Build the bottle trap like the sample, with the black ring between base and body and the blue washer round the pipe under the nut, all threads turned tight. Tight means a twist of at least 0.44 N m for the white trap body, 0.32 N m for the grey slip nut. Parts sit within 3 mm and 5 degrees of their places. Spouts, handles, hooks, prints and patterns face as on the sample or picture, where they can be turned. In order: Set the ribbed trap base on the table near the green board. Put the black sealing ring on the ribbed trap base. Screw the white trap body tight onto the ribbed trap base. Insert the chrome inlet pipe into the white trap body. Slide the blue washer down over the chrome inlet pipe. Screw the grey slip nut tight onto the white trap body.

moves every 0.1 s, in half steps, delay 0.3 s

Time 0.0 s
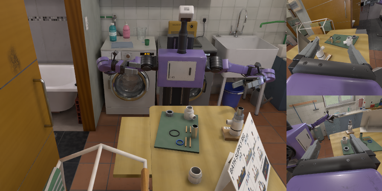C528 R492624568598507481481499402094e435656655 L634637538411510456464540584094e699658640

hold
B500500498
B500500492
B500500482
B500500472
R498500501 L497500499 B500500463
B500500455
R498500501 L497500499 B500500446
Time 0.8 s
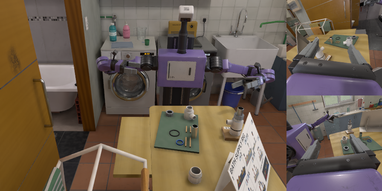C528 R490624570598507479480499402094e435656657 L632637536410510458465540585094e699658637

B500500439
R499500503 B500500433
R499500503 B500500428
L498500501 B500500422
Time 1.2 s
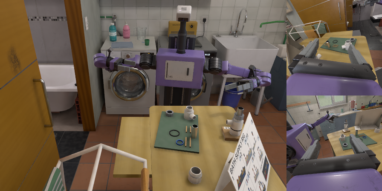C528 R480624580595507468468499405094e436656673 L617638530405510469476540588094e696657622

B500500417
B500500414
R498500501 B500500412
B500500411
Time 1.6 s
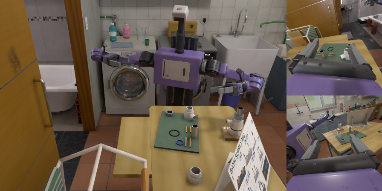C528 R465624602585507447447499415094e444656706 L586638522401510492496540592094e683657590

L500498500 B500500410
B500500411
B500500413
B500500416
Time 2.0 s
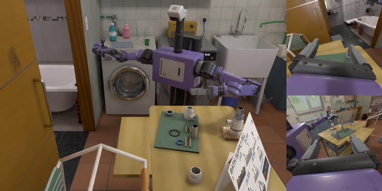C528 R455624626572507431430499428094e456656728 L557638521401510513516540590094e668657570

B500500419
B500500424
B500500429
B500500436
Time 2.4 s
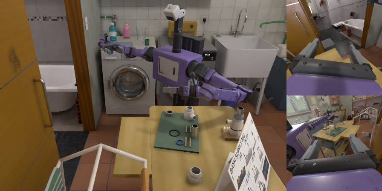C528 R451624654553507415415499447094e476656754 L524637528407510536537540584094e644657549

L502500499 B500500443
B500500451
R501500497 B500500459
L502500499 B500500467
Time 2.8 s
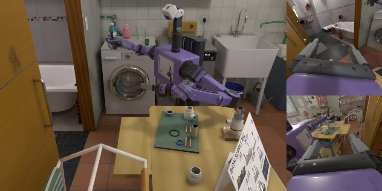C528 R453624678535507406406499465094e497656770 L499637540417510554553540575094e621657536

B500500476
B500500486
R499500498 L503500497
hold
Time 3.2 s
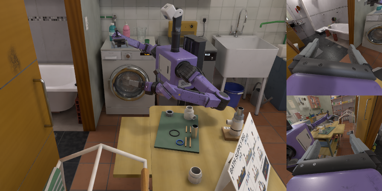C528 R456624691523507403403499477094e511656778 L486637549424510564562540567094e606657530

hold
hold
hold
L502502495494500500478
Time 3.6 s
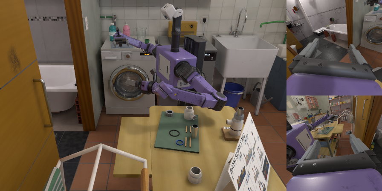C528 R457624694520507402402499479094e514656779 L483637551425510566564540566094e603657529

L505506487487500501500
L511514476472502501500
L519520462459504500500
L525528446442508501500
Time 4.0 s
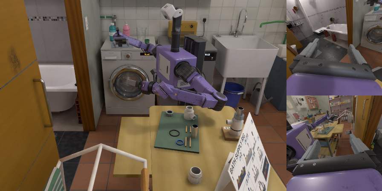C528 R457624694521507402402499479094e514656779 L483637550425511566564541566077e603657530

L532534432428510500500
L537538422419516499500
L540542416415520499500
L542542413414526497500
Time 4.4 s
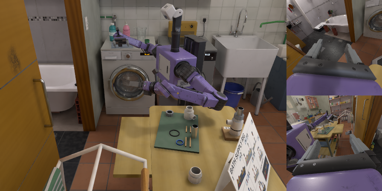C528 R457624694521507402402499479094e514656779 L487641543427528563565557550072e603656529

L542542413415530494500
L543540412416534492500
L543540412417536489500
L544540410418540487500
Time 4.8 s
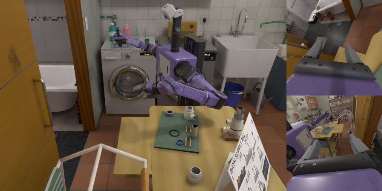C528 R457624694521507402402499479094e514656779 L493648530434555552569571512072e601653528

L544540410421544483500
L546538409424548480500
L546536409427552476500
L546536409430554473500
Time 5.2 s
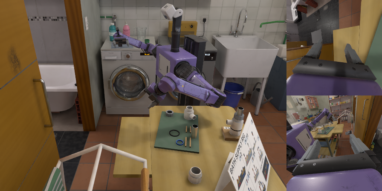C528 R457624694521507402402499479094e514656779 L499653518445575537571565474072e599650526

L546534409431556470500
L548534408436556466500
L548532408439558463500
L548532408442560459500
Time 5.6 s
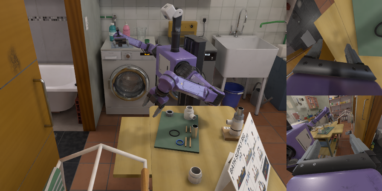C528 R457624694521507402402499479094e514656779 L507659502465593515563535430072e595646525

L548530408445560456500
L548528408448560453500
L548528408452560448500
L548526408455560445500
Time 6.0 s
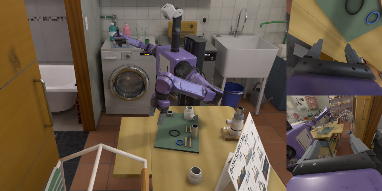C528 R457624694521507402402499479094e514656779 L515664488486599491540498408072e593644524

L546526409458558442500
L546524409461556438500
L547524411466554434500
L547524411469552431500
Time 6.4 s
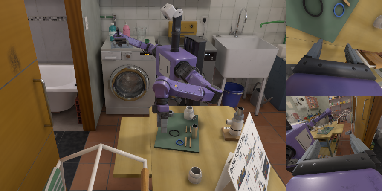C528 R457624694521507402402499479094e514656779 L521668475504596471510471405072e592643523

L547522411472550429500
L545522412475548426500
L543520412476546423500
L543520412479542420500
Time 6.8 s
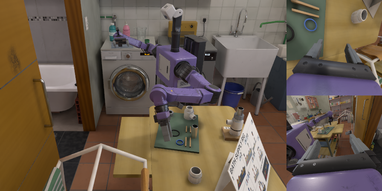C528 R457624694521507402402499479094e514656779 L529671461524584451471458414072e590643523

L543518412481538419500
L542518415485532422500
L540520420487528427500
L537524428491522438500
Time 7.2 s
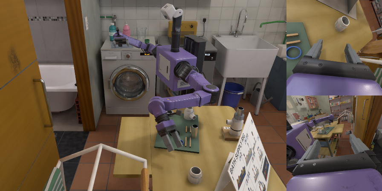C528 R457624694521507402402499479094e514656779 L536675448541563434437468430072e588642523

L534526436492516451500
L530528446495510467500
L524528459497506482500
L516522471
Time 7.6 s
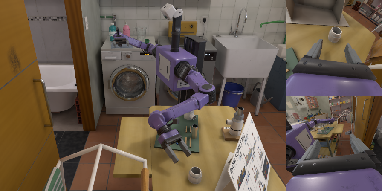C528 R457624694521507402402499479094e514656779 L542678435551541425420492441072e584641522

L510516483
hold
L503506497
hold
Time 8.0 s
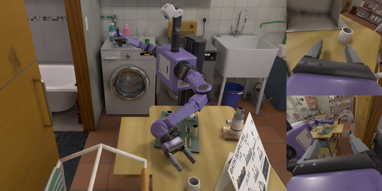C528 R457624694521507402402499479094e514656779 L546682429553534422417500444072e581641521

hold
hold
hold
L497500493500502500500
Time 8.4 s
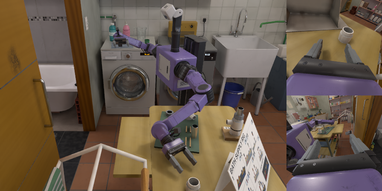C528 R457624694521507402402499479094e514656779 L546682428553534422417499444072e581641521

L495498483500504500500
L489498470502510499500
L487498458502514499500
L484500451500516500500
L483500449500516500500
L483500455498514501500
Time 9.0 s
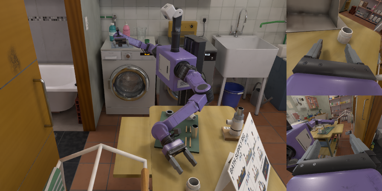C528 R457624694521507402402499479094e514656779 L545682425551534421416500446072e579641521

L487498464500512500500
L491498478
hold
hold
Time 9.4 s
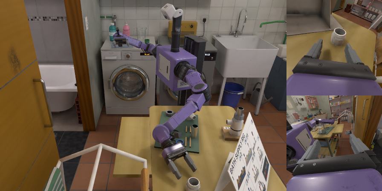C528 R457624694521507402402499479094e514656779 L543682419545535418412500452072e576640521

hold
hold
L502502495
L505504491
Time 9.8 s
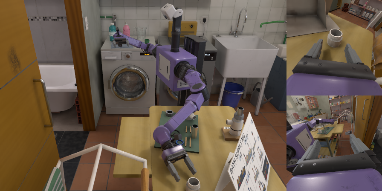C528 R457624694521507402402499479094e514656779 L542682416542534416411500455072e574639521

L507510482
L509514475
L513518469
L516518465
L518518464
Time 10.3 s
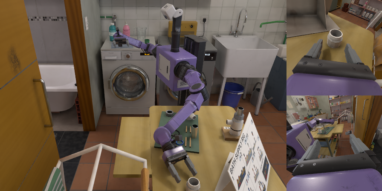C528 R457624694521507402402499479094e514656779 L543683414542535416411500455072e573639521

L518516464
L514512470
L510508478
hold
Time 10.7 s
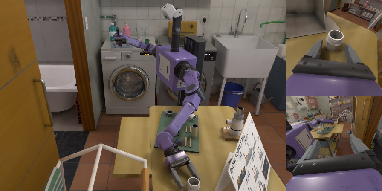C528 R457624694521507402402499479094e514656779 L546686408542535416411500455072e566641521

hold
hold
hold
R497502499502500504460 L500500500500500500469
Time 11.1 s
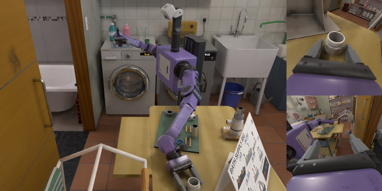C528 R457624694521507402402499479094e514656779 L547687405542534416411500455072e563642521

R495504498502500510460
R492508497505500517460
R487510495507500523460
R484512494508500529467 L500496500
R479516491511500537500 L498488501
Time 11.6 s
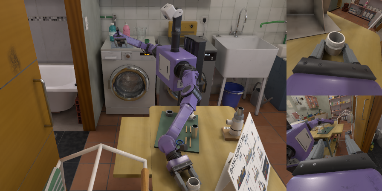C528 R456624694520507402402497479054e514656779 L547687405542534416411500455054e563642521

R475520491513498547500 L495476509500502500500
R469524489516496554500 L486466519500506500500
R465528489519494561500 L472458538503514501500
R462530488521492565500 L454450556503520501500
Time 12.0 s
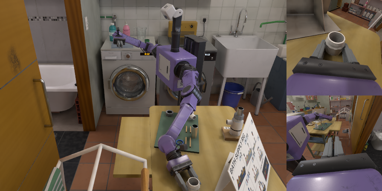C528 R454626693519515403404482479009e512653779 L547687405542535416411500455054e564642521

R462530488523488566500 L435448577505528502500
R460530488524486568500 L420448594505534502500
R459530489526484567500 L408450606505540502500
R459532489526482567500 L402450613503542501500
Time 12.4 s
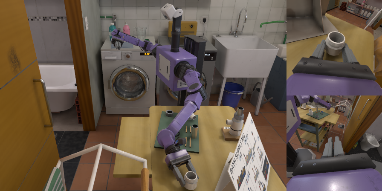C528 R449630691515530406415455472009e507648778 L543680411536536414408500461054e577639521

R459530489528480566500 L398452614503542501500
R459530489528478566500 L397454615503542501500
R459530489530474566500 L397458615504544500500
R459530489531472563500 L397462615504544500500
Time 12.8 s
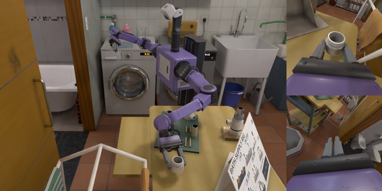C528 R443634689510545411436435460009e504643777 L531674425520539410402500478054e588643522

R459530489532470560500 L395464618504544500500
R459530489532470560500 L395468618504542498500
R459530489533468558500 L394470619504542498500
R459528489535466557500 L395476618506544498500
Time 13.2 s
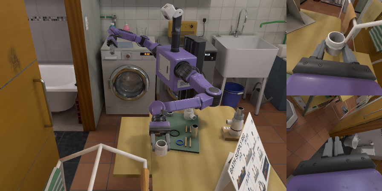C528 R436640687501562421472425440009e499635775 L513666445496541409400500504054e593648524

R459528489536464554500 L396478620504544498500
R459526491538462554500 L397482621504544498500
R458528492539460551500 L398486623504544498500
R458526492541460550500 L400488624504544498500
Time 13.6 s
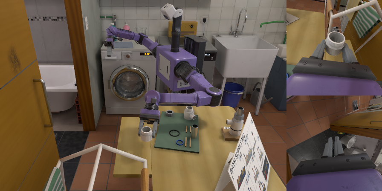C528 R429644685493574433506433426009e495629771 L497662463477542412403500526054e592646524

R458526492540458548500 L402492628502544499500
R459526491541458546500 L405494629502544499500
R459526491544456542500 L407498635502546499500
R458524492545456540500 L408498636502546499500
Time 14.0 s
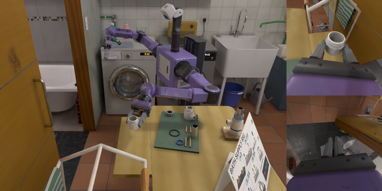C528 R423649684484583447538456419009e491623767 L481659481458544421412500547054e587641522

R458524492546456537500 L413500639500546500500e453468496
R459522491545456535500 L416500642500546500500
R462522492546456533500 L422502645501546502500
R462520492545458531500e472486464 L426500648501546502500
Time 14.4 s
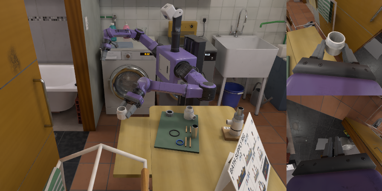C528 R416653682475589462564486424009e487618762 L467659502440544433425500567054e581635522

R465518495541462526500 L431500651499546503500
R470516495537466521500 L436500653499546503500
R477514497530472515500 L441500655499546503500
R481510495525478513500 L449500656499546503500
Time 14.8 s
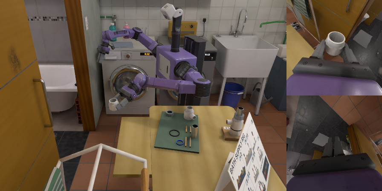C528 R410656681466591478580515442009e483615756 L454659524426544449443500582054e572630522

R486508497519484509500 L454498658500546504500e438472513
R488504498514488507500 L458498659500546504500e437476516
R493504499 L463498659500546504500e434478519
R496502500505496502500 L467500659500546504500e435478521
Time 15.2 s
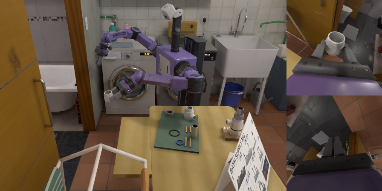C528 R407658681461591486585530457009e481614753 L446659545417543465462500592054e565626523

L472500661500544504500e430480525
L477498662500544506500
L481498662500542506500
L486498662502542506500
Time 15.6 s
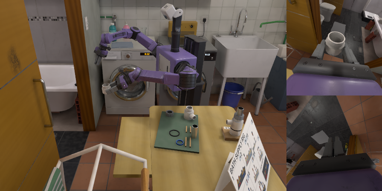C528 R405659680459591490586535464009e480613752 L439659572409541489488500599054e552621527

L489498659502542506500
L491498654502540506500e428496541
L493498638502536506500e436502538
L495498617502530506500
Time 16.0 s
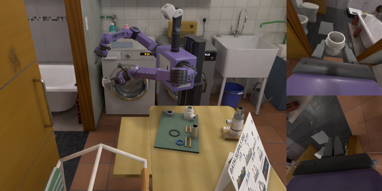C528 R405659680459591490586535464009e480613751 L436659597408538509510500599054e541618532

L497498586502524506500
L499498559502516504500
L499498533
hold
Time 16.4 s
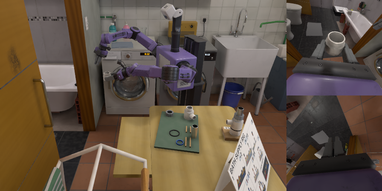C528 R405659680459591490586535464009e480613751 L435659616410536525527500596054e533618537

hold
hold
hold
hold
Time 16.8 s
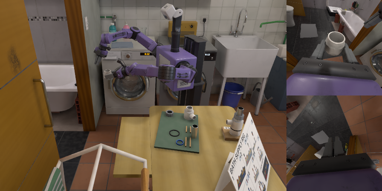C528 R405659680459591490586535464009e480613751 L435658624412535532534500594054e530618539

B500500503
B500500509
B500500518
B500500526
R501500497 B500500534
R501500497 L501500497 B500500540
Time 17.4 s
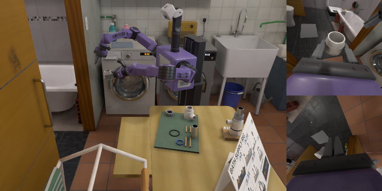C528 R405659679459591490587535465009e479614751 L435658623411535531533500594054e530618539

R501500497 B500500547
B500500553
R501498497 B500500560
R501498497 B500500565
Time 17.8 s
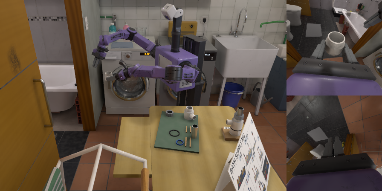C528 R404659662460591486590535474009e468613739 L440658609409534522523500597054e545618535

L502498499 B500500570
B500500575
R502500499 L502498499 B500500579
B500500583
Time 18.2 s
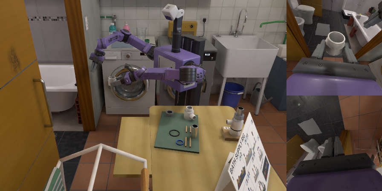C528 R405659638463591480593535487009e459613726 L448658591406535508509500600054e561618533

B500500586
L502500499 B500500588
B500500590
R502498499 B500500591
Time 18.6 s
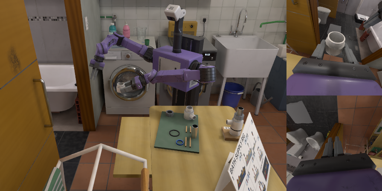C528 R413659603468591473593535507009e446613700 L465658566407535488487500599054e588618535

B500500593
B500500592
B500500591
R500500500 B500500589
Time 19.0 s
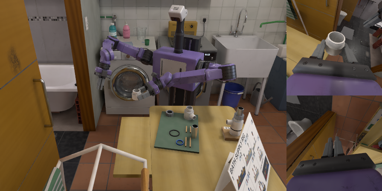C528 R434659562477591465588535533009e439613660 L495658541414534462460500592054e625618547

B500500588
B500500585
B500500582
B500500578
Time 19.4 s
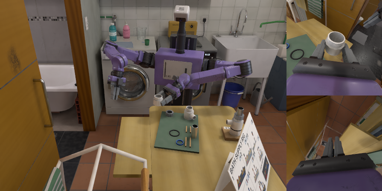C528 R459659534485591461578535552009e441613636 L522658528424535444441500581054e645618559

B500500573
B500500568
R498498501 B500500562
B500500557
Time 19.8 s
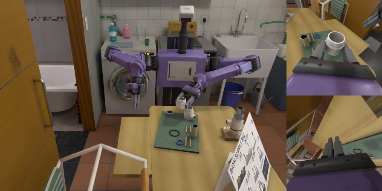C528 R494659510496591458562535570009e452613601 L557658520441534427422500563054e669618585

R496498502 L498498501 B500500550
B500500544
B500500537
B500500530
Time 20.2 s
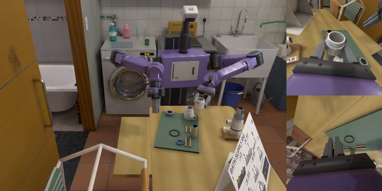C528 R517659501502591458551535578009e460613587 L578658520453534419413500550054e678618598

R498500501 B500500522
L498500501 B500500515
R496500502 L496500500
hold
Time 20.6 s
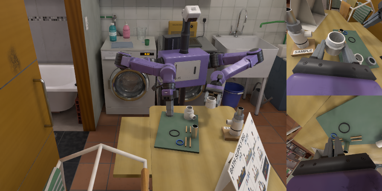C528 R534659496507591458542535584009e468613576 L593658522462534414408500540054e684618611

hold
hold
hold
hold
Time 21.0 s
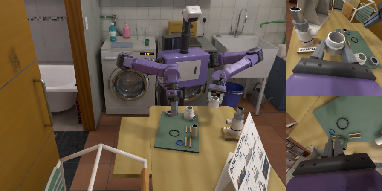C528 R538659496508591459540535585009e470613573 L596658523464534413407500538054e685618613

R500504500503500501500 L500508500
R500512500505500502500 L501518502
R502522499512500502500 L503540501
R503532501516500502500 L505560502
R504544500521500504500 L507582501
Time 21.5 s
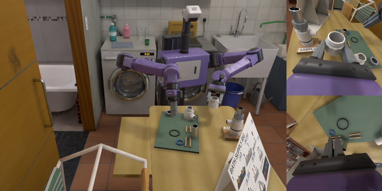C528 R538659496508591459540535585009e470613573 L596659523464534413407500538054e684618613

R504554500526500504500 L507596501
R504564500531500507500 L505600502
R504570500535500505500 L504594500
R504570500535500507500 L503576501
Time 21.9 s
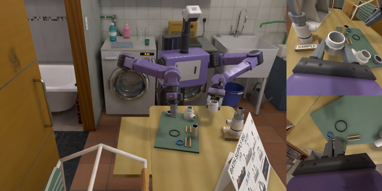C528 R538664496506594467539528588009e474613570 L596668523464535413407500538054e685625611

R504566500533500506500e547522463 L503560501e502552490
R505556502528500505500 L501542502e506548500
R503548503524500505500 L501528502e505552502
R503536501519500503500 L501516502e509544507
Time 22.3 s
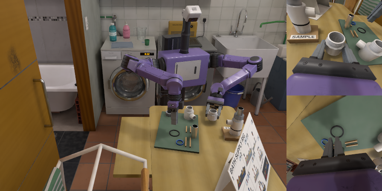C528 R539674496503598482539515591009e479614566 L597681523464534413407500538054e685633609

R500526500514500503500 L503510501e506534504
hold
L500502500
hold
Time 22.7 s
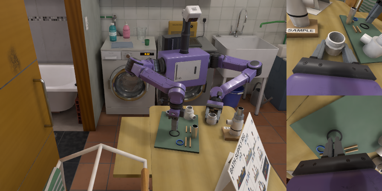C528 R539682496501600496538503592009e485617562 L597686523464535413407500538054e686640609

hold
hold
hold
R500504500
R500508500
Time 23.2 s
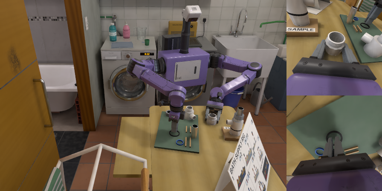C528 R539684496500600500538500592009e487618560 L597687523464534413407500538054e687642609

R502514499
R502518499
R502518499
R500518500
R501514502
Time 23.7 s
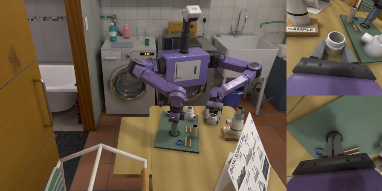C528 R540685496500600500538500592009e487619560 L597687523464534413407500538054e687642609

R501510502
hold
R500502500
hold
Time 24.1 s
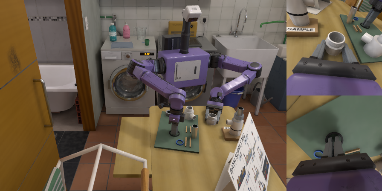C528 R540688496500600500538500592009e487619560 L597687523464534413407500538054e687642609

hold
hold
R500502500
R500504500
R500506500
hold
R500500500
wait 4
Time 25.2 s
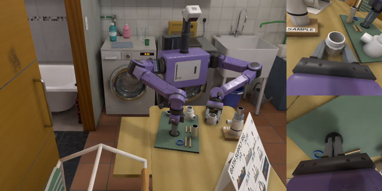C528 R540688496500600500538500592009e487620560 L597687523464534413407500538054e687642609

hold
R500500500500500500516
hold
hold
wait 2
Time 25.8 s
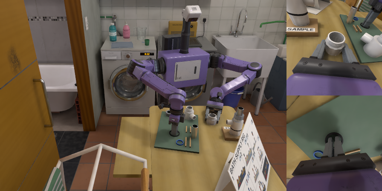C528 R540688496500600500538500592025e487620560 L597687523464534413407500538054e687642609

hold
R500498500
R500494500
R503486501
R513476505
R527466513
R549458525
R571454535
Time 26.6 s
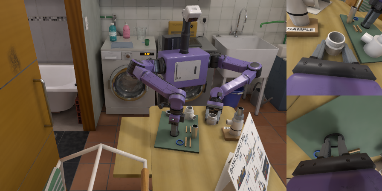C528 R540687496500600500538500592025e487619560 L597687523464534413407500538054e687642609

R594456547e540470498
R612460555e553468497
R623464561500498500500e563470495
R629466563e573468498
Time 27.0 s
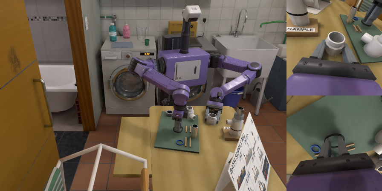C528 R546682498500600500538500592025e490616560 L597687523464534413407500538054e687642609

R632466566e580470499
R634466565e585472501
R631468564e590476503
R626472562e589480506
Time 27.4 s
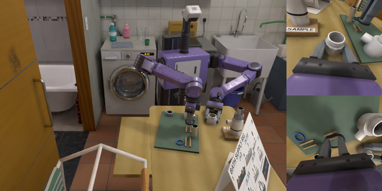C528 R566675508500600500538500593025e502610560 L597687523464535413407500538054e687642609

R610482556e581488507
R591492546
R566504533
R544510523
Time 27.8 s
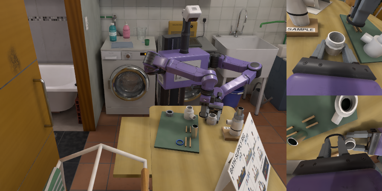C528 R586670518499600500538500593025e516606560 L597687523464534413407500538054e687642609

R524514511
R511514506
hold
hold
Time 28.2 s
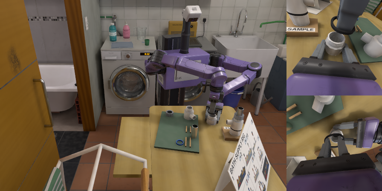C528 R597671523500600500538500593025e523606561 L597687523464534413407500538054e687642609

hold
hold
R500506500
R499512498
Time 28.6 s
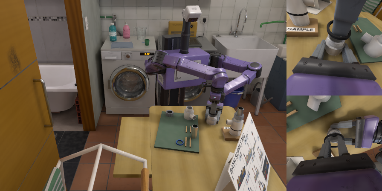C528 R598672524500600500538500593025e523606561 L597687523464534413407500538054e687642609

R501522497
R501526497
R502526499
R500520500
hold
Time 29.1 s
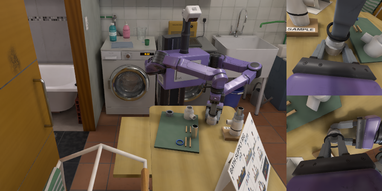C528 R598674524500600500538500593025e523607560 L597687523464534413407500538054e687642609

hold
hold
hold
R500500500500498500490
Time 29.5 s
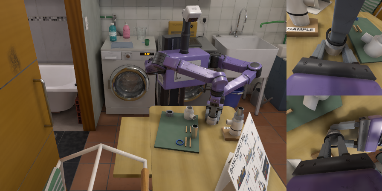C528 R598677524500600500538500593025e523608560 L597687523464534413407500538054e687642609

R500500500500498500490
R500500500500500500496
R500500500500500500500
hold
hold
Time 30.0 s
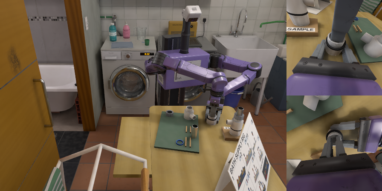C528 R598677523500600500537500593013e523608560 L597687523464535413407500538054e687642609

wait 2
R500498500500500500540
R500498500500500500540
R500498500500500500525
hold
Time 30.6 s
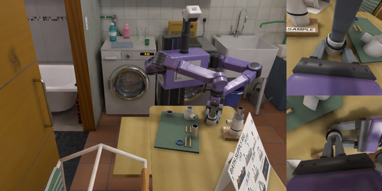C528 R598677523500600500537500593033e523608560 L597687523464534413407500538054e687642609

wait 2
R500498500
R500492500
R496484502500498500500
R491472504500494500500
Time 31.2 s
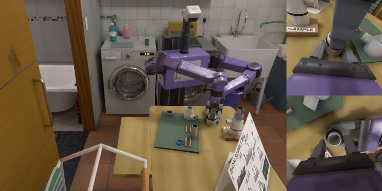C528 R598677523500600500537500593058e523608560 L597687523464534413407500538054e687642609

R476462510500484500500e468488502
R457454516500470500500
R434452523500452500500
R408454530500436500500
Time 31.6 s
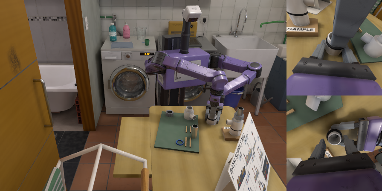C528 R597675524500600500536500593058e523607560 L597687523464534413407500538054e687642609

R394460536500424500500e380498509
R384468540501418502500e373510512
R391478539501422502500
R404492534501430502500
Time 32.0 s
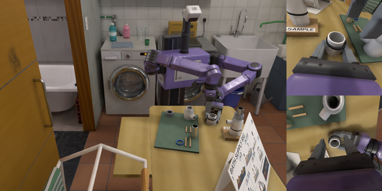C528 R587667527500600500512500599058e513605561 L597687523464534413407500538054e687642609

R427506527501446502500
R451516518501464502500
R472520510501478502500
R487520505
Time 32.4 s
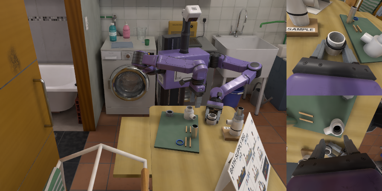C528 R569664533501600499468501595058e491608564 L597687523464534413407500538054e687642609

R494514502
hold
R498504501
hold
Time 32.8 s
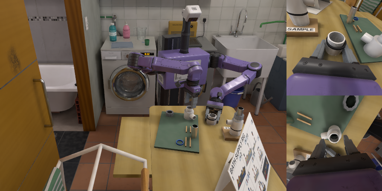C528 R566667534500600500459500591058e487610564 L597687523464535413407500538054e687642609

hold
hold
R500502500
R502508499
R502516499
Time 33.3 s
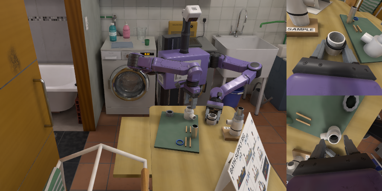C528 R566668534500600500459500591058e487610564 L597687523464534413407500538054e687642609

R502526499
R500530500
R500532500e497520493
R500528500
R500520500
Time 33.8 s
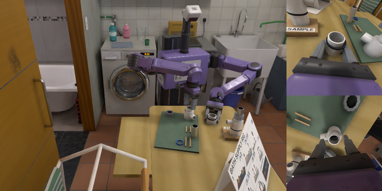C528 R566670534500600500459500591058e487611563 L597687523464534413407500538054e687642609

R500512500
hold
hold
hold
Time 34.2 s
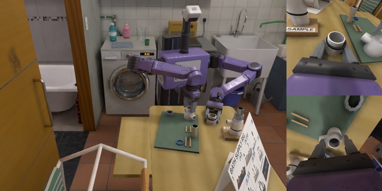C528 R566675534500600500459500591058e487613562 L597687523464535413407500538054e687642609

R500500500500500500466
hold
hold
hold
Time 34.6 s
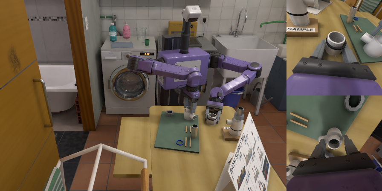C528 R566675534500600500459500591058e487614562 L597687523464534413407500538054e687642609

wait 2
R500498500
R500494500
R502488499500498500500
R504478498500490500500
R508470499500478500500
R516466496500456500500
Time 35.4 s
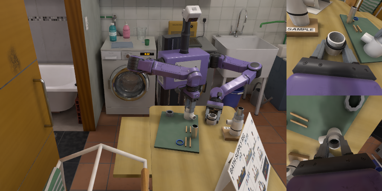C528 R566675534500600500459500591036e487614562 L597687523464534413407500538054e687642609

R523464493500434500500
R533468491500408500500e529516481
R540472487500388500500e535526474
R544478486500374500500e540532472
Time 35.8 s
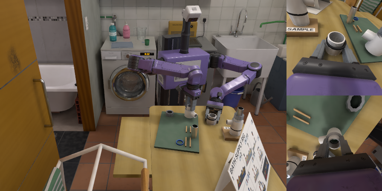C528 R567671534500600500451500587036e488612562 L597687523464534413407500538054e687642609

R548482484500368500500e545534472
R548482484500364500500e547536474
R548482484500362500500e550538475
R548482484500362500500e551538476
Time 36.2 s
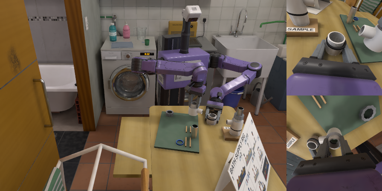C528 R573666532500600500409500542036e495616558 L597687523464534413407500538054e687642609

R548484484500362500500e554538479
R548484484500362500500e553540482
R548484484500362500500e558540484
R548484486500362500500e557542487
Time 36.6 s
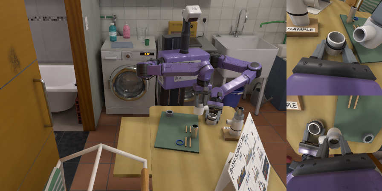C528 R581664529499600500405500470036e503622554 L597687523464534413407500538054e687642609

R548484486500362500500
R548484486500364500500
R546486485500368500500
R542494487500382500500e558538499
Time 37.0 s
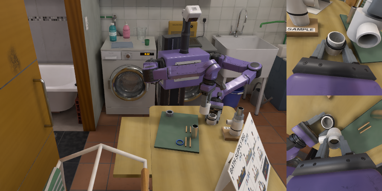C528 R588661527499600500450500414036e512628552 L597687523464534413407500538054e687642609

R534502488500400500500
R525512492500426500500
R517518495500448500500
R510518498500470500500
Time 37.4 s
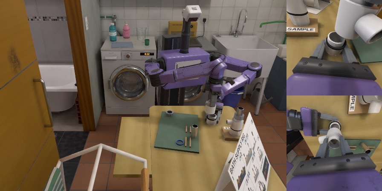C528 R594659525500600500509500400036e520632552 L597687523464535413407500538054e687642609

R504516500
hold
hold
R500500500
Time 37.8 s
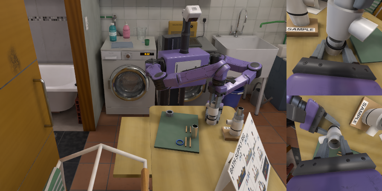C528 R598661524500600500542500409036e525637552 L597687523464534413407500538054e687642609

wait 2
R500500500
R500504500
R500506500
R500510500
R500510500
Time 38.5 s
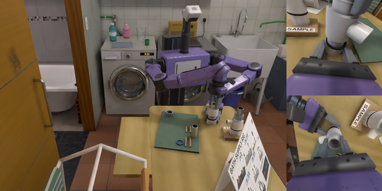C528 R598663524500600500544500410036e525638552 L597687523464534413407500538054e687642609

R500512500
R500512500
R500510500
R500508500
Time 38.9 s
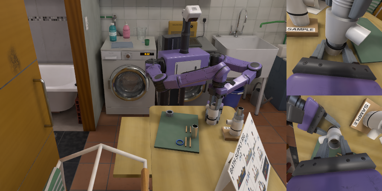C528 R598664524500600500544500410036e525639552 L597687523464534413407500538054e687642609

hold
hold
R500500500499500498500
hold
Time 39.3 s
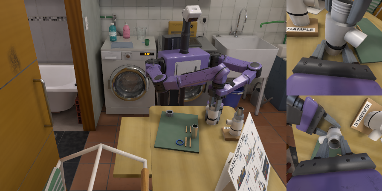C528 R598666524500600500544500410036e525640552 L597687523464535413407500538054e687642609

hold
hold
R500500500500544500500
R500500500500590500500e489472500
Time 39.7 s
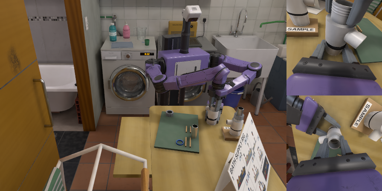C528 R598666524500600500544500410036e524641551 L597687523465535413407500538054e687642609

R500500500500630500500
R500498500500644500500e484456503
R500498500499648498500
R500498500499650498500e491452504
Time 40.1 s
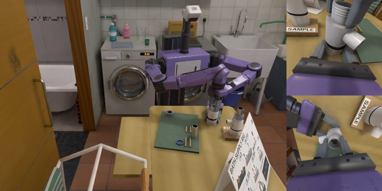C528 R598666524500600500529500404036e524639551 L597687523464534413407499538054e687642610

R500498500500652500500
R500498500500652500500e493454509
R500498500500652500500
R500498500499652498500
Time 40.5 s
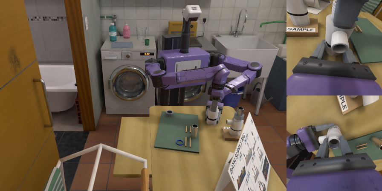C528 R598666524500600500445500416036e521630552 L597687523464535413407500538054e687642609

R500498500499652498500e497452512
R500498500499652498500
R501498502499650498500e504454514
R501498502499650498500
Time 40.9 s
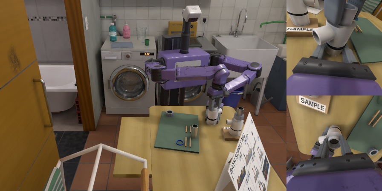C528 R598667524500600500404500472036e520624553 L597687523464535413407500538054e687642610

R503498501499650498500e505456517
R502498499499652498500
R502500499499652498500e509458520
R502498499499652498500
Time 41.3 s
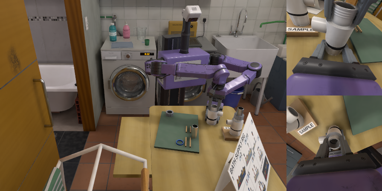C528 R598667524500600500414500550036e520617556 L597687523465534413407500538054e687642609

R500498500499652498500
R500498500499652498500e513458525
R500498500499652498500
R500500500499652498500
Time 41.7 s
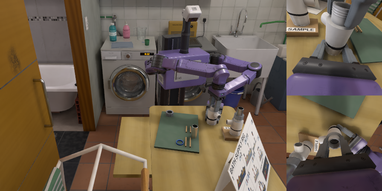C528 R598667524499600500477500597036e522610559 L597687523465534413407500538054e687642610

R502500499497650499500e522460532
R502498499497650499500
R502498499498650501500
R500498500497652499500e528464536
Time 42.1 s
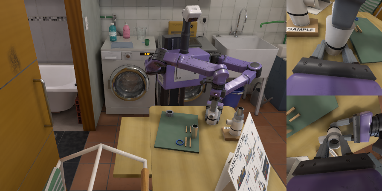C528 R598667524500600501563500578036e525601565 L597687523465534413407500538054e687642609

R500498500497652499500
R500498500497652499500
R500500500500652500500e535472537
R500500500500652500500
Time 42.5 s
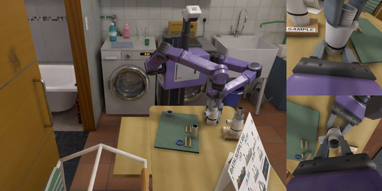C528 R598667524500600500598500519036e529597569 L597687523464534413407499538054e687643610

R500500500500652500500
R500498500498650501500e540482539
R500498500498650501500
R500498500498644501500
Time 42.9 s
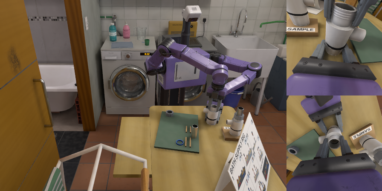C528 R598667524500600500581500441036e534592574 L597687523464534413407499538054e687642609

R500498500500606500500
R500498500500562500500
hold
R500500500500508500500
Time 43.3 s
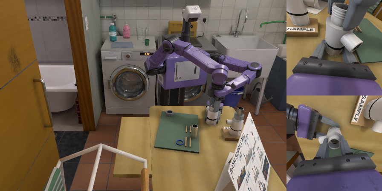C528 R598667524500600500514500401036e540590581 L597687523464534413407499538054e687642610

hold
hold
R500498500500500500512
hold
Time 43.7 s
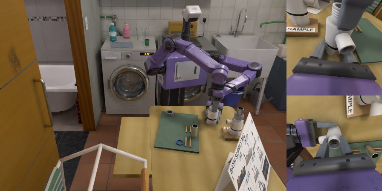C528 R598667524500600500487500401036e542589583 L597687523464534413407500538054e687642610

hold
R498500501
R498500501500494500500
R498500501500456500500
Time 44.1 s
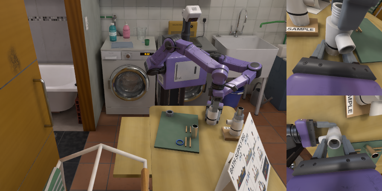C528 R598667524500600500487500401048e543589583 L597687523464535413407500538054e687642609

R500500500500412500500e472506475
R500500500500376500500
R499500498500360500500
R499500498500354500500e459518459
R500500500500354500500
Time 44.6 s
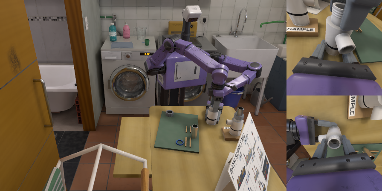C528 R598667524500600500504500400048e541589582 L597687523464535413407500538054e687642609

R500500500500352500500
R500500500500352500500e461526460
R500500500500352500500
R500500500500352500500
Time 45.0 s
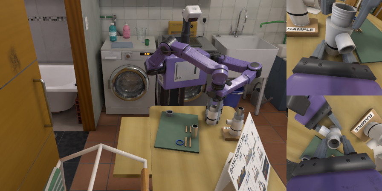C528 R598667524500600500572500430048e535592576 L597687523464535413407500538054e687642609

R500498500500352500500e469536463
R500498500500352500500
R500498500500352500500
R498500501500352500500e474540465
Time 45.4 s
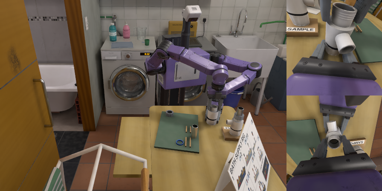C528 R598667523500600500599500512048e528597568 L597687523464535413407500538054e687642609

R498500501500352500500
R500500500500352500500e480546467
R500500500500352500500
R500500500500352500500
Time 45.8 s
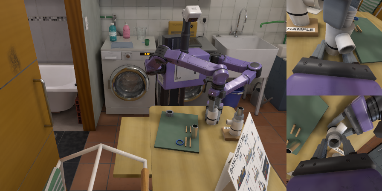C528 R598667523500600500569500572048e525601564 L597687523464535413407500538054e687642609

R500500500498352501500e487546475
R500500500498352501500
R500500500498352501500
R500500500500352500500e493548479
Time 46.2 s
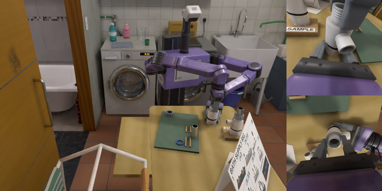C528 R598667524500600500487500599048e522610559 L597687523464535413407500538054e687642609

R500500500500352500500
R500500500500352500500e496552480
R500500500500352500500
R500500500500352500500e498552486
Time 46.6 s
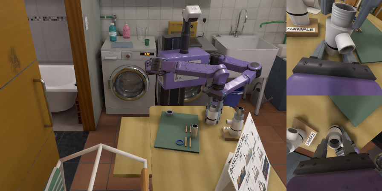C528 R598667524500600500426500568048e521615556 L597687523464535413407500538054e687642609

R500500500500352500500
R500500500500352500500
R500500500500352500500e507548491
R500500500500358500500
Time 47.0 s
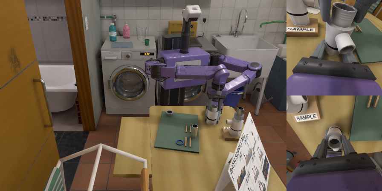C528 R598667524500600500401500485048e520624553 L597687523464535413407500538054e687642609

R500500500500396500500
R500500500498438501500
hold
hold
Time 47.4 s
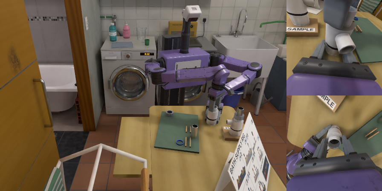C528 R598667523500600500440500420048e521631552 L597687523464535413407500538054e687642609

hold
hold
R498500501500502500481
hold
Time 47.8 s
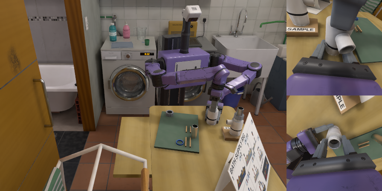C528 R598667523500600500455500410048e521632552 L597687523464535413407500538054e687642609

hold
hold
R500498500500506500500
R500500500500544500500e501488502
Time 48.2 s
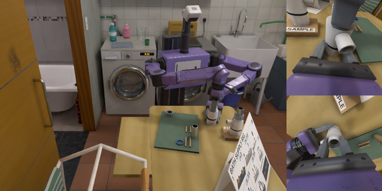C528 R598667524500600500455500411037e521632552 L597687523464535413408500538054e687642609

R500500500500586500490
R500500500500624500500e494464507
R500498500500640500500
R500498500500646500500e496454510
R500500500499648498500
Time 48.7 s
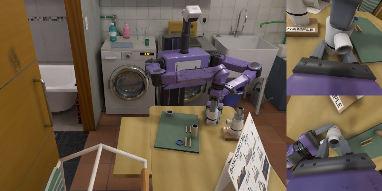C528 R598667523500600500441500419037e521631552 L597687523464535413407500538054e687642609

R501500502499648498500e497456512
R501500502499648498500
R501500502499648498500
R501500502499648498500e503456516
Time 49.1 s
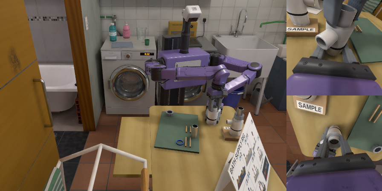C528 R598667523499600500400499492037e520621554 L597687523465535413407500538054e687642609

R500500500499648498500
R500500500499648498500
R500500500499648498500e509458520
R502500499499648498500
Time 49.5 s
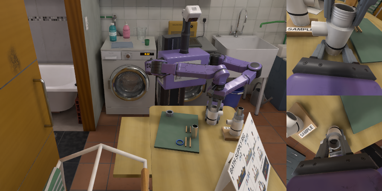C528 R598667524499600500424499565037e521614557 L597687523465534413407500538054e687643610

R502500499497648499500
R502500499497648499500e515458524
R502500499497648499500
R500500500497648499500
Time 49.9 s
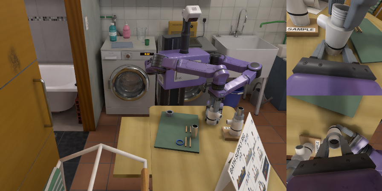C528 R598667524500600501493499600037e523608560 L597687523465534413407500538054e687643610

R500500500497648499500e521462530
R500500500498648501500
R500500500498648501500
R499500498498648501500e530466535
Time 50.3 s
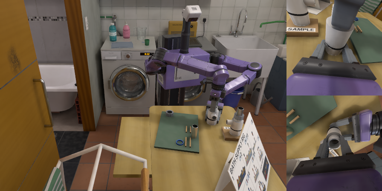C528 R598667524500600501566500575037e525601565 L597687523465534413407500538054e687643609

R499500498498648501500
R499500498498648501500
R499500498498648501500e535472537
R499500498498648501500
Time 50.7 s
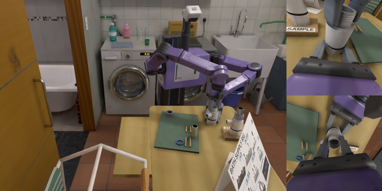C528 R598667524500600501599500515037e529597569 L597687523464534413407499538054e687643609

R500500500498648501500
R500500500498648501500
R500500500499648503500e542486537
R500500500500642500500
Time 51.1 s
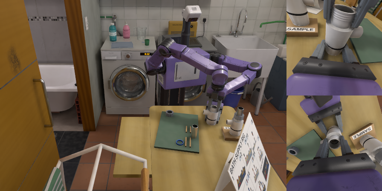C528 R598667524500600500580500441037e534592574 L597687523464535413407499538054e687642609

R499500498500606500500
R497500499
hold
hold
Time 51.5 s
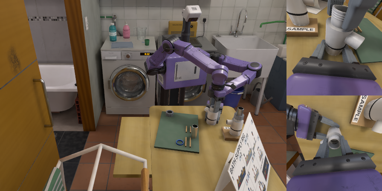C528 R598667524500600500506500400037e541589581 L597687523464535413407500538054e687642609

hold
hold
R500500500501500502511
hold
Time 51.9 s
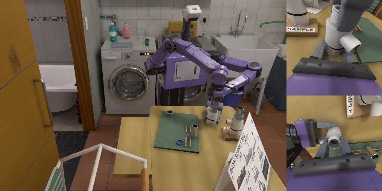C528 R598668523501600500488500401037e542589582 L597687523464535413408500538054e687642609

hold
R501500502500500500500
R498500501500494500500
R498498501500456500500
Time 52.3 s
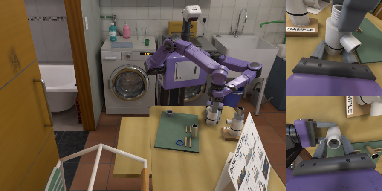C528 R598668523500600500488500401048e542589582 L597687523464535413407500538054e687642609

R498498501500412500500
R500500500500376500500
R501500502500360500500e460514462
R500500500500354500500
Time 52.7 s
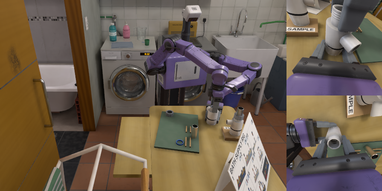C528 R598668523500600500492500400048e542589582 L597687523464534413407500538054e687642609

R500500500500352500500
R500500500500352500500
R500500500500352500500e461528460
R500498500500352500500
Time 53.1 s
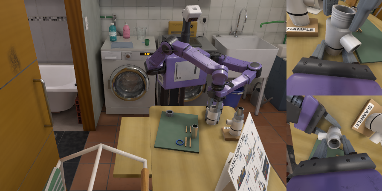C528 R598668524500600500557500418048e536591577 L597687523464535413407500538054e687642609

R500500500500352500500
R500500500500352500500e468536461
R500500500500352500500
R500500500501352502500
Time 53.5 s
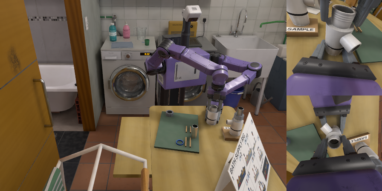C528 R598668524500600500600500493048e529596570 L597687523464535413407500538054e687642609

R500498500501352502500e475542467
R500500500500352500500
R500500500500352500500
R500500500500352500500e481546471
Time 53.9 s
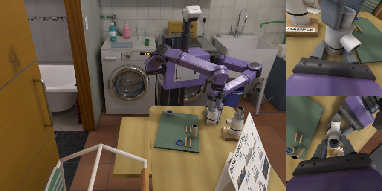C528 R598668524500600500581500558048e526600565 L597687523464535413407500538054e687642609

R500500500500352500500
R500500500500352500500
R500500500500352500500e488546477
R498500501500352500500
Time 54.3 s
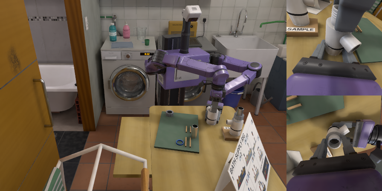C528 R598668523500600500516500599048e523607561 L597687523464535413407500538054e687642609

R500500500500352500500e493550479
R500500500500352500500
R500500500500352500500e499548483
R500500500500352500500
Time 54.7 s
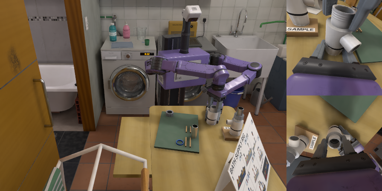C528 R598668524500600500440500580048e521614557 L597687523464535413407500538054e687642609

R500500500498352501500e498552486
R500500500500352500500
R500500500500352500500
R500500500500352500500e507548491
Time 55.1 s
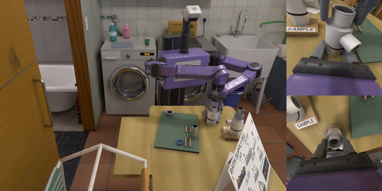C528 R598668523500600500401500514048e520621554 L597687523464535413407500538054e687642609

R500500500500360500500
R500500500500396500500
hold
R500498500500474500500
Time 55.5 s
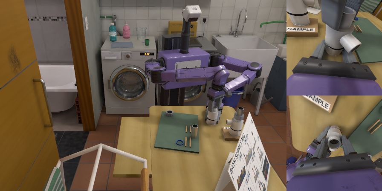C528 R598668523500600500420500439048e521628552 L597687523464535413407500538054e687642609

hold
hold
R499500503
hold
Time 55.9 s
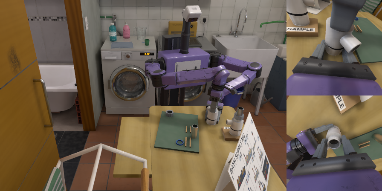C528 R598668523500600500455500411048e521632552 L597687523464535413407500538054e687642609

hold
R500500500500500500481
hold
hold
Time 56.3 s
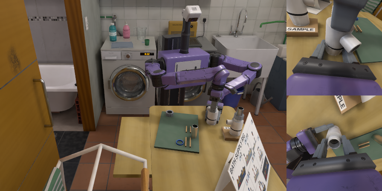C528 R598668523500600500456500410048e521632552 L597687523464535413407500538054e687642609

hold
R500500500498508501500
R500500500498540501500e496494502
R500500500498580501500
R500500500500612500500
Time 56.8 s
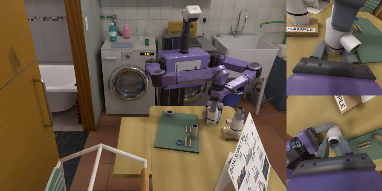C528 R598668523500600501456500410037e521632552 L597687523464535413407500538054e687642609

R500500500500628500500e492460508
R500500500500634500500
R500500500498634501500e498460510
R500500500498636501500
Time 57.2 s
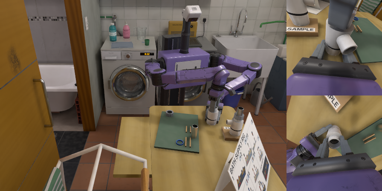C528 R598668523500600500430500428037e521630552 L597687523464534413407500538054e687642609

R500500500498636501500
R500500500499636498500e499458513
R500500500499634498500
R500500500499634498500e499464513
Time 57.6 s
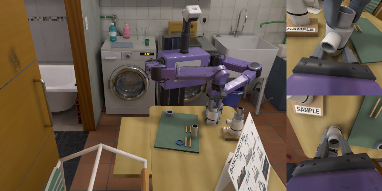C528 R598668523500600500400500491037e520623554 L597687523464534413407500538054e687642609

R500500500500634500500
R501500502500636500500
R500500500500630500500e508462518
R500500500498604501500
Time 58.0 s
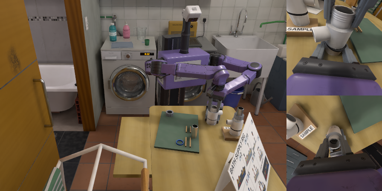C528 R598668523500600500425500566037e520615556 L597687523465535413407500538054e687642609

R500500500500574500500
R502500499499548498500
R502500499499536498500
R500500500497532499500
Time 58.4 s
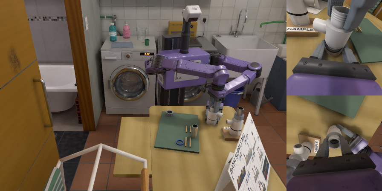C528 R598668524500600500481500598037e522609559 L597687523464534413407500538054e687642610

R500500500498530501500
R500500500500530500500
R502500499500530500500
R502500499499530498500e501496502
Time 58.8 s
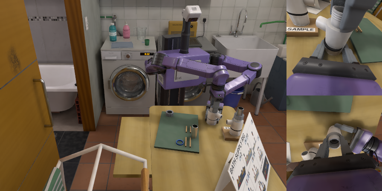C528 R598668523500600500499500600037e522608560 L597687523464535413407500538054e687642610

R500500500497530499500
R500500500499530498500
R500500500499530498500
R500500500500530500500
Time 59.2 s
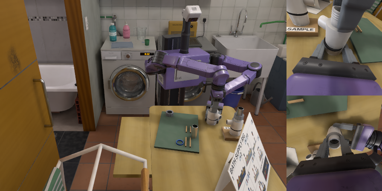C528 R598668523500600501515500599037e523606561 L597687523464535413407499538054e687642610

R502500499498530501500
R502500499498530501500
R502500499499530498500
R500500500499530498500
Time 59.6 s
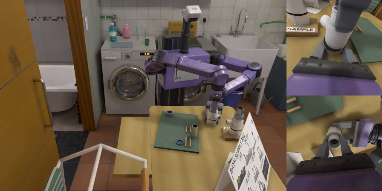C528 R598668524500600501532500595037e523605562 L597687523464535413408500538054e687642610

R500500500499532498500
R500500500497532499500e502494504
R502500499498532501500
R502500499498532501500
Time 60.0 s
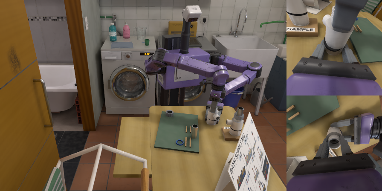C528 R598668524500600501546500589037e524604563 L597687523464535414408500539054e687642610

R502500499500530500500
R502500499499524498500
hold
hold
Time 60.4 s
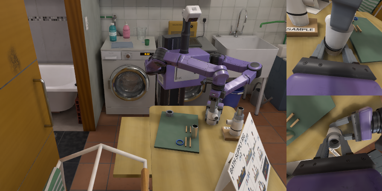C528 R598668524499600500559500581037e525603563 L597687523463534414408499539054e687642610

hold
hold
hold
hold
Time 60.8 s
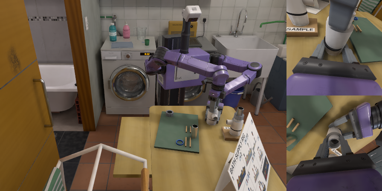C528 R598668524500600501565500576037e525602564 L597687523463535414408499539054e687642610

R502500499497512499500
R502500499497522499500
R502500499497528499500
R502500499499534498500
R502500499500536500500
R500500500500538500500
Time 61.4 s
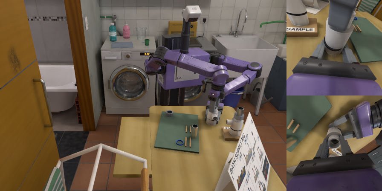C528 R598668524500600500569500573038e525602564 L597687523462534414409499540054e687642610

R500500500500538500500
R500500500500538500500e502494506
R500500500500536500500
R500500500500536500500
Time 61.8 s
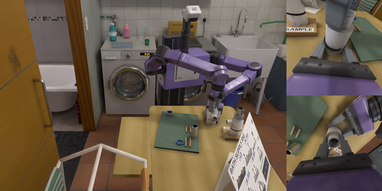C528 R598668523500600500578500562038e526601565 L597687523461535414409499541054e687642610

R500500500500536500500
R500500500500534500500
R501500502500534500490
R501500502499538498500
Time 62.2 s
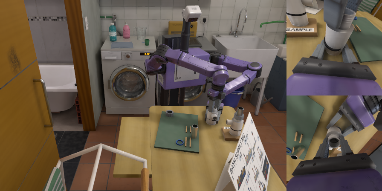C528 R598668523500600500587500549037e526600566 L597687523462534414408500540054e687642610

R501500502499540498500
R501500502500542500500
R501500502500542500500
R501502502500540500500
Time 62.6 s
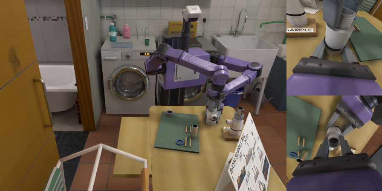C528 R598668523500600500594500535037e527598567 L597687524460534415409500543054e688642610

R501502502500540500500
R501502502500538500500e504494505
R501500502500538500500
R501500502502538499500
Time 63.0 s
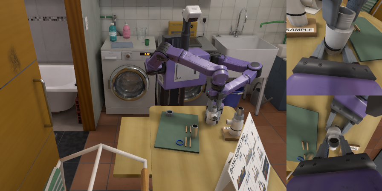C528 R598668523500600500598500518038e529597569 L597687523461534415409500541054e688642610

R501502502502538499500
R501502502500536500500
R501500502500536500500
R501500502499536498500
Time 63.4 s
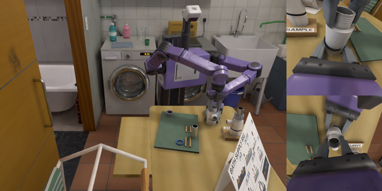C528 R598668523500600500600500502037e529596569 L597687523462534414409500541054e687642610

R502500499499538498500
R502500499499542498500
R501500502500540500500
R501500502499542498500
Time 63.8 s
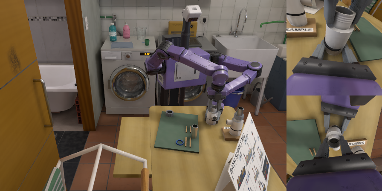C528 R598668523500600500599500488037e530595570 L597687523460534415409500542054e688642611

R501500502500540500500
R503502501499540498500
R503502501502538499500
R503502501501538497500e507498506
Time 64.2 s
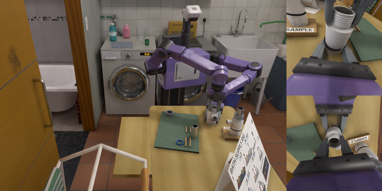C528 R597668523499600500597500474038e531594571 L597687523461534415409499542054e688642610

R501500502502538499500
R501500502499536498500
R501500502500528500500
hold
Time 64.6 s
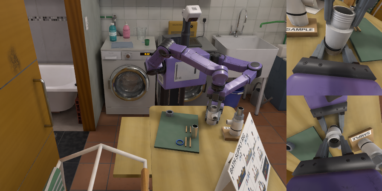C528 R598668523500600500590500456038e533593573 L597687523462534414409499541054e687642610

hold
hold
hold
hold
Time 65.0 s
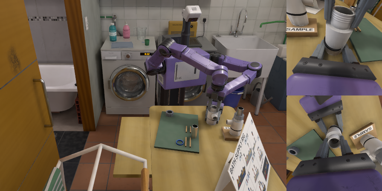C528 R598668523499600500586500448036e533593574 L597687523462534414409499540054e687642610

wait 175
L500498500499494498519
hold
L500500500
hold
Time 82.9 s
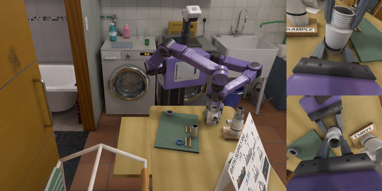C528 R598668523500600500585500448036e534593574 L597687523462534414408499540057e687642610

hold
R500500500500500500500 L500500500500498500500
L500500500502494499500
L499498498504486500500
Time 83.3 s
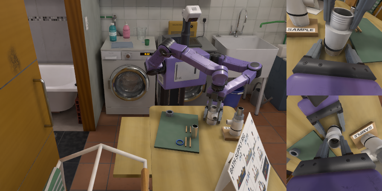C528 R598668524500600500584500445036e534593574 L597687523464534413408500538073e687642610

L501496497506476500500
L500492496506466500500
L502490495504458498500
L502488495501454497500
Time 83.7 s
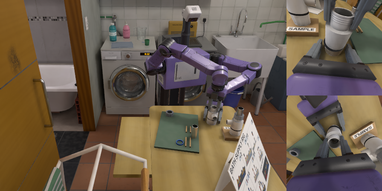C528 R598668524500600500584500445036e534593574 L597687523468535412406500534073e686642609

L502490495499454498500e450528458
Re497500497 L500488496497456499500
L501488497496460500500
L502490499494468500500
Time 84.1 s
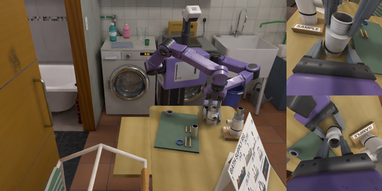C528 R598668524500600500584500445036e534593574 L598685522487538408401500514073e681643604

hold
L500496500496488500500
hold
L500498500
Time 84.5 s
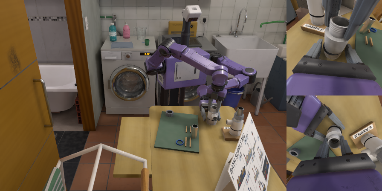C528 R598668523500600500584500445036e533593573 L598684522507535407400500492073e673648597

hold
hold
L500500500500500500467
hold
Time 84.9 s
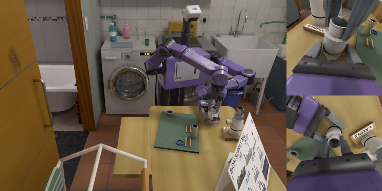C528 R598668523500600500584500445036e533593573 L598683521510534407401500490073e672649597

hold
hold
hold
hold
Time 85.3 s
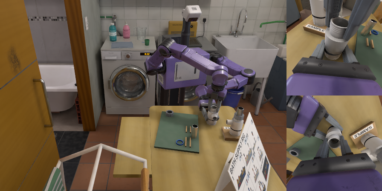C528 R598668523500600500584500445036e533593573 L598683521510534407401500490055e672649597

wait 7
L500500500500502500518
hold
hold
hold
hold
hold
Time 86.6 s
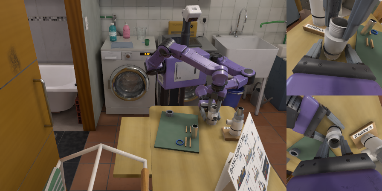C528 R598668524500600500584500445036e533593573 L598683522509534406400500490073e672649597

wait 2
R500500500500514500500
R500500500500530500500
R500500500500560500500
R500500500498586501500
R500500500498606501500e527486528
R498500501500610500500
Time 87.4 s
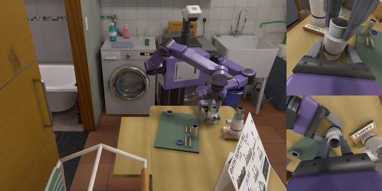C528 R598668524500600500581500441036e534593574 L598683521509534406400500490073e672649597

R497500499500596500500
R499500498500572500500
R500498500500544500500
hold
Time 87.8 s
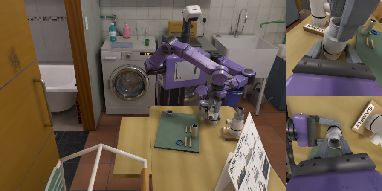C528 R598668524500600500543500410036e538591578 L598683522509534406400500490073e672649597

hold
hold
hold
R500500500
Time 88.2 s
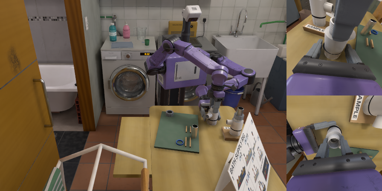C528 R598668524500600500512500401036e540590580 L598683521509534406400500490073e672649597

hold
L500500500500500500467
hold
hold
R500500500500500500500 L498500501
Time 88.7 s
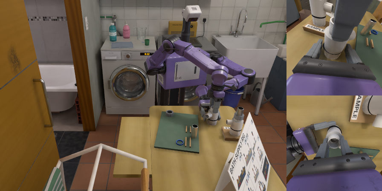C528 R598668524500600500512500401036e540590580 L598683521509534406400500490072e672649597

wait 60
R502500499500500500516
hold
hold
hold
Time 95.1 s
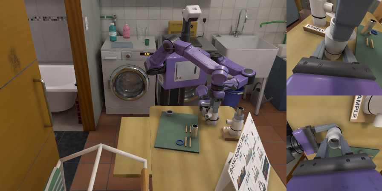C528 R598668523500600500512500401036e540590580 L598683521509534406400500490054e672649597

R498498501
R498494501
R498488501
R497480499499502498500
R494472496498504496500
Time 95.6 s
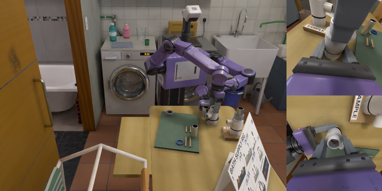C528 R598668523500600500512500401052e540590580 L598683522509534406400500490054e672649597

R483466485495510493500
R469466474494516490500
R452470457490526482500
R432478442488536477500
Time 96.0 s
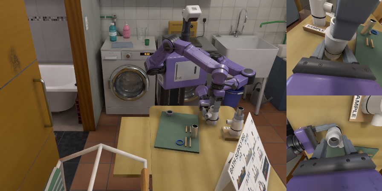C528 R597665523501600500511500401052e539589581 L598683522509534406400500490054e672649597

R418484428485544469500e419474504
R405490418484552463500
R399494414486554461500
R397498411488554457500
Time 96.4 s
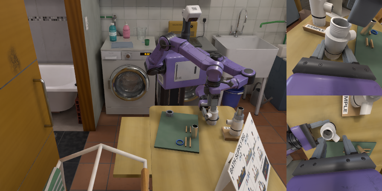C528 R591661518508600495500495400052e534586582 L598683522509534406400500491054e672649597

R402504416490552456500
R409510419493548457500
R426518431495542463500
R443526442496532469500
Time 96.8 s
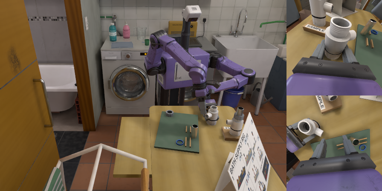C528 R577660505525595483471491405052e520583582 L598683522509534406400500490054e672649597

R465532458498522479500
R481532471499514487500
R495526483500508494500
R501520491
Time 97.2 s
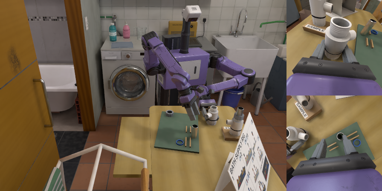C528 R563662493540587472446498416052e506586578 L598683521509534406400500490054e672649597

hold
R502506499
hold
hold
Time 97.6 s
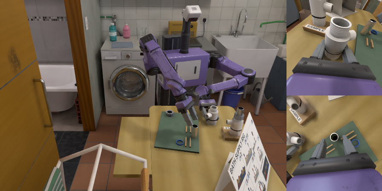C528 R562666490542585470442500418052e505587576 L598683521509534406400500490054e672649597

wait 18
R502504499
R506510498
R508522494
R512530493
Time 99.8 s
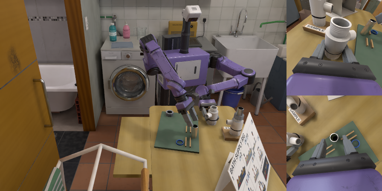C528 R562667489542585470442500418052e506588576 L598683521509534406400500490054e672649597

R513538490e503522477
R515540489e505524476
R513534490e502520480
R510526494e505514485
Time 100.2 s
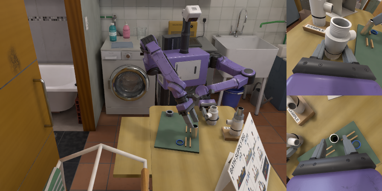C528 R563670489542585470442500418052e507589575 L598683522509534406400500490054e672649597

Re503508492
R502508499
hold
hold
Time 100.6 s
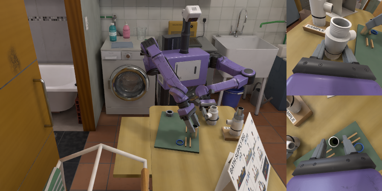C528 R565675487542585470442500418052e507592571 L598683521509534406400500490054e672649597

R500500500
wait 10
R500500500500500500464
hold
hold
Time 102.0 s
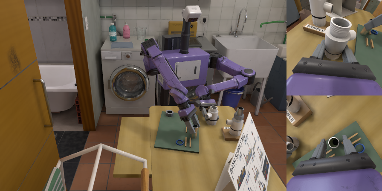C528 R565676487542585470442500418052e508592571 L598683521509534406400500490054e672649597

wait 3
R500498500
R500492500
R504482505500498500500
R511468511
R523456525500494500500
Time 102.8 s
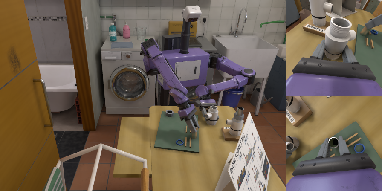C528 R565676487542585470442500418029e507592571 L598683521509534406400500490054e672649597

R537444541500490500500
R553434558500484500500
R569430575501478502500
R582428587503474501500
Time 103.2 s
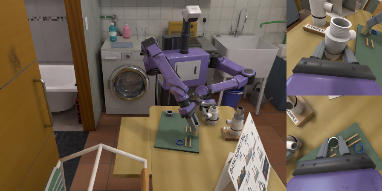C528 R567673488543585470443500418029e508591573 L598683521509534406400500490054e672649597

R590428596503472501500
R591430598502474499500
R591432598500474500500
R584440592499474498500
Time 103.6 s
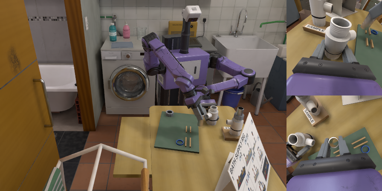C528 R578661500545586475453500412029e510584581 L598683521509534406400500490054e672649597

R576454583499476498500e511482526
R561472568501482497500e506490515
R544488549502486499500
R528500531
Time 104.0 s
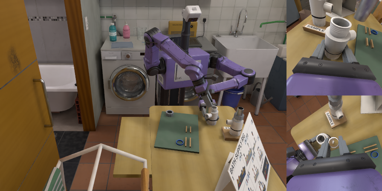C528 R590652513548586481464499407029e513580586 L598683521509534406400500490054e672649597

R515508515500494500500
R508510508
hold
hold
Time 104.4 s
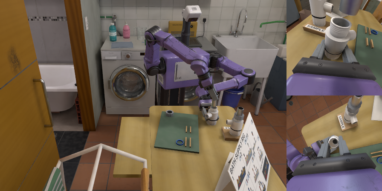C528 R598648523550586486473500404029e514579588 L598683521509534406400500490054e672649597

R500502500
hold
hold
hold
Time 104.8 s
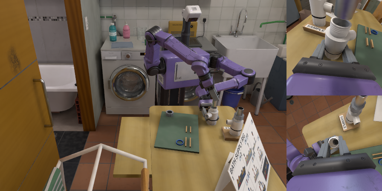C528 R599650523550585486474500404029e514579588 L598683521509534406400500490054e672649597

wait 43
R499502498
R499504498
R498508496
R499510498
R497512499
R500514500
R500514500
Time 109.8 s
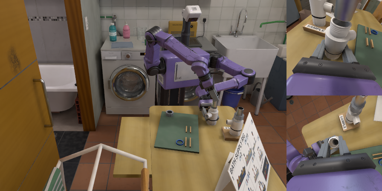C528 R599650523550585486474500404029e515579588 L598683521509534406400500490054e672649597

R500514500
R500514500
R500516500
R500514500
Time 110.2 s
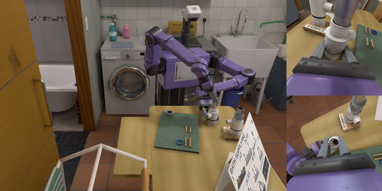C528 R599653523550585486474500404029e515579587 L598683521509534406400500490054e672649597

R500514500
R500514500
R500514500
R500514500
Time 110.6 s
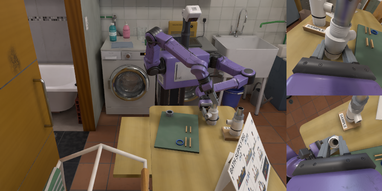C528 R599655523550585486474500404029e515580586 L598683521509534406400500490054e672649597

R500512500
hold
R500504500
hold
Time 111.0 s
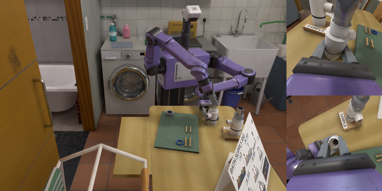C528 R599657523550585486474500404029e515580585 L598683521509534406400500490054e672649597

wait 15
R500504500500500500524
hold
hold
hold
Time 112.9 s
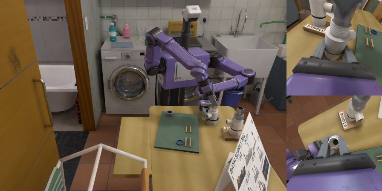C528 R599658523550585486474500404029e515580585 L598683521509534406400500490054e672649597

R500498500
R497494499
R494488500
R486478502
R478468500
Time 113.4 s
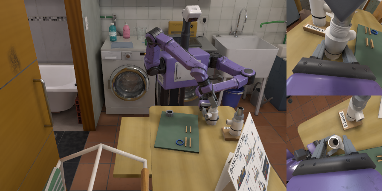C528 R599658523550585486474500404053e515580585 L598683521509534406400500490054e672649597

R465458493500502500500
R454450483499502498500
R437450464
R426456447499502498500e449508493
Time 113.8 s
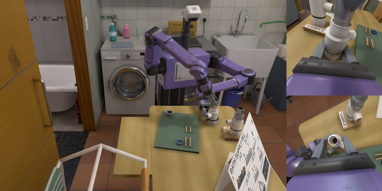C528 R597655523550585486474500404053e514580586 L598683521509534406400500490054e672649597

R413468428499504498500e448518480
R406480416499504498500
R400490407498506496500
R396496403
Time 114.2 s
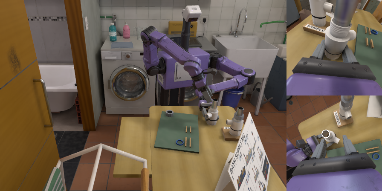C528 R587647518551585485472500404053e508579588 L598683522509534406400500491054e672649597

R399506404498506496500
R400516407
R407534413498506496500
R414552419
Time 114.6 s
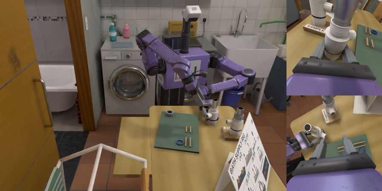C528 R572645503552584483470500405053e500583583 L598683522509534406400500490054e672649597

R421574427498506496500e469556452
R428592433
R438604439498506496500
R444608445
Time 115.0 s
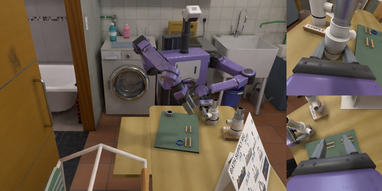C528 R556652489553583482468500405053e495592575 L598683522509534406400500490054e672649597

R456602453498504496500
R466594460
R479576472497504499500
R490560480
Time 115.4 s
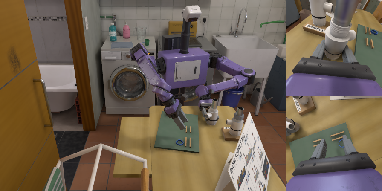C528 R547668479554582480465500406053e492602567 L598683522509534406400500490054e672649597

R497542488
R502528495
R503514497500500500500
hold
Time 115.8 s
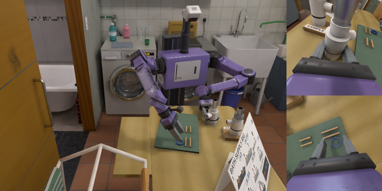C528 R545679476554581479464500407053e492608563 L598683521509534406400500490054e672649597

hold
hold
hold
hold
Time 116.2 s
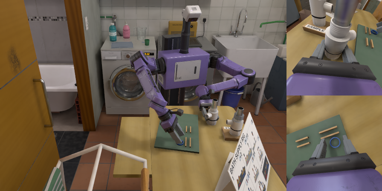C528 R545681475555581479464500407053e492609563 L598683521509534406400500490054e672649597

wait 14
R500504500
R503510501
R504518500
R506524500
R507524497
R506520498
R504514498
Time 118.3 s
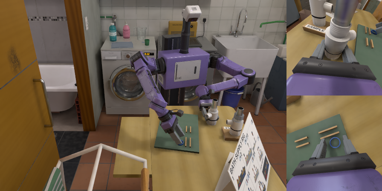C528 R545682475555581479464500407053e492609562 L598683521509534406400500490054e672649597

hold
hold
hold
hold
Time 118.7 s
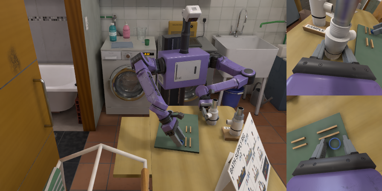C528 R546686475554581479464500407053e493611561 L598683521509534406400500490054e672649597

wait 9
R500500500500500500470
hold
hold
hold
hold
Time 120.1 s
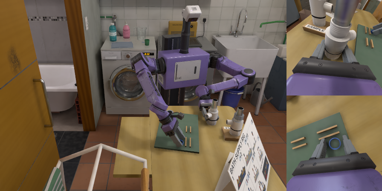C528 R546686475555581479464500407048e493611561 L598683521509534406400500490054e672649597

hold
R500498500
R500492500
R503484503
R509474507
R518462516500498500500
R531450528500494500500
R548442543500492500500e499460524
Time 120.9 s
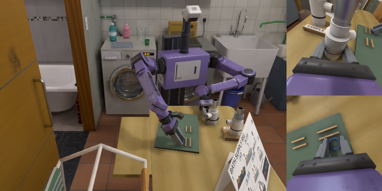C528 R546685475555581479464500407037e493610562 L598683521509534406400500490054e672649597

R565436557500488500500
R580434571501488502500
R587432578501486502500
R591434583501486502500
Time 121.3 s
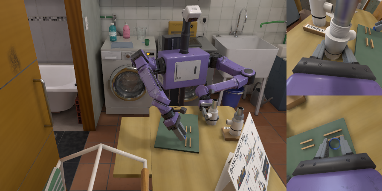C528 R550678478555581480466500406037e493606564 L598683521509534406400500490054e672649597

R593434587500484500500
R595434586502484499500
R595434586502484499500
R595434586502484499500e527462532
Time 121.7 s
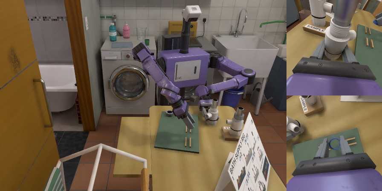C528 R563668489555582483472499404037e496597569 L598683521509534406400500490054e672649597

R595436586500484500500
R592436585500484500500
R591440583500484500500
R585448577501486497500
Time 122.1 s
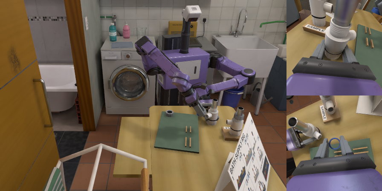C528 R577658503557581488480500402037e500590575 L598683521509534406400500490054e672649597

R574462567501488497500
R559476553
R542492537500494500500
R527502523500496500500
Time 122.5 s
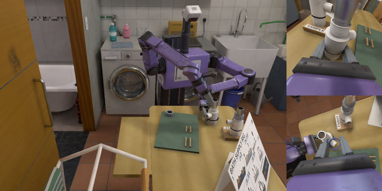C528 R593648517558581493489500401037e506584581 L598683521509534406400500491054e672649597

R514510512
R507510506
hold
hold
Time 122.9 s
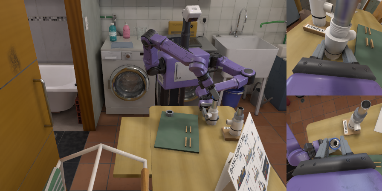C528 R599646523558581495492500400037e509582582 L598683521509534406400500491054e672649597

hold
hold
hold
hold
hold
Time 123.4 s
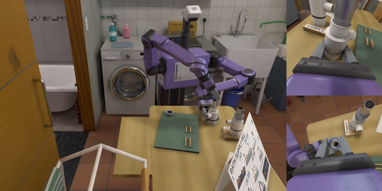C528 R600647523558581496493500400037e509583582 L598683521509534406400500490054e672649597

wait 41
R498504501
R497508499
R497512499
R500514500
R500514500
R500514500
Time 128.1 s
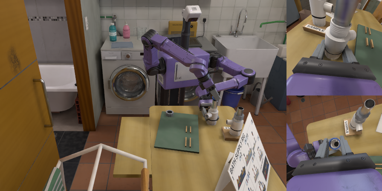C528 R600648523558581496493500400037e509583582 L598683521509534406400500490053e672649597

R500514500
R500516500
R500518500
R500522500
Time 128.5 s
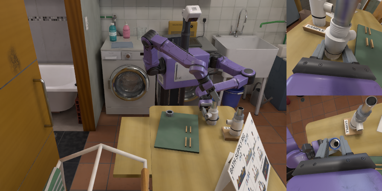C528 R600650523558581496493500400037e509583581 L598683521509534406400500490053e672649597

R500526500
R500526500
R500526500
R500526500
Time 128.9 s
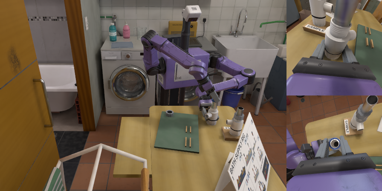C528 R600651523559581495493500400037e509583581 L598683522509534406400500490053e672649597

R500526500e497508488
R500526500e497510488
R500526500e498508490
R500526500
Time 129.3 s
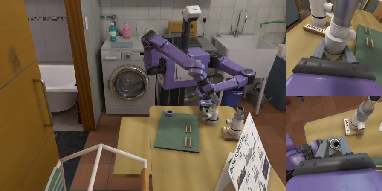C528 R600653523559581495493500400037e509584580 L598683522509534406400500490053e672649597

R500526500
R500526500
R500526500
R500526500
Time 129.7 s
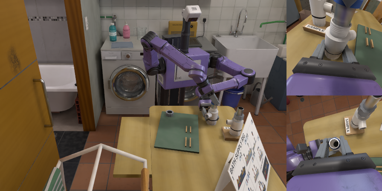C528 R600656523559581495493500400037e508585579 L598683522509534406400500490053e672649597

R500526500
R500526500
R500526500
R499526498
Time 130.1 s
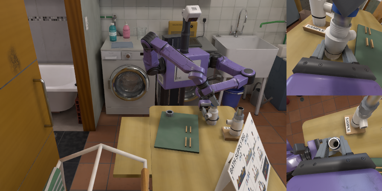C528 R600658523559581495492500400037e509586578 L598683522509534406400500490053e672649597

R499524498
R500522500
R500518500
R500516500
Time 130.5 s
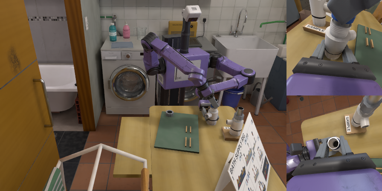C528 R600661523559581496493500400037e509586577 L598683522509534406400500490053e672649597

hold
hold
hold
R499500498500500500500
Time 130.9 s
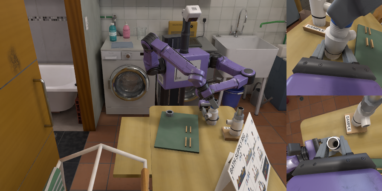C528 R600662523559581496493500400037e509586577 L598683522509534406400500490053e672649597

hold
hold
hold
R500500500
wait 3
R500500500500500500526
hold
hold
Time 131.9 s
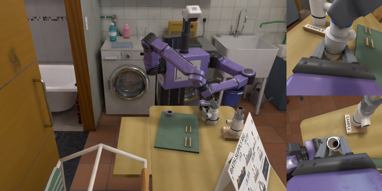C528 R600662523559581496493500400037e509586577 L598683521509534406400500490053e672649597

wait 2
R498500501
R494502500
R486494502
R477484503499498503500
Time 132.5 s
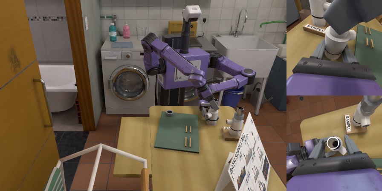C528 R600662523559581496493500400063e509586577 L598683521509534406400500490053e672649597

R465472504495492504500
R453468507488482507500
R442474511479466511500
R435486515468450516500
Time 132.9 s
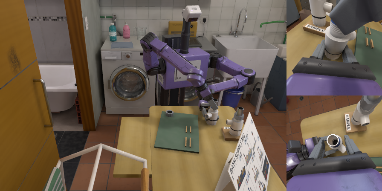C528 R597660523558581496494499400063e507585579 L598683521509534406400500490053e672649597

R428502519459430522500
R424514521452414525500e444508511
R419524525449402528500e441516505
R418526526448396531500e441520503
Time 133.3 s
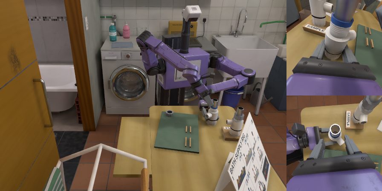C528 R589657525554584496511488401063e502584581 L598683521509534406400500490053e672649597

R418528526450392530500
R418530526454388530500
R418530526459386530500
R418530526463384531500e445532499
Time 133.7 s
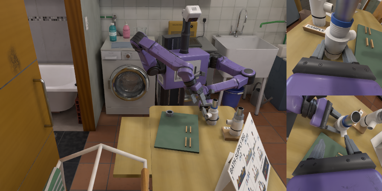C528 R577660529543590497560469426063e493586583 L598683521509534406400500490053e672649597

R418528526467384531500e445534497
R418528526471382529500e445538497
R418528526476382530500e447540498
R418528528479380528500e448542500
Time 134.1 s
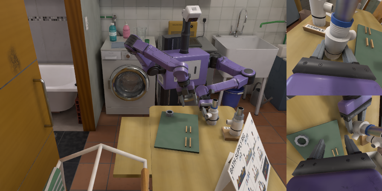C528 R562665533528596498595472490063e481592583 L598683521509534406400500490053e672649597

R418530526484382529500e451544501
R422532526487386527500e454544500
R429534523493398525500e462542498
R443536520496414521500e471536497
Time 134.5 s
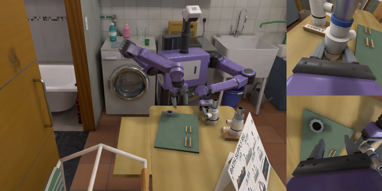C528 R551669537516599499588486546063e475596583 L598683521509534406400500490053e672649597

R456538514498438516500e479530496
R472538510500458511500e486524493
R483532505
R493524503
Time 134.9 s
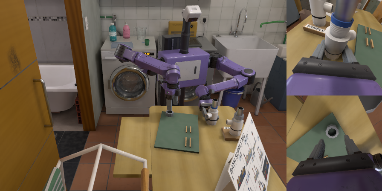C528 R540675540503600499549499587063e467604583 L598683521509534406400500490053e672649597

R498516501501496502500
hold
hold
hold
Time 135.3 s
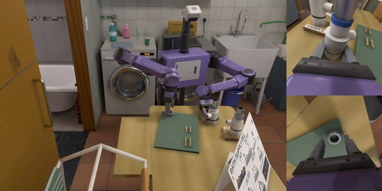C528 R538679541500600500541500591063e466607582 L598683521509534406400500490053e672649597

R500502500
R500508500
R503516501
R503524501
R503530501
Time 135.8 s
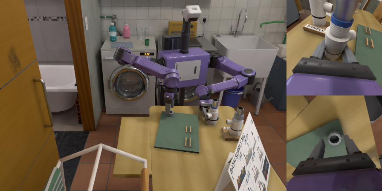C528 R538680541500600500540500592063e466607581 L598683521509534406400500490053e672649597

R502532499
R502526499
R502520499
hold
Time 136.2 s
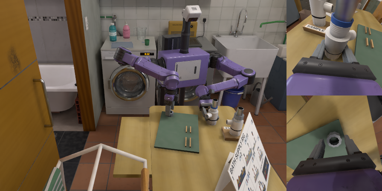C528 R538684541500600500540500592063e467607580 L598683521509534406400500490053e672649597

hold
hold
hold
R500500500500500500474
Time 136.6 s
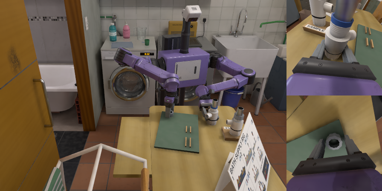C528 R538687541500600500540500592063e467608579 L598683521509534406400500490053e672649597

hold
hold
hold
hold
hold
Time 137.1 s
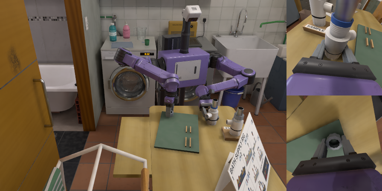C528 R538687541500600500540500592047e467608579 L598683521509534406400500490053e672649597

R500496500
R500492500
R502482499500496500500
R506472498500486500500
R514458496500470500500
R524448494500448500500e508496494
R533442491500424500500
R543440488500402500500
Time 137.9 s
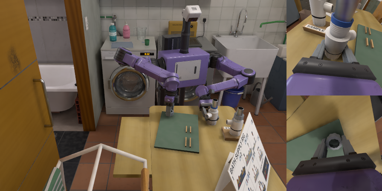C528 R538685541500600500538500592047e468607580 L598683521509534406400500490053e672649597

R550440485500386500500
R557442485500374500500e536500467
R558442484500370500500
R558442482500366500500
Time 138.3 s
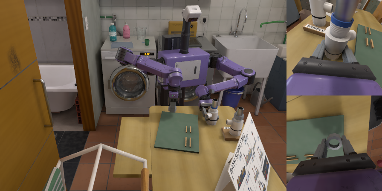C528 R544675539500600500498500600047e471606577 L598683521509534406400500490053e672649597

R558442482500366500500
R558442482500366500500e546506465
R560442483500366500500e548510465
R560442483500366500500e550512464
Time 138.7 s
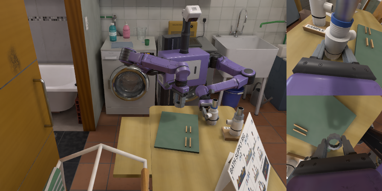C528 R551667537500600500441500581047e476606573 L598683522509534406400500490053e672649597

R562446483502366499500
R562450483502366499500
R566456481502366499500
R569462479499366498500e567522463
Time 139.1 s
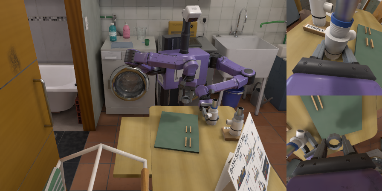C528 R560658534499600500403499522047e484607568 L598683522509534406400500490053e672649597

R573468478499366498500e573528463
R576474479499366498500e578534463
R578478478500366500500e584538467
R578480478500366500500
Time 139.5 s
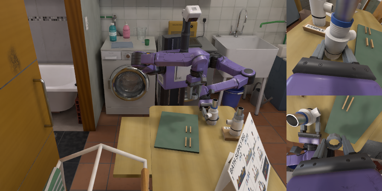C528 R570651531499600500412500453047e494608563 L598683522509534406400500490053e672649597

R578482478500368500500
R576484479500370500500
R569490479499380498500
R560498483499396498500
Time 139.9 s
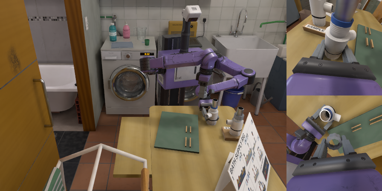C528 R583646528500600500473500404047e510615556 L598683522509534406400500490053e672649597

R548508486499418498500e560540492
R533514491500442500500e545538494
R521518493500464500500
R509516496500480500500
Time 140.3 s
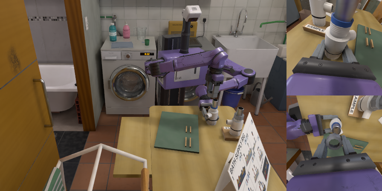C528 R593645525500600500530500404047e520618555 L598683522509534406400500490053e672649597

R504512498
R502506499
hold
hold
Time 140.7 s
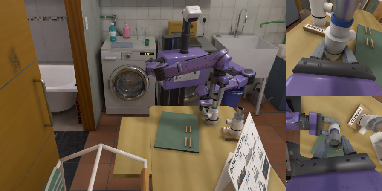C528 R597647523500600500554500416047e526623554 L598683522509534406400500490053e672649597

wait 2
R500502500
R501506502
R501510502
R501512502
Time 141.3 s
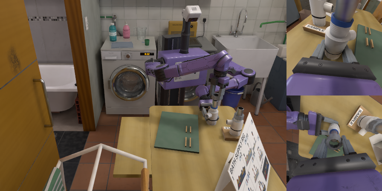C528 R598648523500600500555500416047e526624554 L598683522509534406400500490053e672649597

R501514502
R500514500
R500514500
R500514500
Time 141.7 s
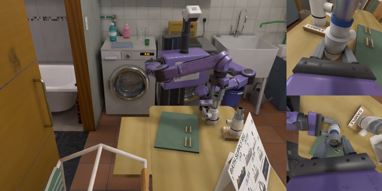C528 R598650524500600500555500416047e526625554 L598683522509534406400500490053e672649597

R500516500
R500516500
R500516500
R500514500
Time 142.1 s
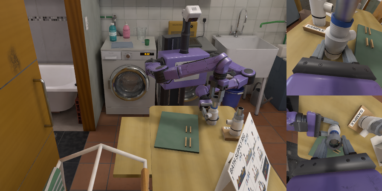C528 R598652524500600500555500416047e525627553 L598683522509534406400500490053e672649597

R500514500
R500516500
R500516500
R500516500
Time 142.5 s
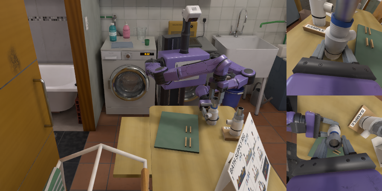C528 R598655523500600500555500416047e525629553 L598683522509534406400500490053e672649597

R500518500
R500516500
R498516501
R498514501
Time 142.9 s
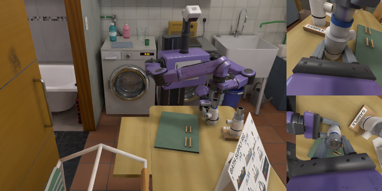C528 R598657523500600500555500416047e525631552 L598683522509534406400500490053e672649597

R500514500
R500514500
R500516500
R500516500
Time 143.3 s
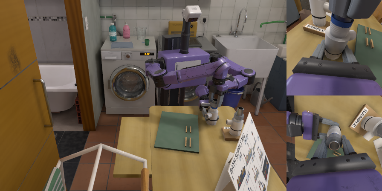C528 R598659524500600500555500416047e524633552 L598683522509534406400500490053e672649597

R499516498
R499514498
R500510500
R500506500
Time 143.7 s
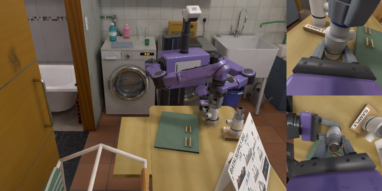C528 R598662523500600500555500416047e524635552 L598683522509534406400500490053e672649597

hold
hold
R500502500498546501505e494490500
R500502500498592501500
R500500500500634500500e486462504
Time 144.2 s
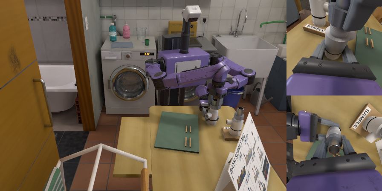C528 R598663523500600500555500416047e524636552 L598683522509534406400500490053e672649597

R500500500499650498500
R500500500497654499500
R500500500498654501500e489450509
R500500500498656501500
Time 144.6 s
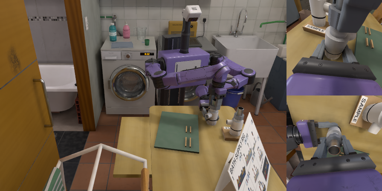C528 R598664523500600500512501401047e522631552 L598683521509534406400500491053e672649597

R500500500500656500500
R500500500499656498500e495452513
R500500500500656500500
R500500500498656501500e501454517
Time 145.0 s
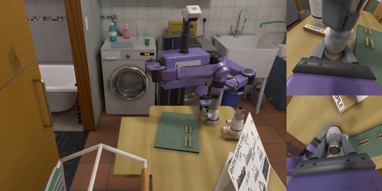C528 R598664524500600500444500417047e521625553 L598683521509534406400500491053e672649597

R500500500498656501500
R500500500498654501500
R499500498497654499500e507452521
R499500498497654499500
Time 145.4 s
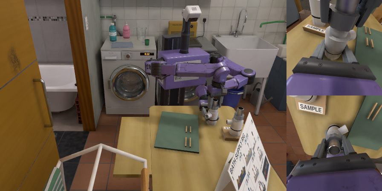C528 R598664524500600500400500497047e521616556 L598683521509534406400500491053e672649597

R499500498498656501500e510458524
R499500498498656501500
R499500498497656499500
R499500498497656499500e517456530
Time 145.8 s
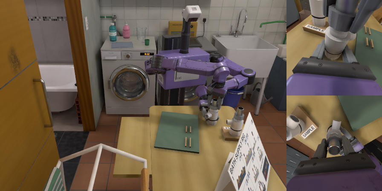C528 R598664524500600500430500571047e522608560 L598683521509534406400500491053e672649597

R500500500497656499500
R499500498498656501500
R500500500498656501500e527460534
R500500500498656501500
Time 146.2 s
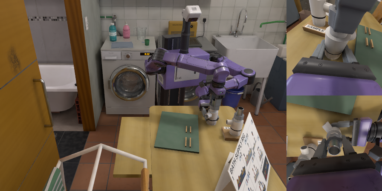C528 R598664524500600500495500600047e524603563 L598683521509533406400500491053e672649597

R500500500498656501500
R499500498497656499500
R500500500497656499500e534470540
R499500498497656499500
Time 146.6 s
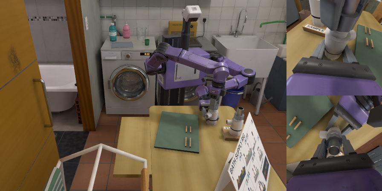C528 R598664524500600500571500571047e528597568 L598683521509534406400500491053e672649597

R500500500498656501500
R499500498498656501500
R500500500498656501500
R500500500498656501500e540488538
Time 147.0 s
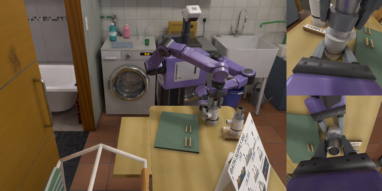C528 R598664524500600500599500485047e534591576 L598683521509534406400500491053e672649597

R500500500497654499500
R500500500497654499500
R499500498497648499500
R499500498498610501500
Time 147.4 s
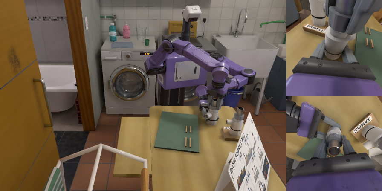C528 R598664524500600500555500417047e541589582 L598683521509534406400500491053e672649597

hold
R499500498498526501500
hold
hold
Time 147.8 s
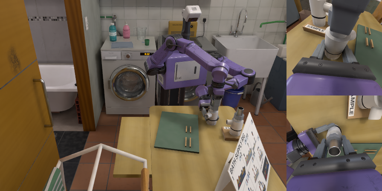C528 R598664524500600500491500400047e545589586 L598683521509534406400500491053e672649597

hold
hold
R500500500500502500510
hold
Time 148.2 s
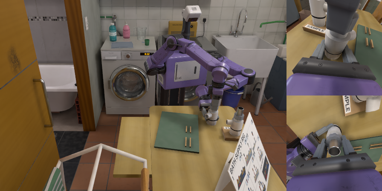C528 R598664523500600500480500402047e546589587 L598683521509534406400500491053e672649597

R500500500
hold
R500500500500476500500
R500500500500434500500
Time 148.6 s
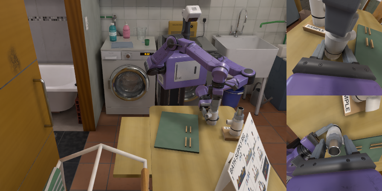C528 R598664523500600500479500402057e546589587 L598683521509534406400500490053e672649597

R500500500500394500500
R500500500500368500500
R500498500500358500500e457504464
R500498500500354500500
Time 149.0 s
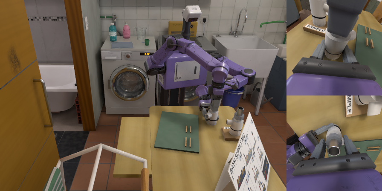C528 R598664523500600500504500400057e545589585 L598683521509534406400500491053e672649597

R500498500502352499500
R500500500502352499500
R500500500502354499500
R500500500500354500500e460522461
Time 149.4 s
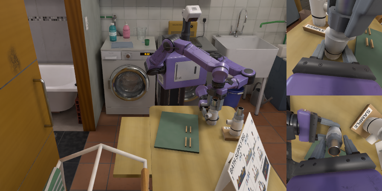C528 R598664523500600500572500431057e538589580 L598683521509534406400500490053e672649597

R500500500500354500500
R500500500500354500500
R500500500500354500500
R500500500500354500500e467532464
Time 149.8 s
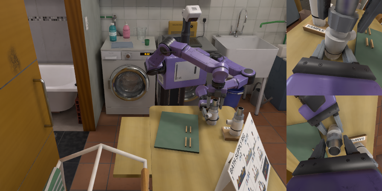C528 R598664523500600500600500502057e532593574 L598683522509534406400500490053e672649597

R500500500500354500500
R500498500500352500500
R500498500500352500500e474540465
R500500500500352500500
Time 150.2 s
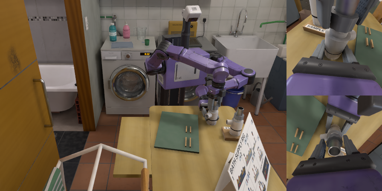C528 R598664523500600500576500565057e529596570 L598683522509534406400500490053e672649597

R500500500500354500500
R500500500500354500500e481542471
R500500500500354500500
R500500500500354500500
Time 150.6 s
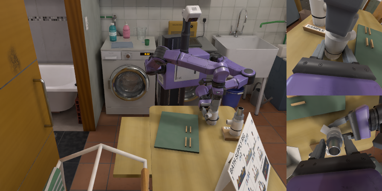C528 R598664523500600500508500600057e525602564 L598683522509534406400500490053e672649597

R500500500500354500500e487546475
R500500500500354500500
R500500500500378500500
R500500500500418500500
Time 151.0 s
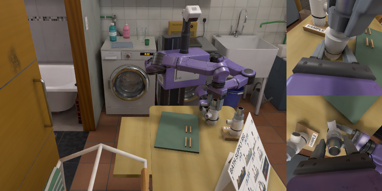C528 R598664523500600500428500569057e522609559 L598683522509534406400500490053e672649597

hold
hold
hold
hold
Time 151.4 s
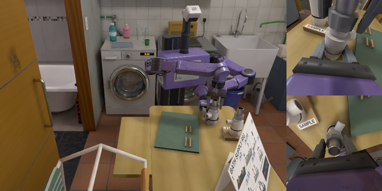C528 R598664523500600500403500523057e521614557 L598683522509534406400500490053e672649597

hold
hold
hold
R500500500500500500485
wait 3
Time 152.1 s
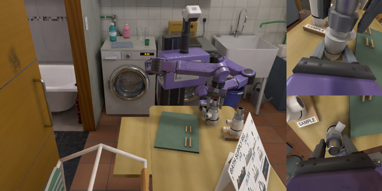C528 R598664523500600500402500521057e521614557 L598683522509534406400500490053e672649597

R500500500500524500500
R500500500500566500500e502486506
R500500500500606500500
R500500500500632500500
R500500500500642500500e509458522
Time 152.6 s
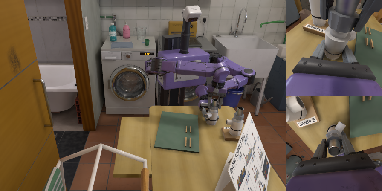C528 R598664523500600500403500522047e521614557 L598683522509534406400500491053e672649597

R500500500500646500500
R500500500500646500500
R500500500500648500500e516460528
R500500500500648500500
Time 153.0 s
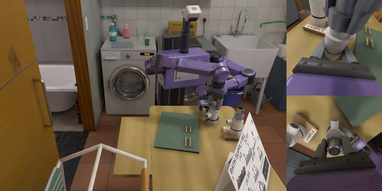C528 R598664523500600500433500574047e522609559 L598683522509534406400500491053e672649597

R499500498500648500500
R499500498500646500500e522462532
R499500498500646500500
R500500500498646501500
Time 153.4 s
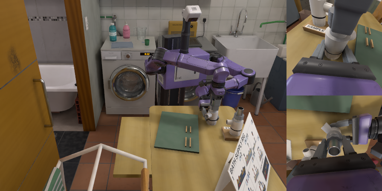C528 R598664524500600500505500600047e524603563 L598683522509534406400500491053e672649597

R500500500498646501500e527468534
R499500498498648501500
R499500498498648501500
R499500498498648501500
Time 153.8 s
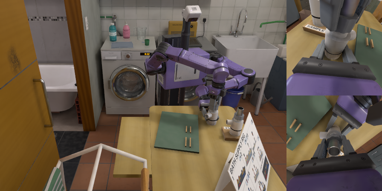C528 R598664524500600501574500567047e528597569 L598683521509534406400500491053e672649597

R499502498498646501500e536478539
R499500498498646501500
R499500498498646501500
R499500498498646501500
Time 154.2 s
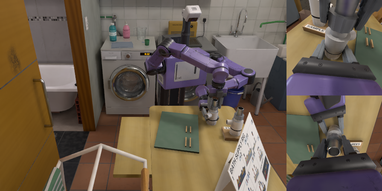C528 R598664524500600501600500495047e533592574 L598683521509534406400500491053e672649597

R499500498498648501500e537488536
R499500498498648501500
R497500499498648501500
R497500499498624501500
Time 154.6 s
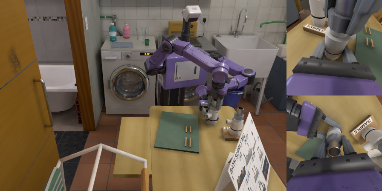C528 R598664523500600501560500420047e541589582 L598683521509534406400500491053e672649597

R498500501498582501500
hold
hold
hold
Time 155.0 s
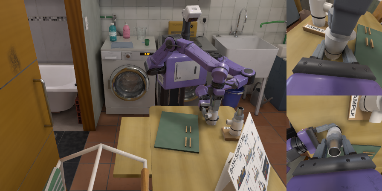C528 R598665523501600501496501400047e545589585 L598683521509534406400500491053e672649597

R499500498
hold
hold
hold
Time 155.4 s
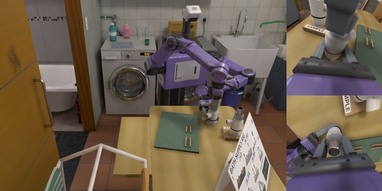C528 R598665524501600500478500402047e546588587 L598683521509534406400500491053e672649597

R499500498498498501510
hold
R500500500
hold
R501500502500476500500
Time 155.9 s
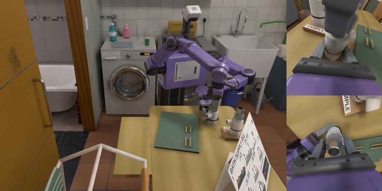C528 R598665523500600500479500402057e546589587 L598683521509534406400500491053e672649597

R501500502500434500500
R500500500501394502500
R500500500501368502500e461504464
R500500500500358500500
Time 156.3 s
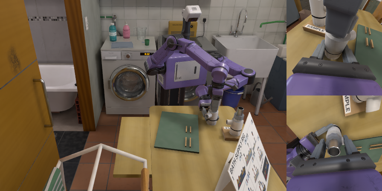C528 R598665523500600500489500401057e546588586 L598683521509534406400500491053e672649597

R500500500500354500500
R500500500502354499500
R500498500500352500500
R500500500500354500500e460520461
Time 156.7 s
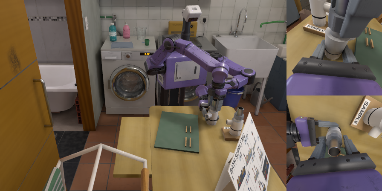C528 R598665523500600500557500418057e540589581 L598683521509534406400500490053e672649597

R500498500500354500500
R500500500500354500500
R500498500500354500500
R500500500500352500500e466530460
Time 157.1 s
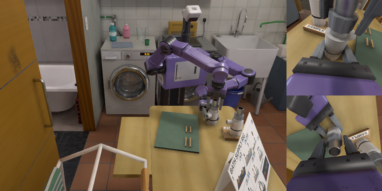C528 R598665523500600500596500473057e536591577 L598683522509534406400500490053e672649597

R500500500500352500500
R500500500500354500500
R500500500500354500500e472538464
R500500500500354500500
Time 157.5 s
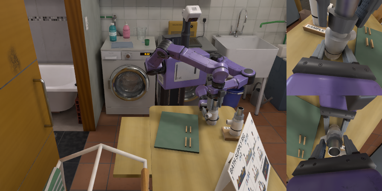C528 R598665524500600500582500557057e528596569 L598683522509534406400500490053e672649597

R500500500501354502500
R499500498500354500500e481542469
R500500500500354500500
R500500500500354500500e481546471
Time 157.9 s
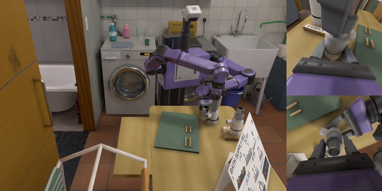C528 R598665523500600500527500596057e525600565 L598683522509534406400500490053e672649597

R500500500500354500500
R500500500500352500500
R500500500500352500500e490548476
R500500500500376500500
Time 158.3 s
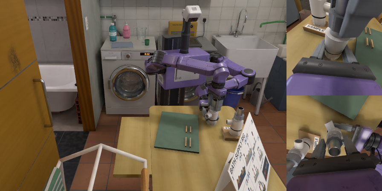C528 R598665523500600500451500587057e522606561 L598683522509534406400500490053e672649597

R500500500500418500500
hold
hold
hold
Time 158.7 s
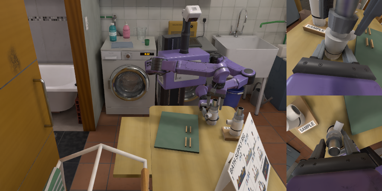C528 R598665523500600501404500527057e521614557 L598683522509534406400500490053e672649597

hold
hold
hold
hold
R500500500500500500485
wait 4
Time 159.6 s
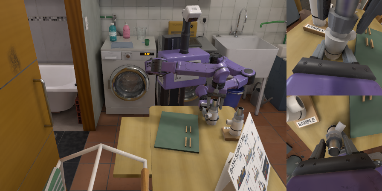C528 R598665523500600500402500521057e521615556 L598683522509534406400500490053e672649597

hold
R500500500500522500500
R500500500500562500500
R500500500500600500500e504470514
R500500500500624500500
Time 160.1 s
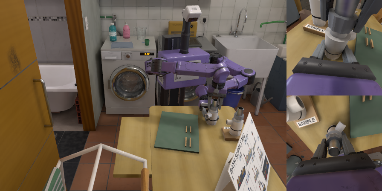C528 R598665523500600500402500521047e521615556 L598683522509534406400500490053e672649597

R500500500500632500500
R500500500500636500500e509460522
R500500500498636501500
R500500500500636500500
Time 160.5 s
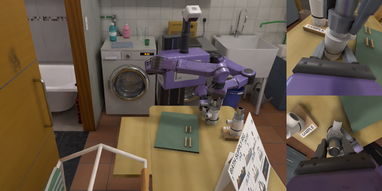C528 R598665523500600500424500565047e522610559 L598683522509534406400500491053e672649597

R500500500498636501500e515464526
R500500500500638500500
R500500500500638500500
R499500498500638500500
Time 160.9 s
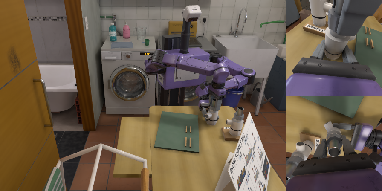C528 R598665524500600500477500597047e523605562 L598683521509534406400500490053e672649597

R499500498498636501500e524466531
R499500498498636501500
R499500498498630501500
R499500498498618501500
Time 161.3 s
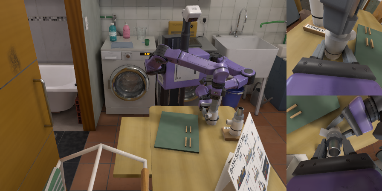C528 R598665524500600501556500583047e527598568 L598683521509534406400500490053e672649597

R499500498498606501500e522480526
R499500498498598501500
R499500498498594501500
R499500498498594501500
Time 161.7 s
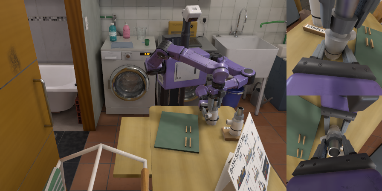C528 R598665524500600501596500529047e531594572 L598683521509534406400500491053e672649597

R499500498498578501500
R499500498498552501500
hold
hold
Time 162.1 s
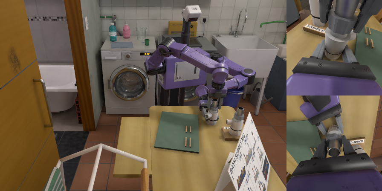C528 R598665524500600501599500484047e534592575 L598683521509534406400500491053e672649597

hold
hold
hold
hold
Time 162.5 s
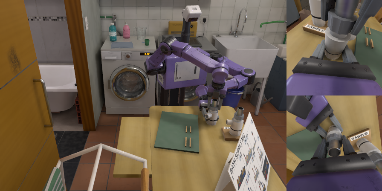C528 R598665524500600501593500462047e536591577 L598683521509534406400500491053e672649597

R499500498498524501500
R499500498498548501500
R499500498498570501500
R499500498498580501500e519492518
R497500499498586501500
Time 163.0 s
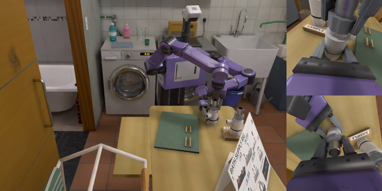C528 R598665524500600501589500454047e537591577 L598683521509534406400500491053e672649597

R497500499498588501500
R497500499498592501500
R497500499498592501500
R499500498498594501500
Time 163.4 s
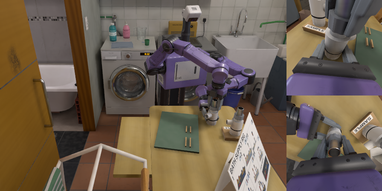C528 R598665524500600500560500420047e540589580 L598683521509534406400500491053e672649597

R499500498498588501500
R499500498498566501500
hold
hold
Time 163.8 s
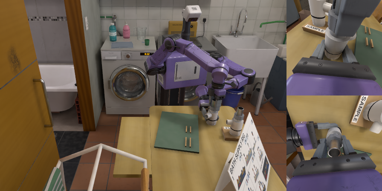C528 R598665523500600500522500402047e543589583 L598683521508534406400500491053e672649597

hold
hold
R498500501500506500500
hold
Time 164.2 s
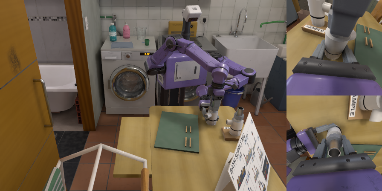C528 R598665523500600500502500400047e545589585 L598683521507534406400500493053e673648597

hold
hold
R499500498
hold
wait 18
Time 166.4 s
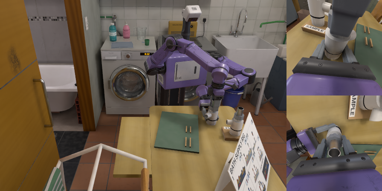C528 R598665523500600501501501400047e545589585 L597683521507534406400500493053e672648597

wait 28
R500500500498504501511
hold
hold
hold
R500500500500492500500
R500500500500458500500
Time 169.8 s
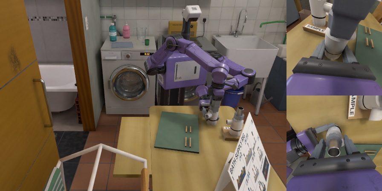C528 R598665523500600500500500400058e545589585 L598683521509534406400500490053e672649597

R500500500500424500500e474504479
R500500500500398500500
R500500500500396500500
R500500500500424500500
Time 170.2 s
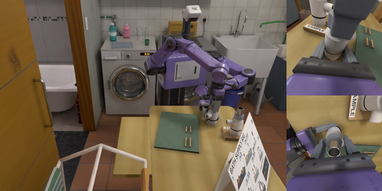C528 R598665523500600500509500400058e545589585 L598683521509534406400500490053e672649597

hold
hold
hold
hold
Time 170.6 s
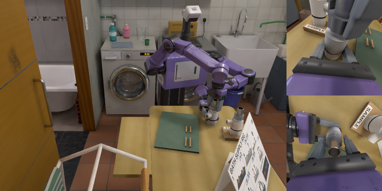C528 R598665523500600500557500418058e540589581 L598683521509534406400500490053e672649597

hold
hold
hold
R500500500500500500484 L500500500502500499519
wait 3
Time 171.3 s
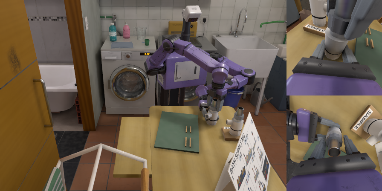C528 R598665523500600500559500419058e540589581 L598683521509534406400500490053e672649597

L499500503
L500500504
R498498501500504500500 L498500512501502502500
R498496501500514500500 L497500523503504501500
R498496501500530500500 L496498536506508500500
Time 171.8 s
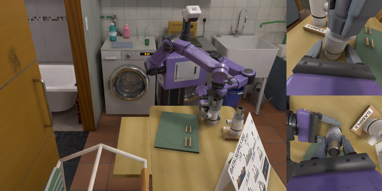C528 R598665523500600500559500419047e540590581 L598683521509535407400500490072e672649597

R500496500500552500500 L496492552508514499500
R500496500500570500500 L496488562513522499500e543478530
R500496500500580500500 L500482572515528500500e555472542
R500498500500578500500 L502478573515532500500e560468551
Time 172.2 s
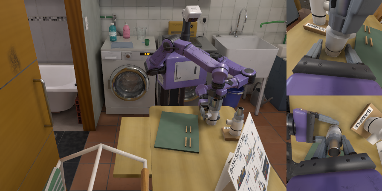C528 R597665523500600500551500414047e541589582 L597683525507536407400500493072e674648598

R500500500500562500500 L503476570513532499500e562470554
R501502502500544500500 L501480560511528500500
L502484545509522501500
L501490528506514500500
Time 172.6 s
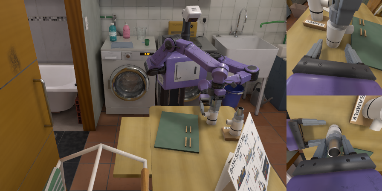C528 R598665523500600500514500401047e544589585 L597680536494543410400500507072e683643605

R500500500 L502494514
L499498507502504499500
hold
hold
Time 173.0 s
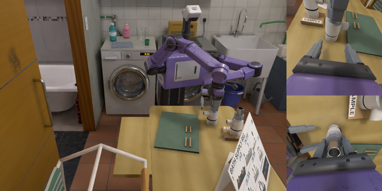C528 R598665523500600500499500400047e545588585 L598678542484547413402500518072e687641610

L500500500
hold
R500498500500502500500
R500496500500506500500
R500496500500510500500
R500496500498512501500
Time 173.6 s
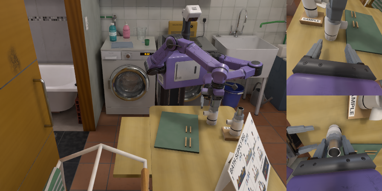C528 R598665523500600500499500400047e545588585 L598678543483547414402500520072e688640611

R498498501498512501500
R498500501500512500500
R498502501500510500500
R500502500
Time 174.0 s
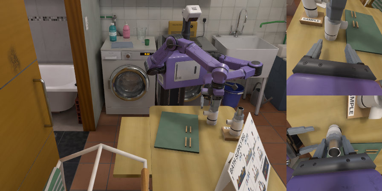C528 R598665523500600500494500400047e546588586 L598678543483547414402500520072e688640611

hold
hold
hold
R500500500500500500516
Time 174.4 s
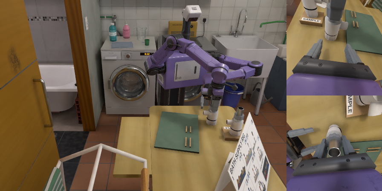C528 R597665523500600500489500401047e546588586 L598678543483547414402500520072e688640611

hold
hold
hold
R500498500
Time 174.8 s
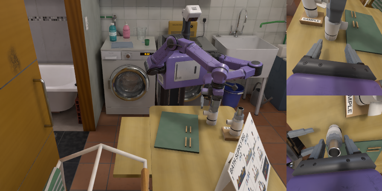C528 R598665523500600500489500401063e546588586 L598678543483547414402500520072e688640611

R500492500
R500482500
R500468500
R500454500
R498440501
R498430501
R500422500
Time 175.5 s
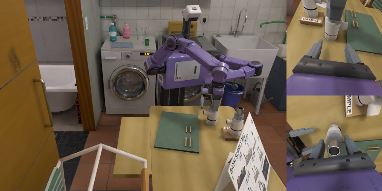C528 R598663523500600500489500401063e546588586 L598678543483547414402500520072e688640611

R501424502
R500430500e488498498
R500440500
R499456498
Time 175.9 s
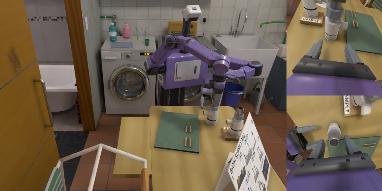C528 R598652523500600500489500401063e544586588 L598678543483547414402500520072e688640611

R500470500
hold
hold
hold
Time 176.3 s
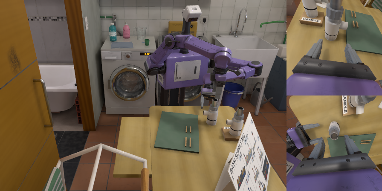C528 R598643523500600500489500401063e543586587 L598678543483547414402500520072e688640611

hold
hold
hold
hold
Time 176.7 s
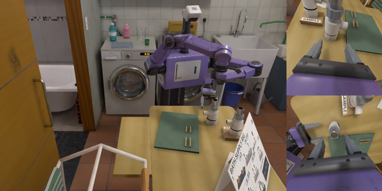C528 R598641523500600500489500401063e543586587 L598678543483547414402500520072e688640611

hold
hold
hold
hold
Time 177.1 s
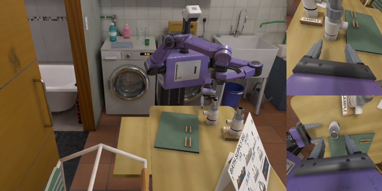C528 R598641523500600500489500401063e543586587 L598678543483547414402500520072e688640611

hold
hold
hold
hold
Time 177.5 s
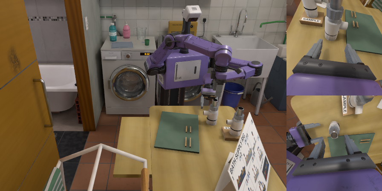C528 R598641523500600500489500401063e543586587 L598678543483547414402500520072e688640611

done
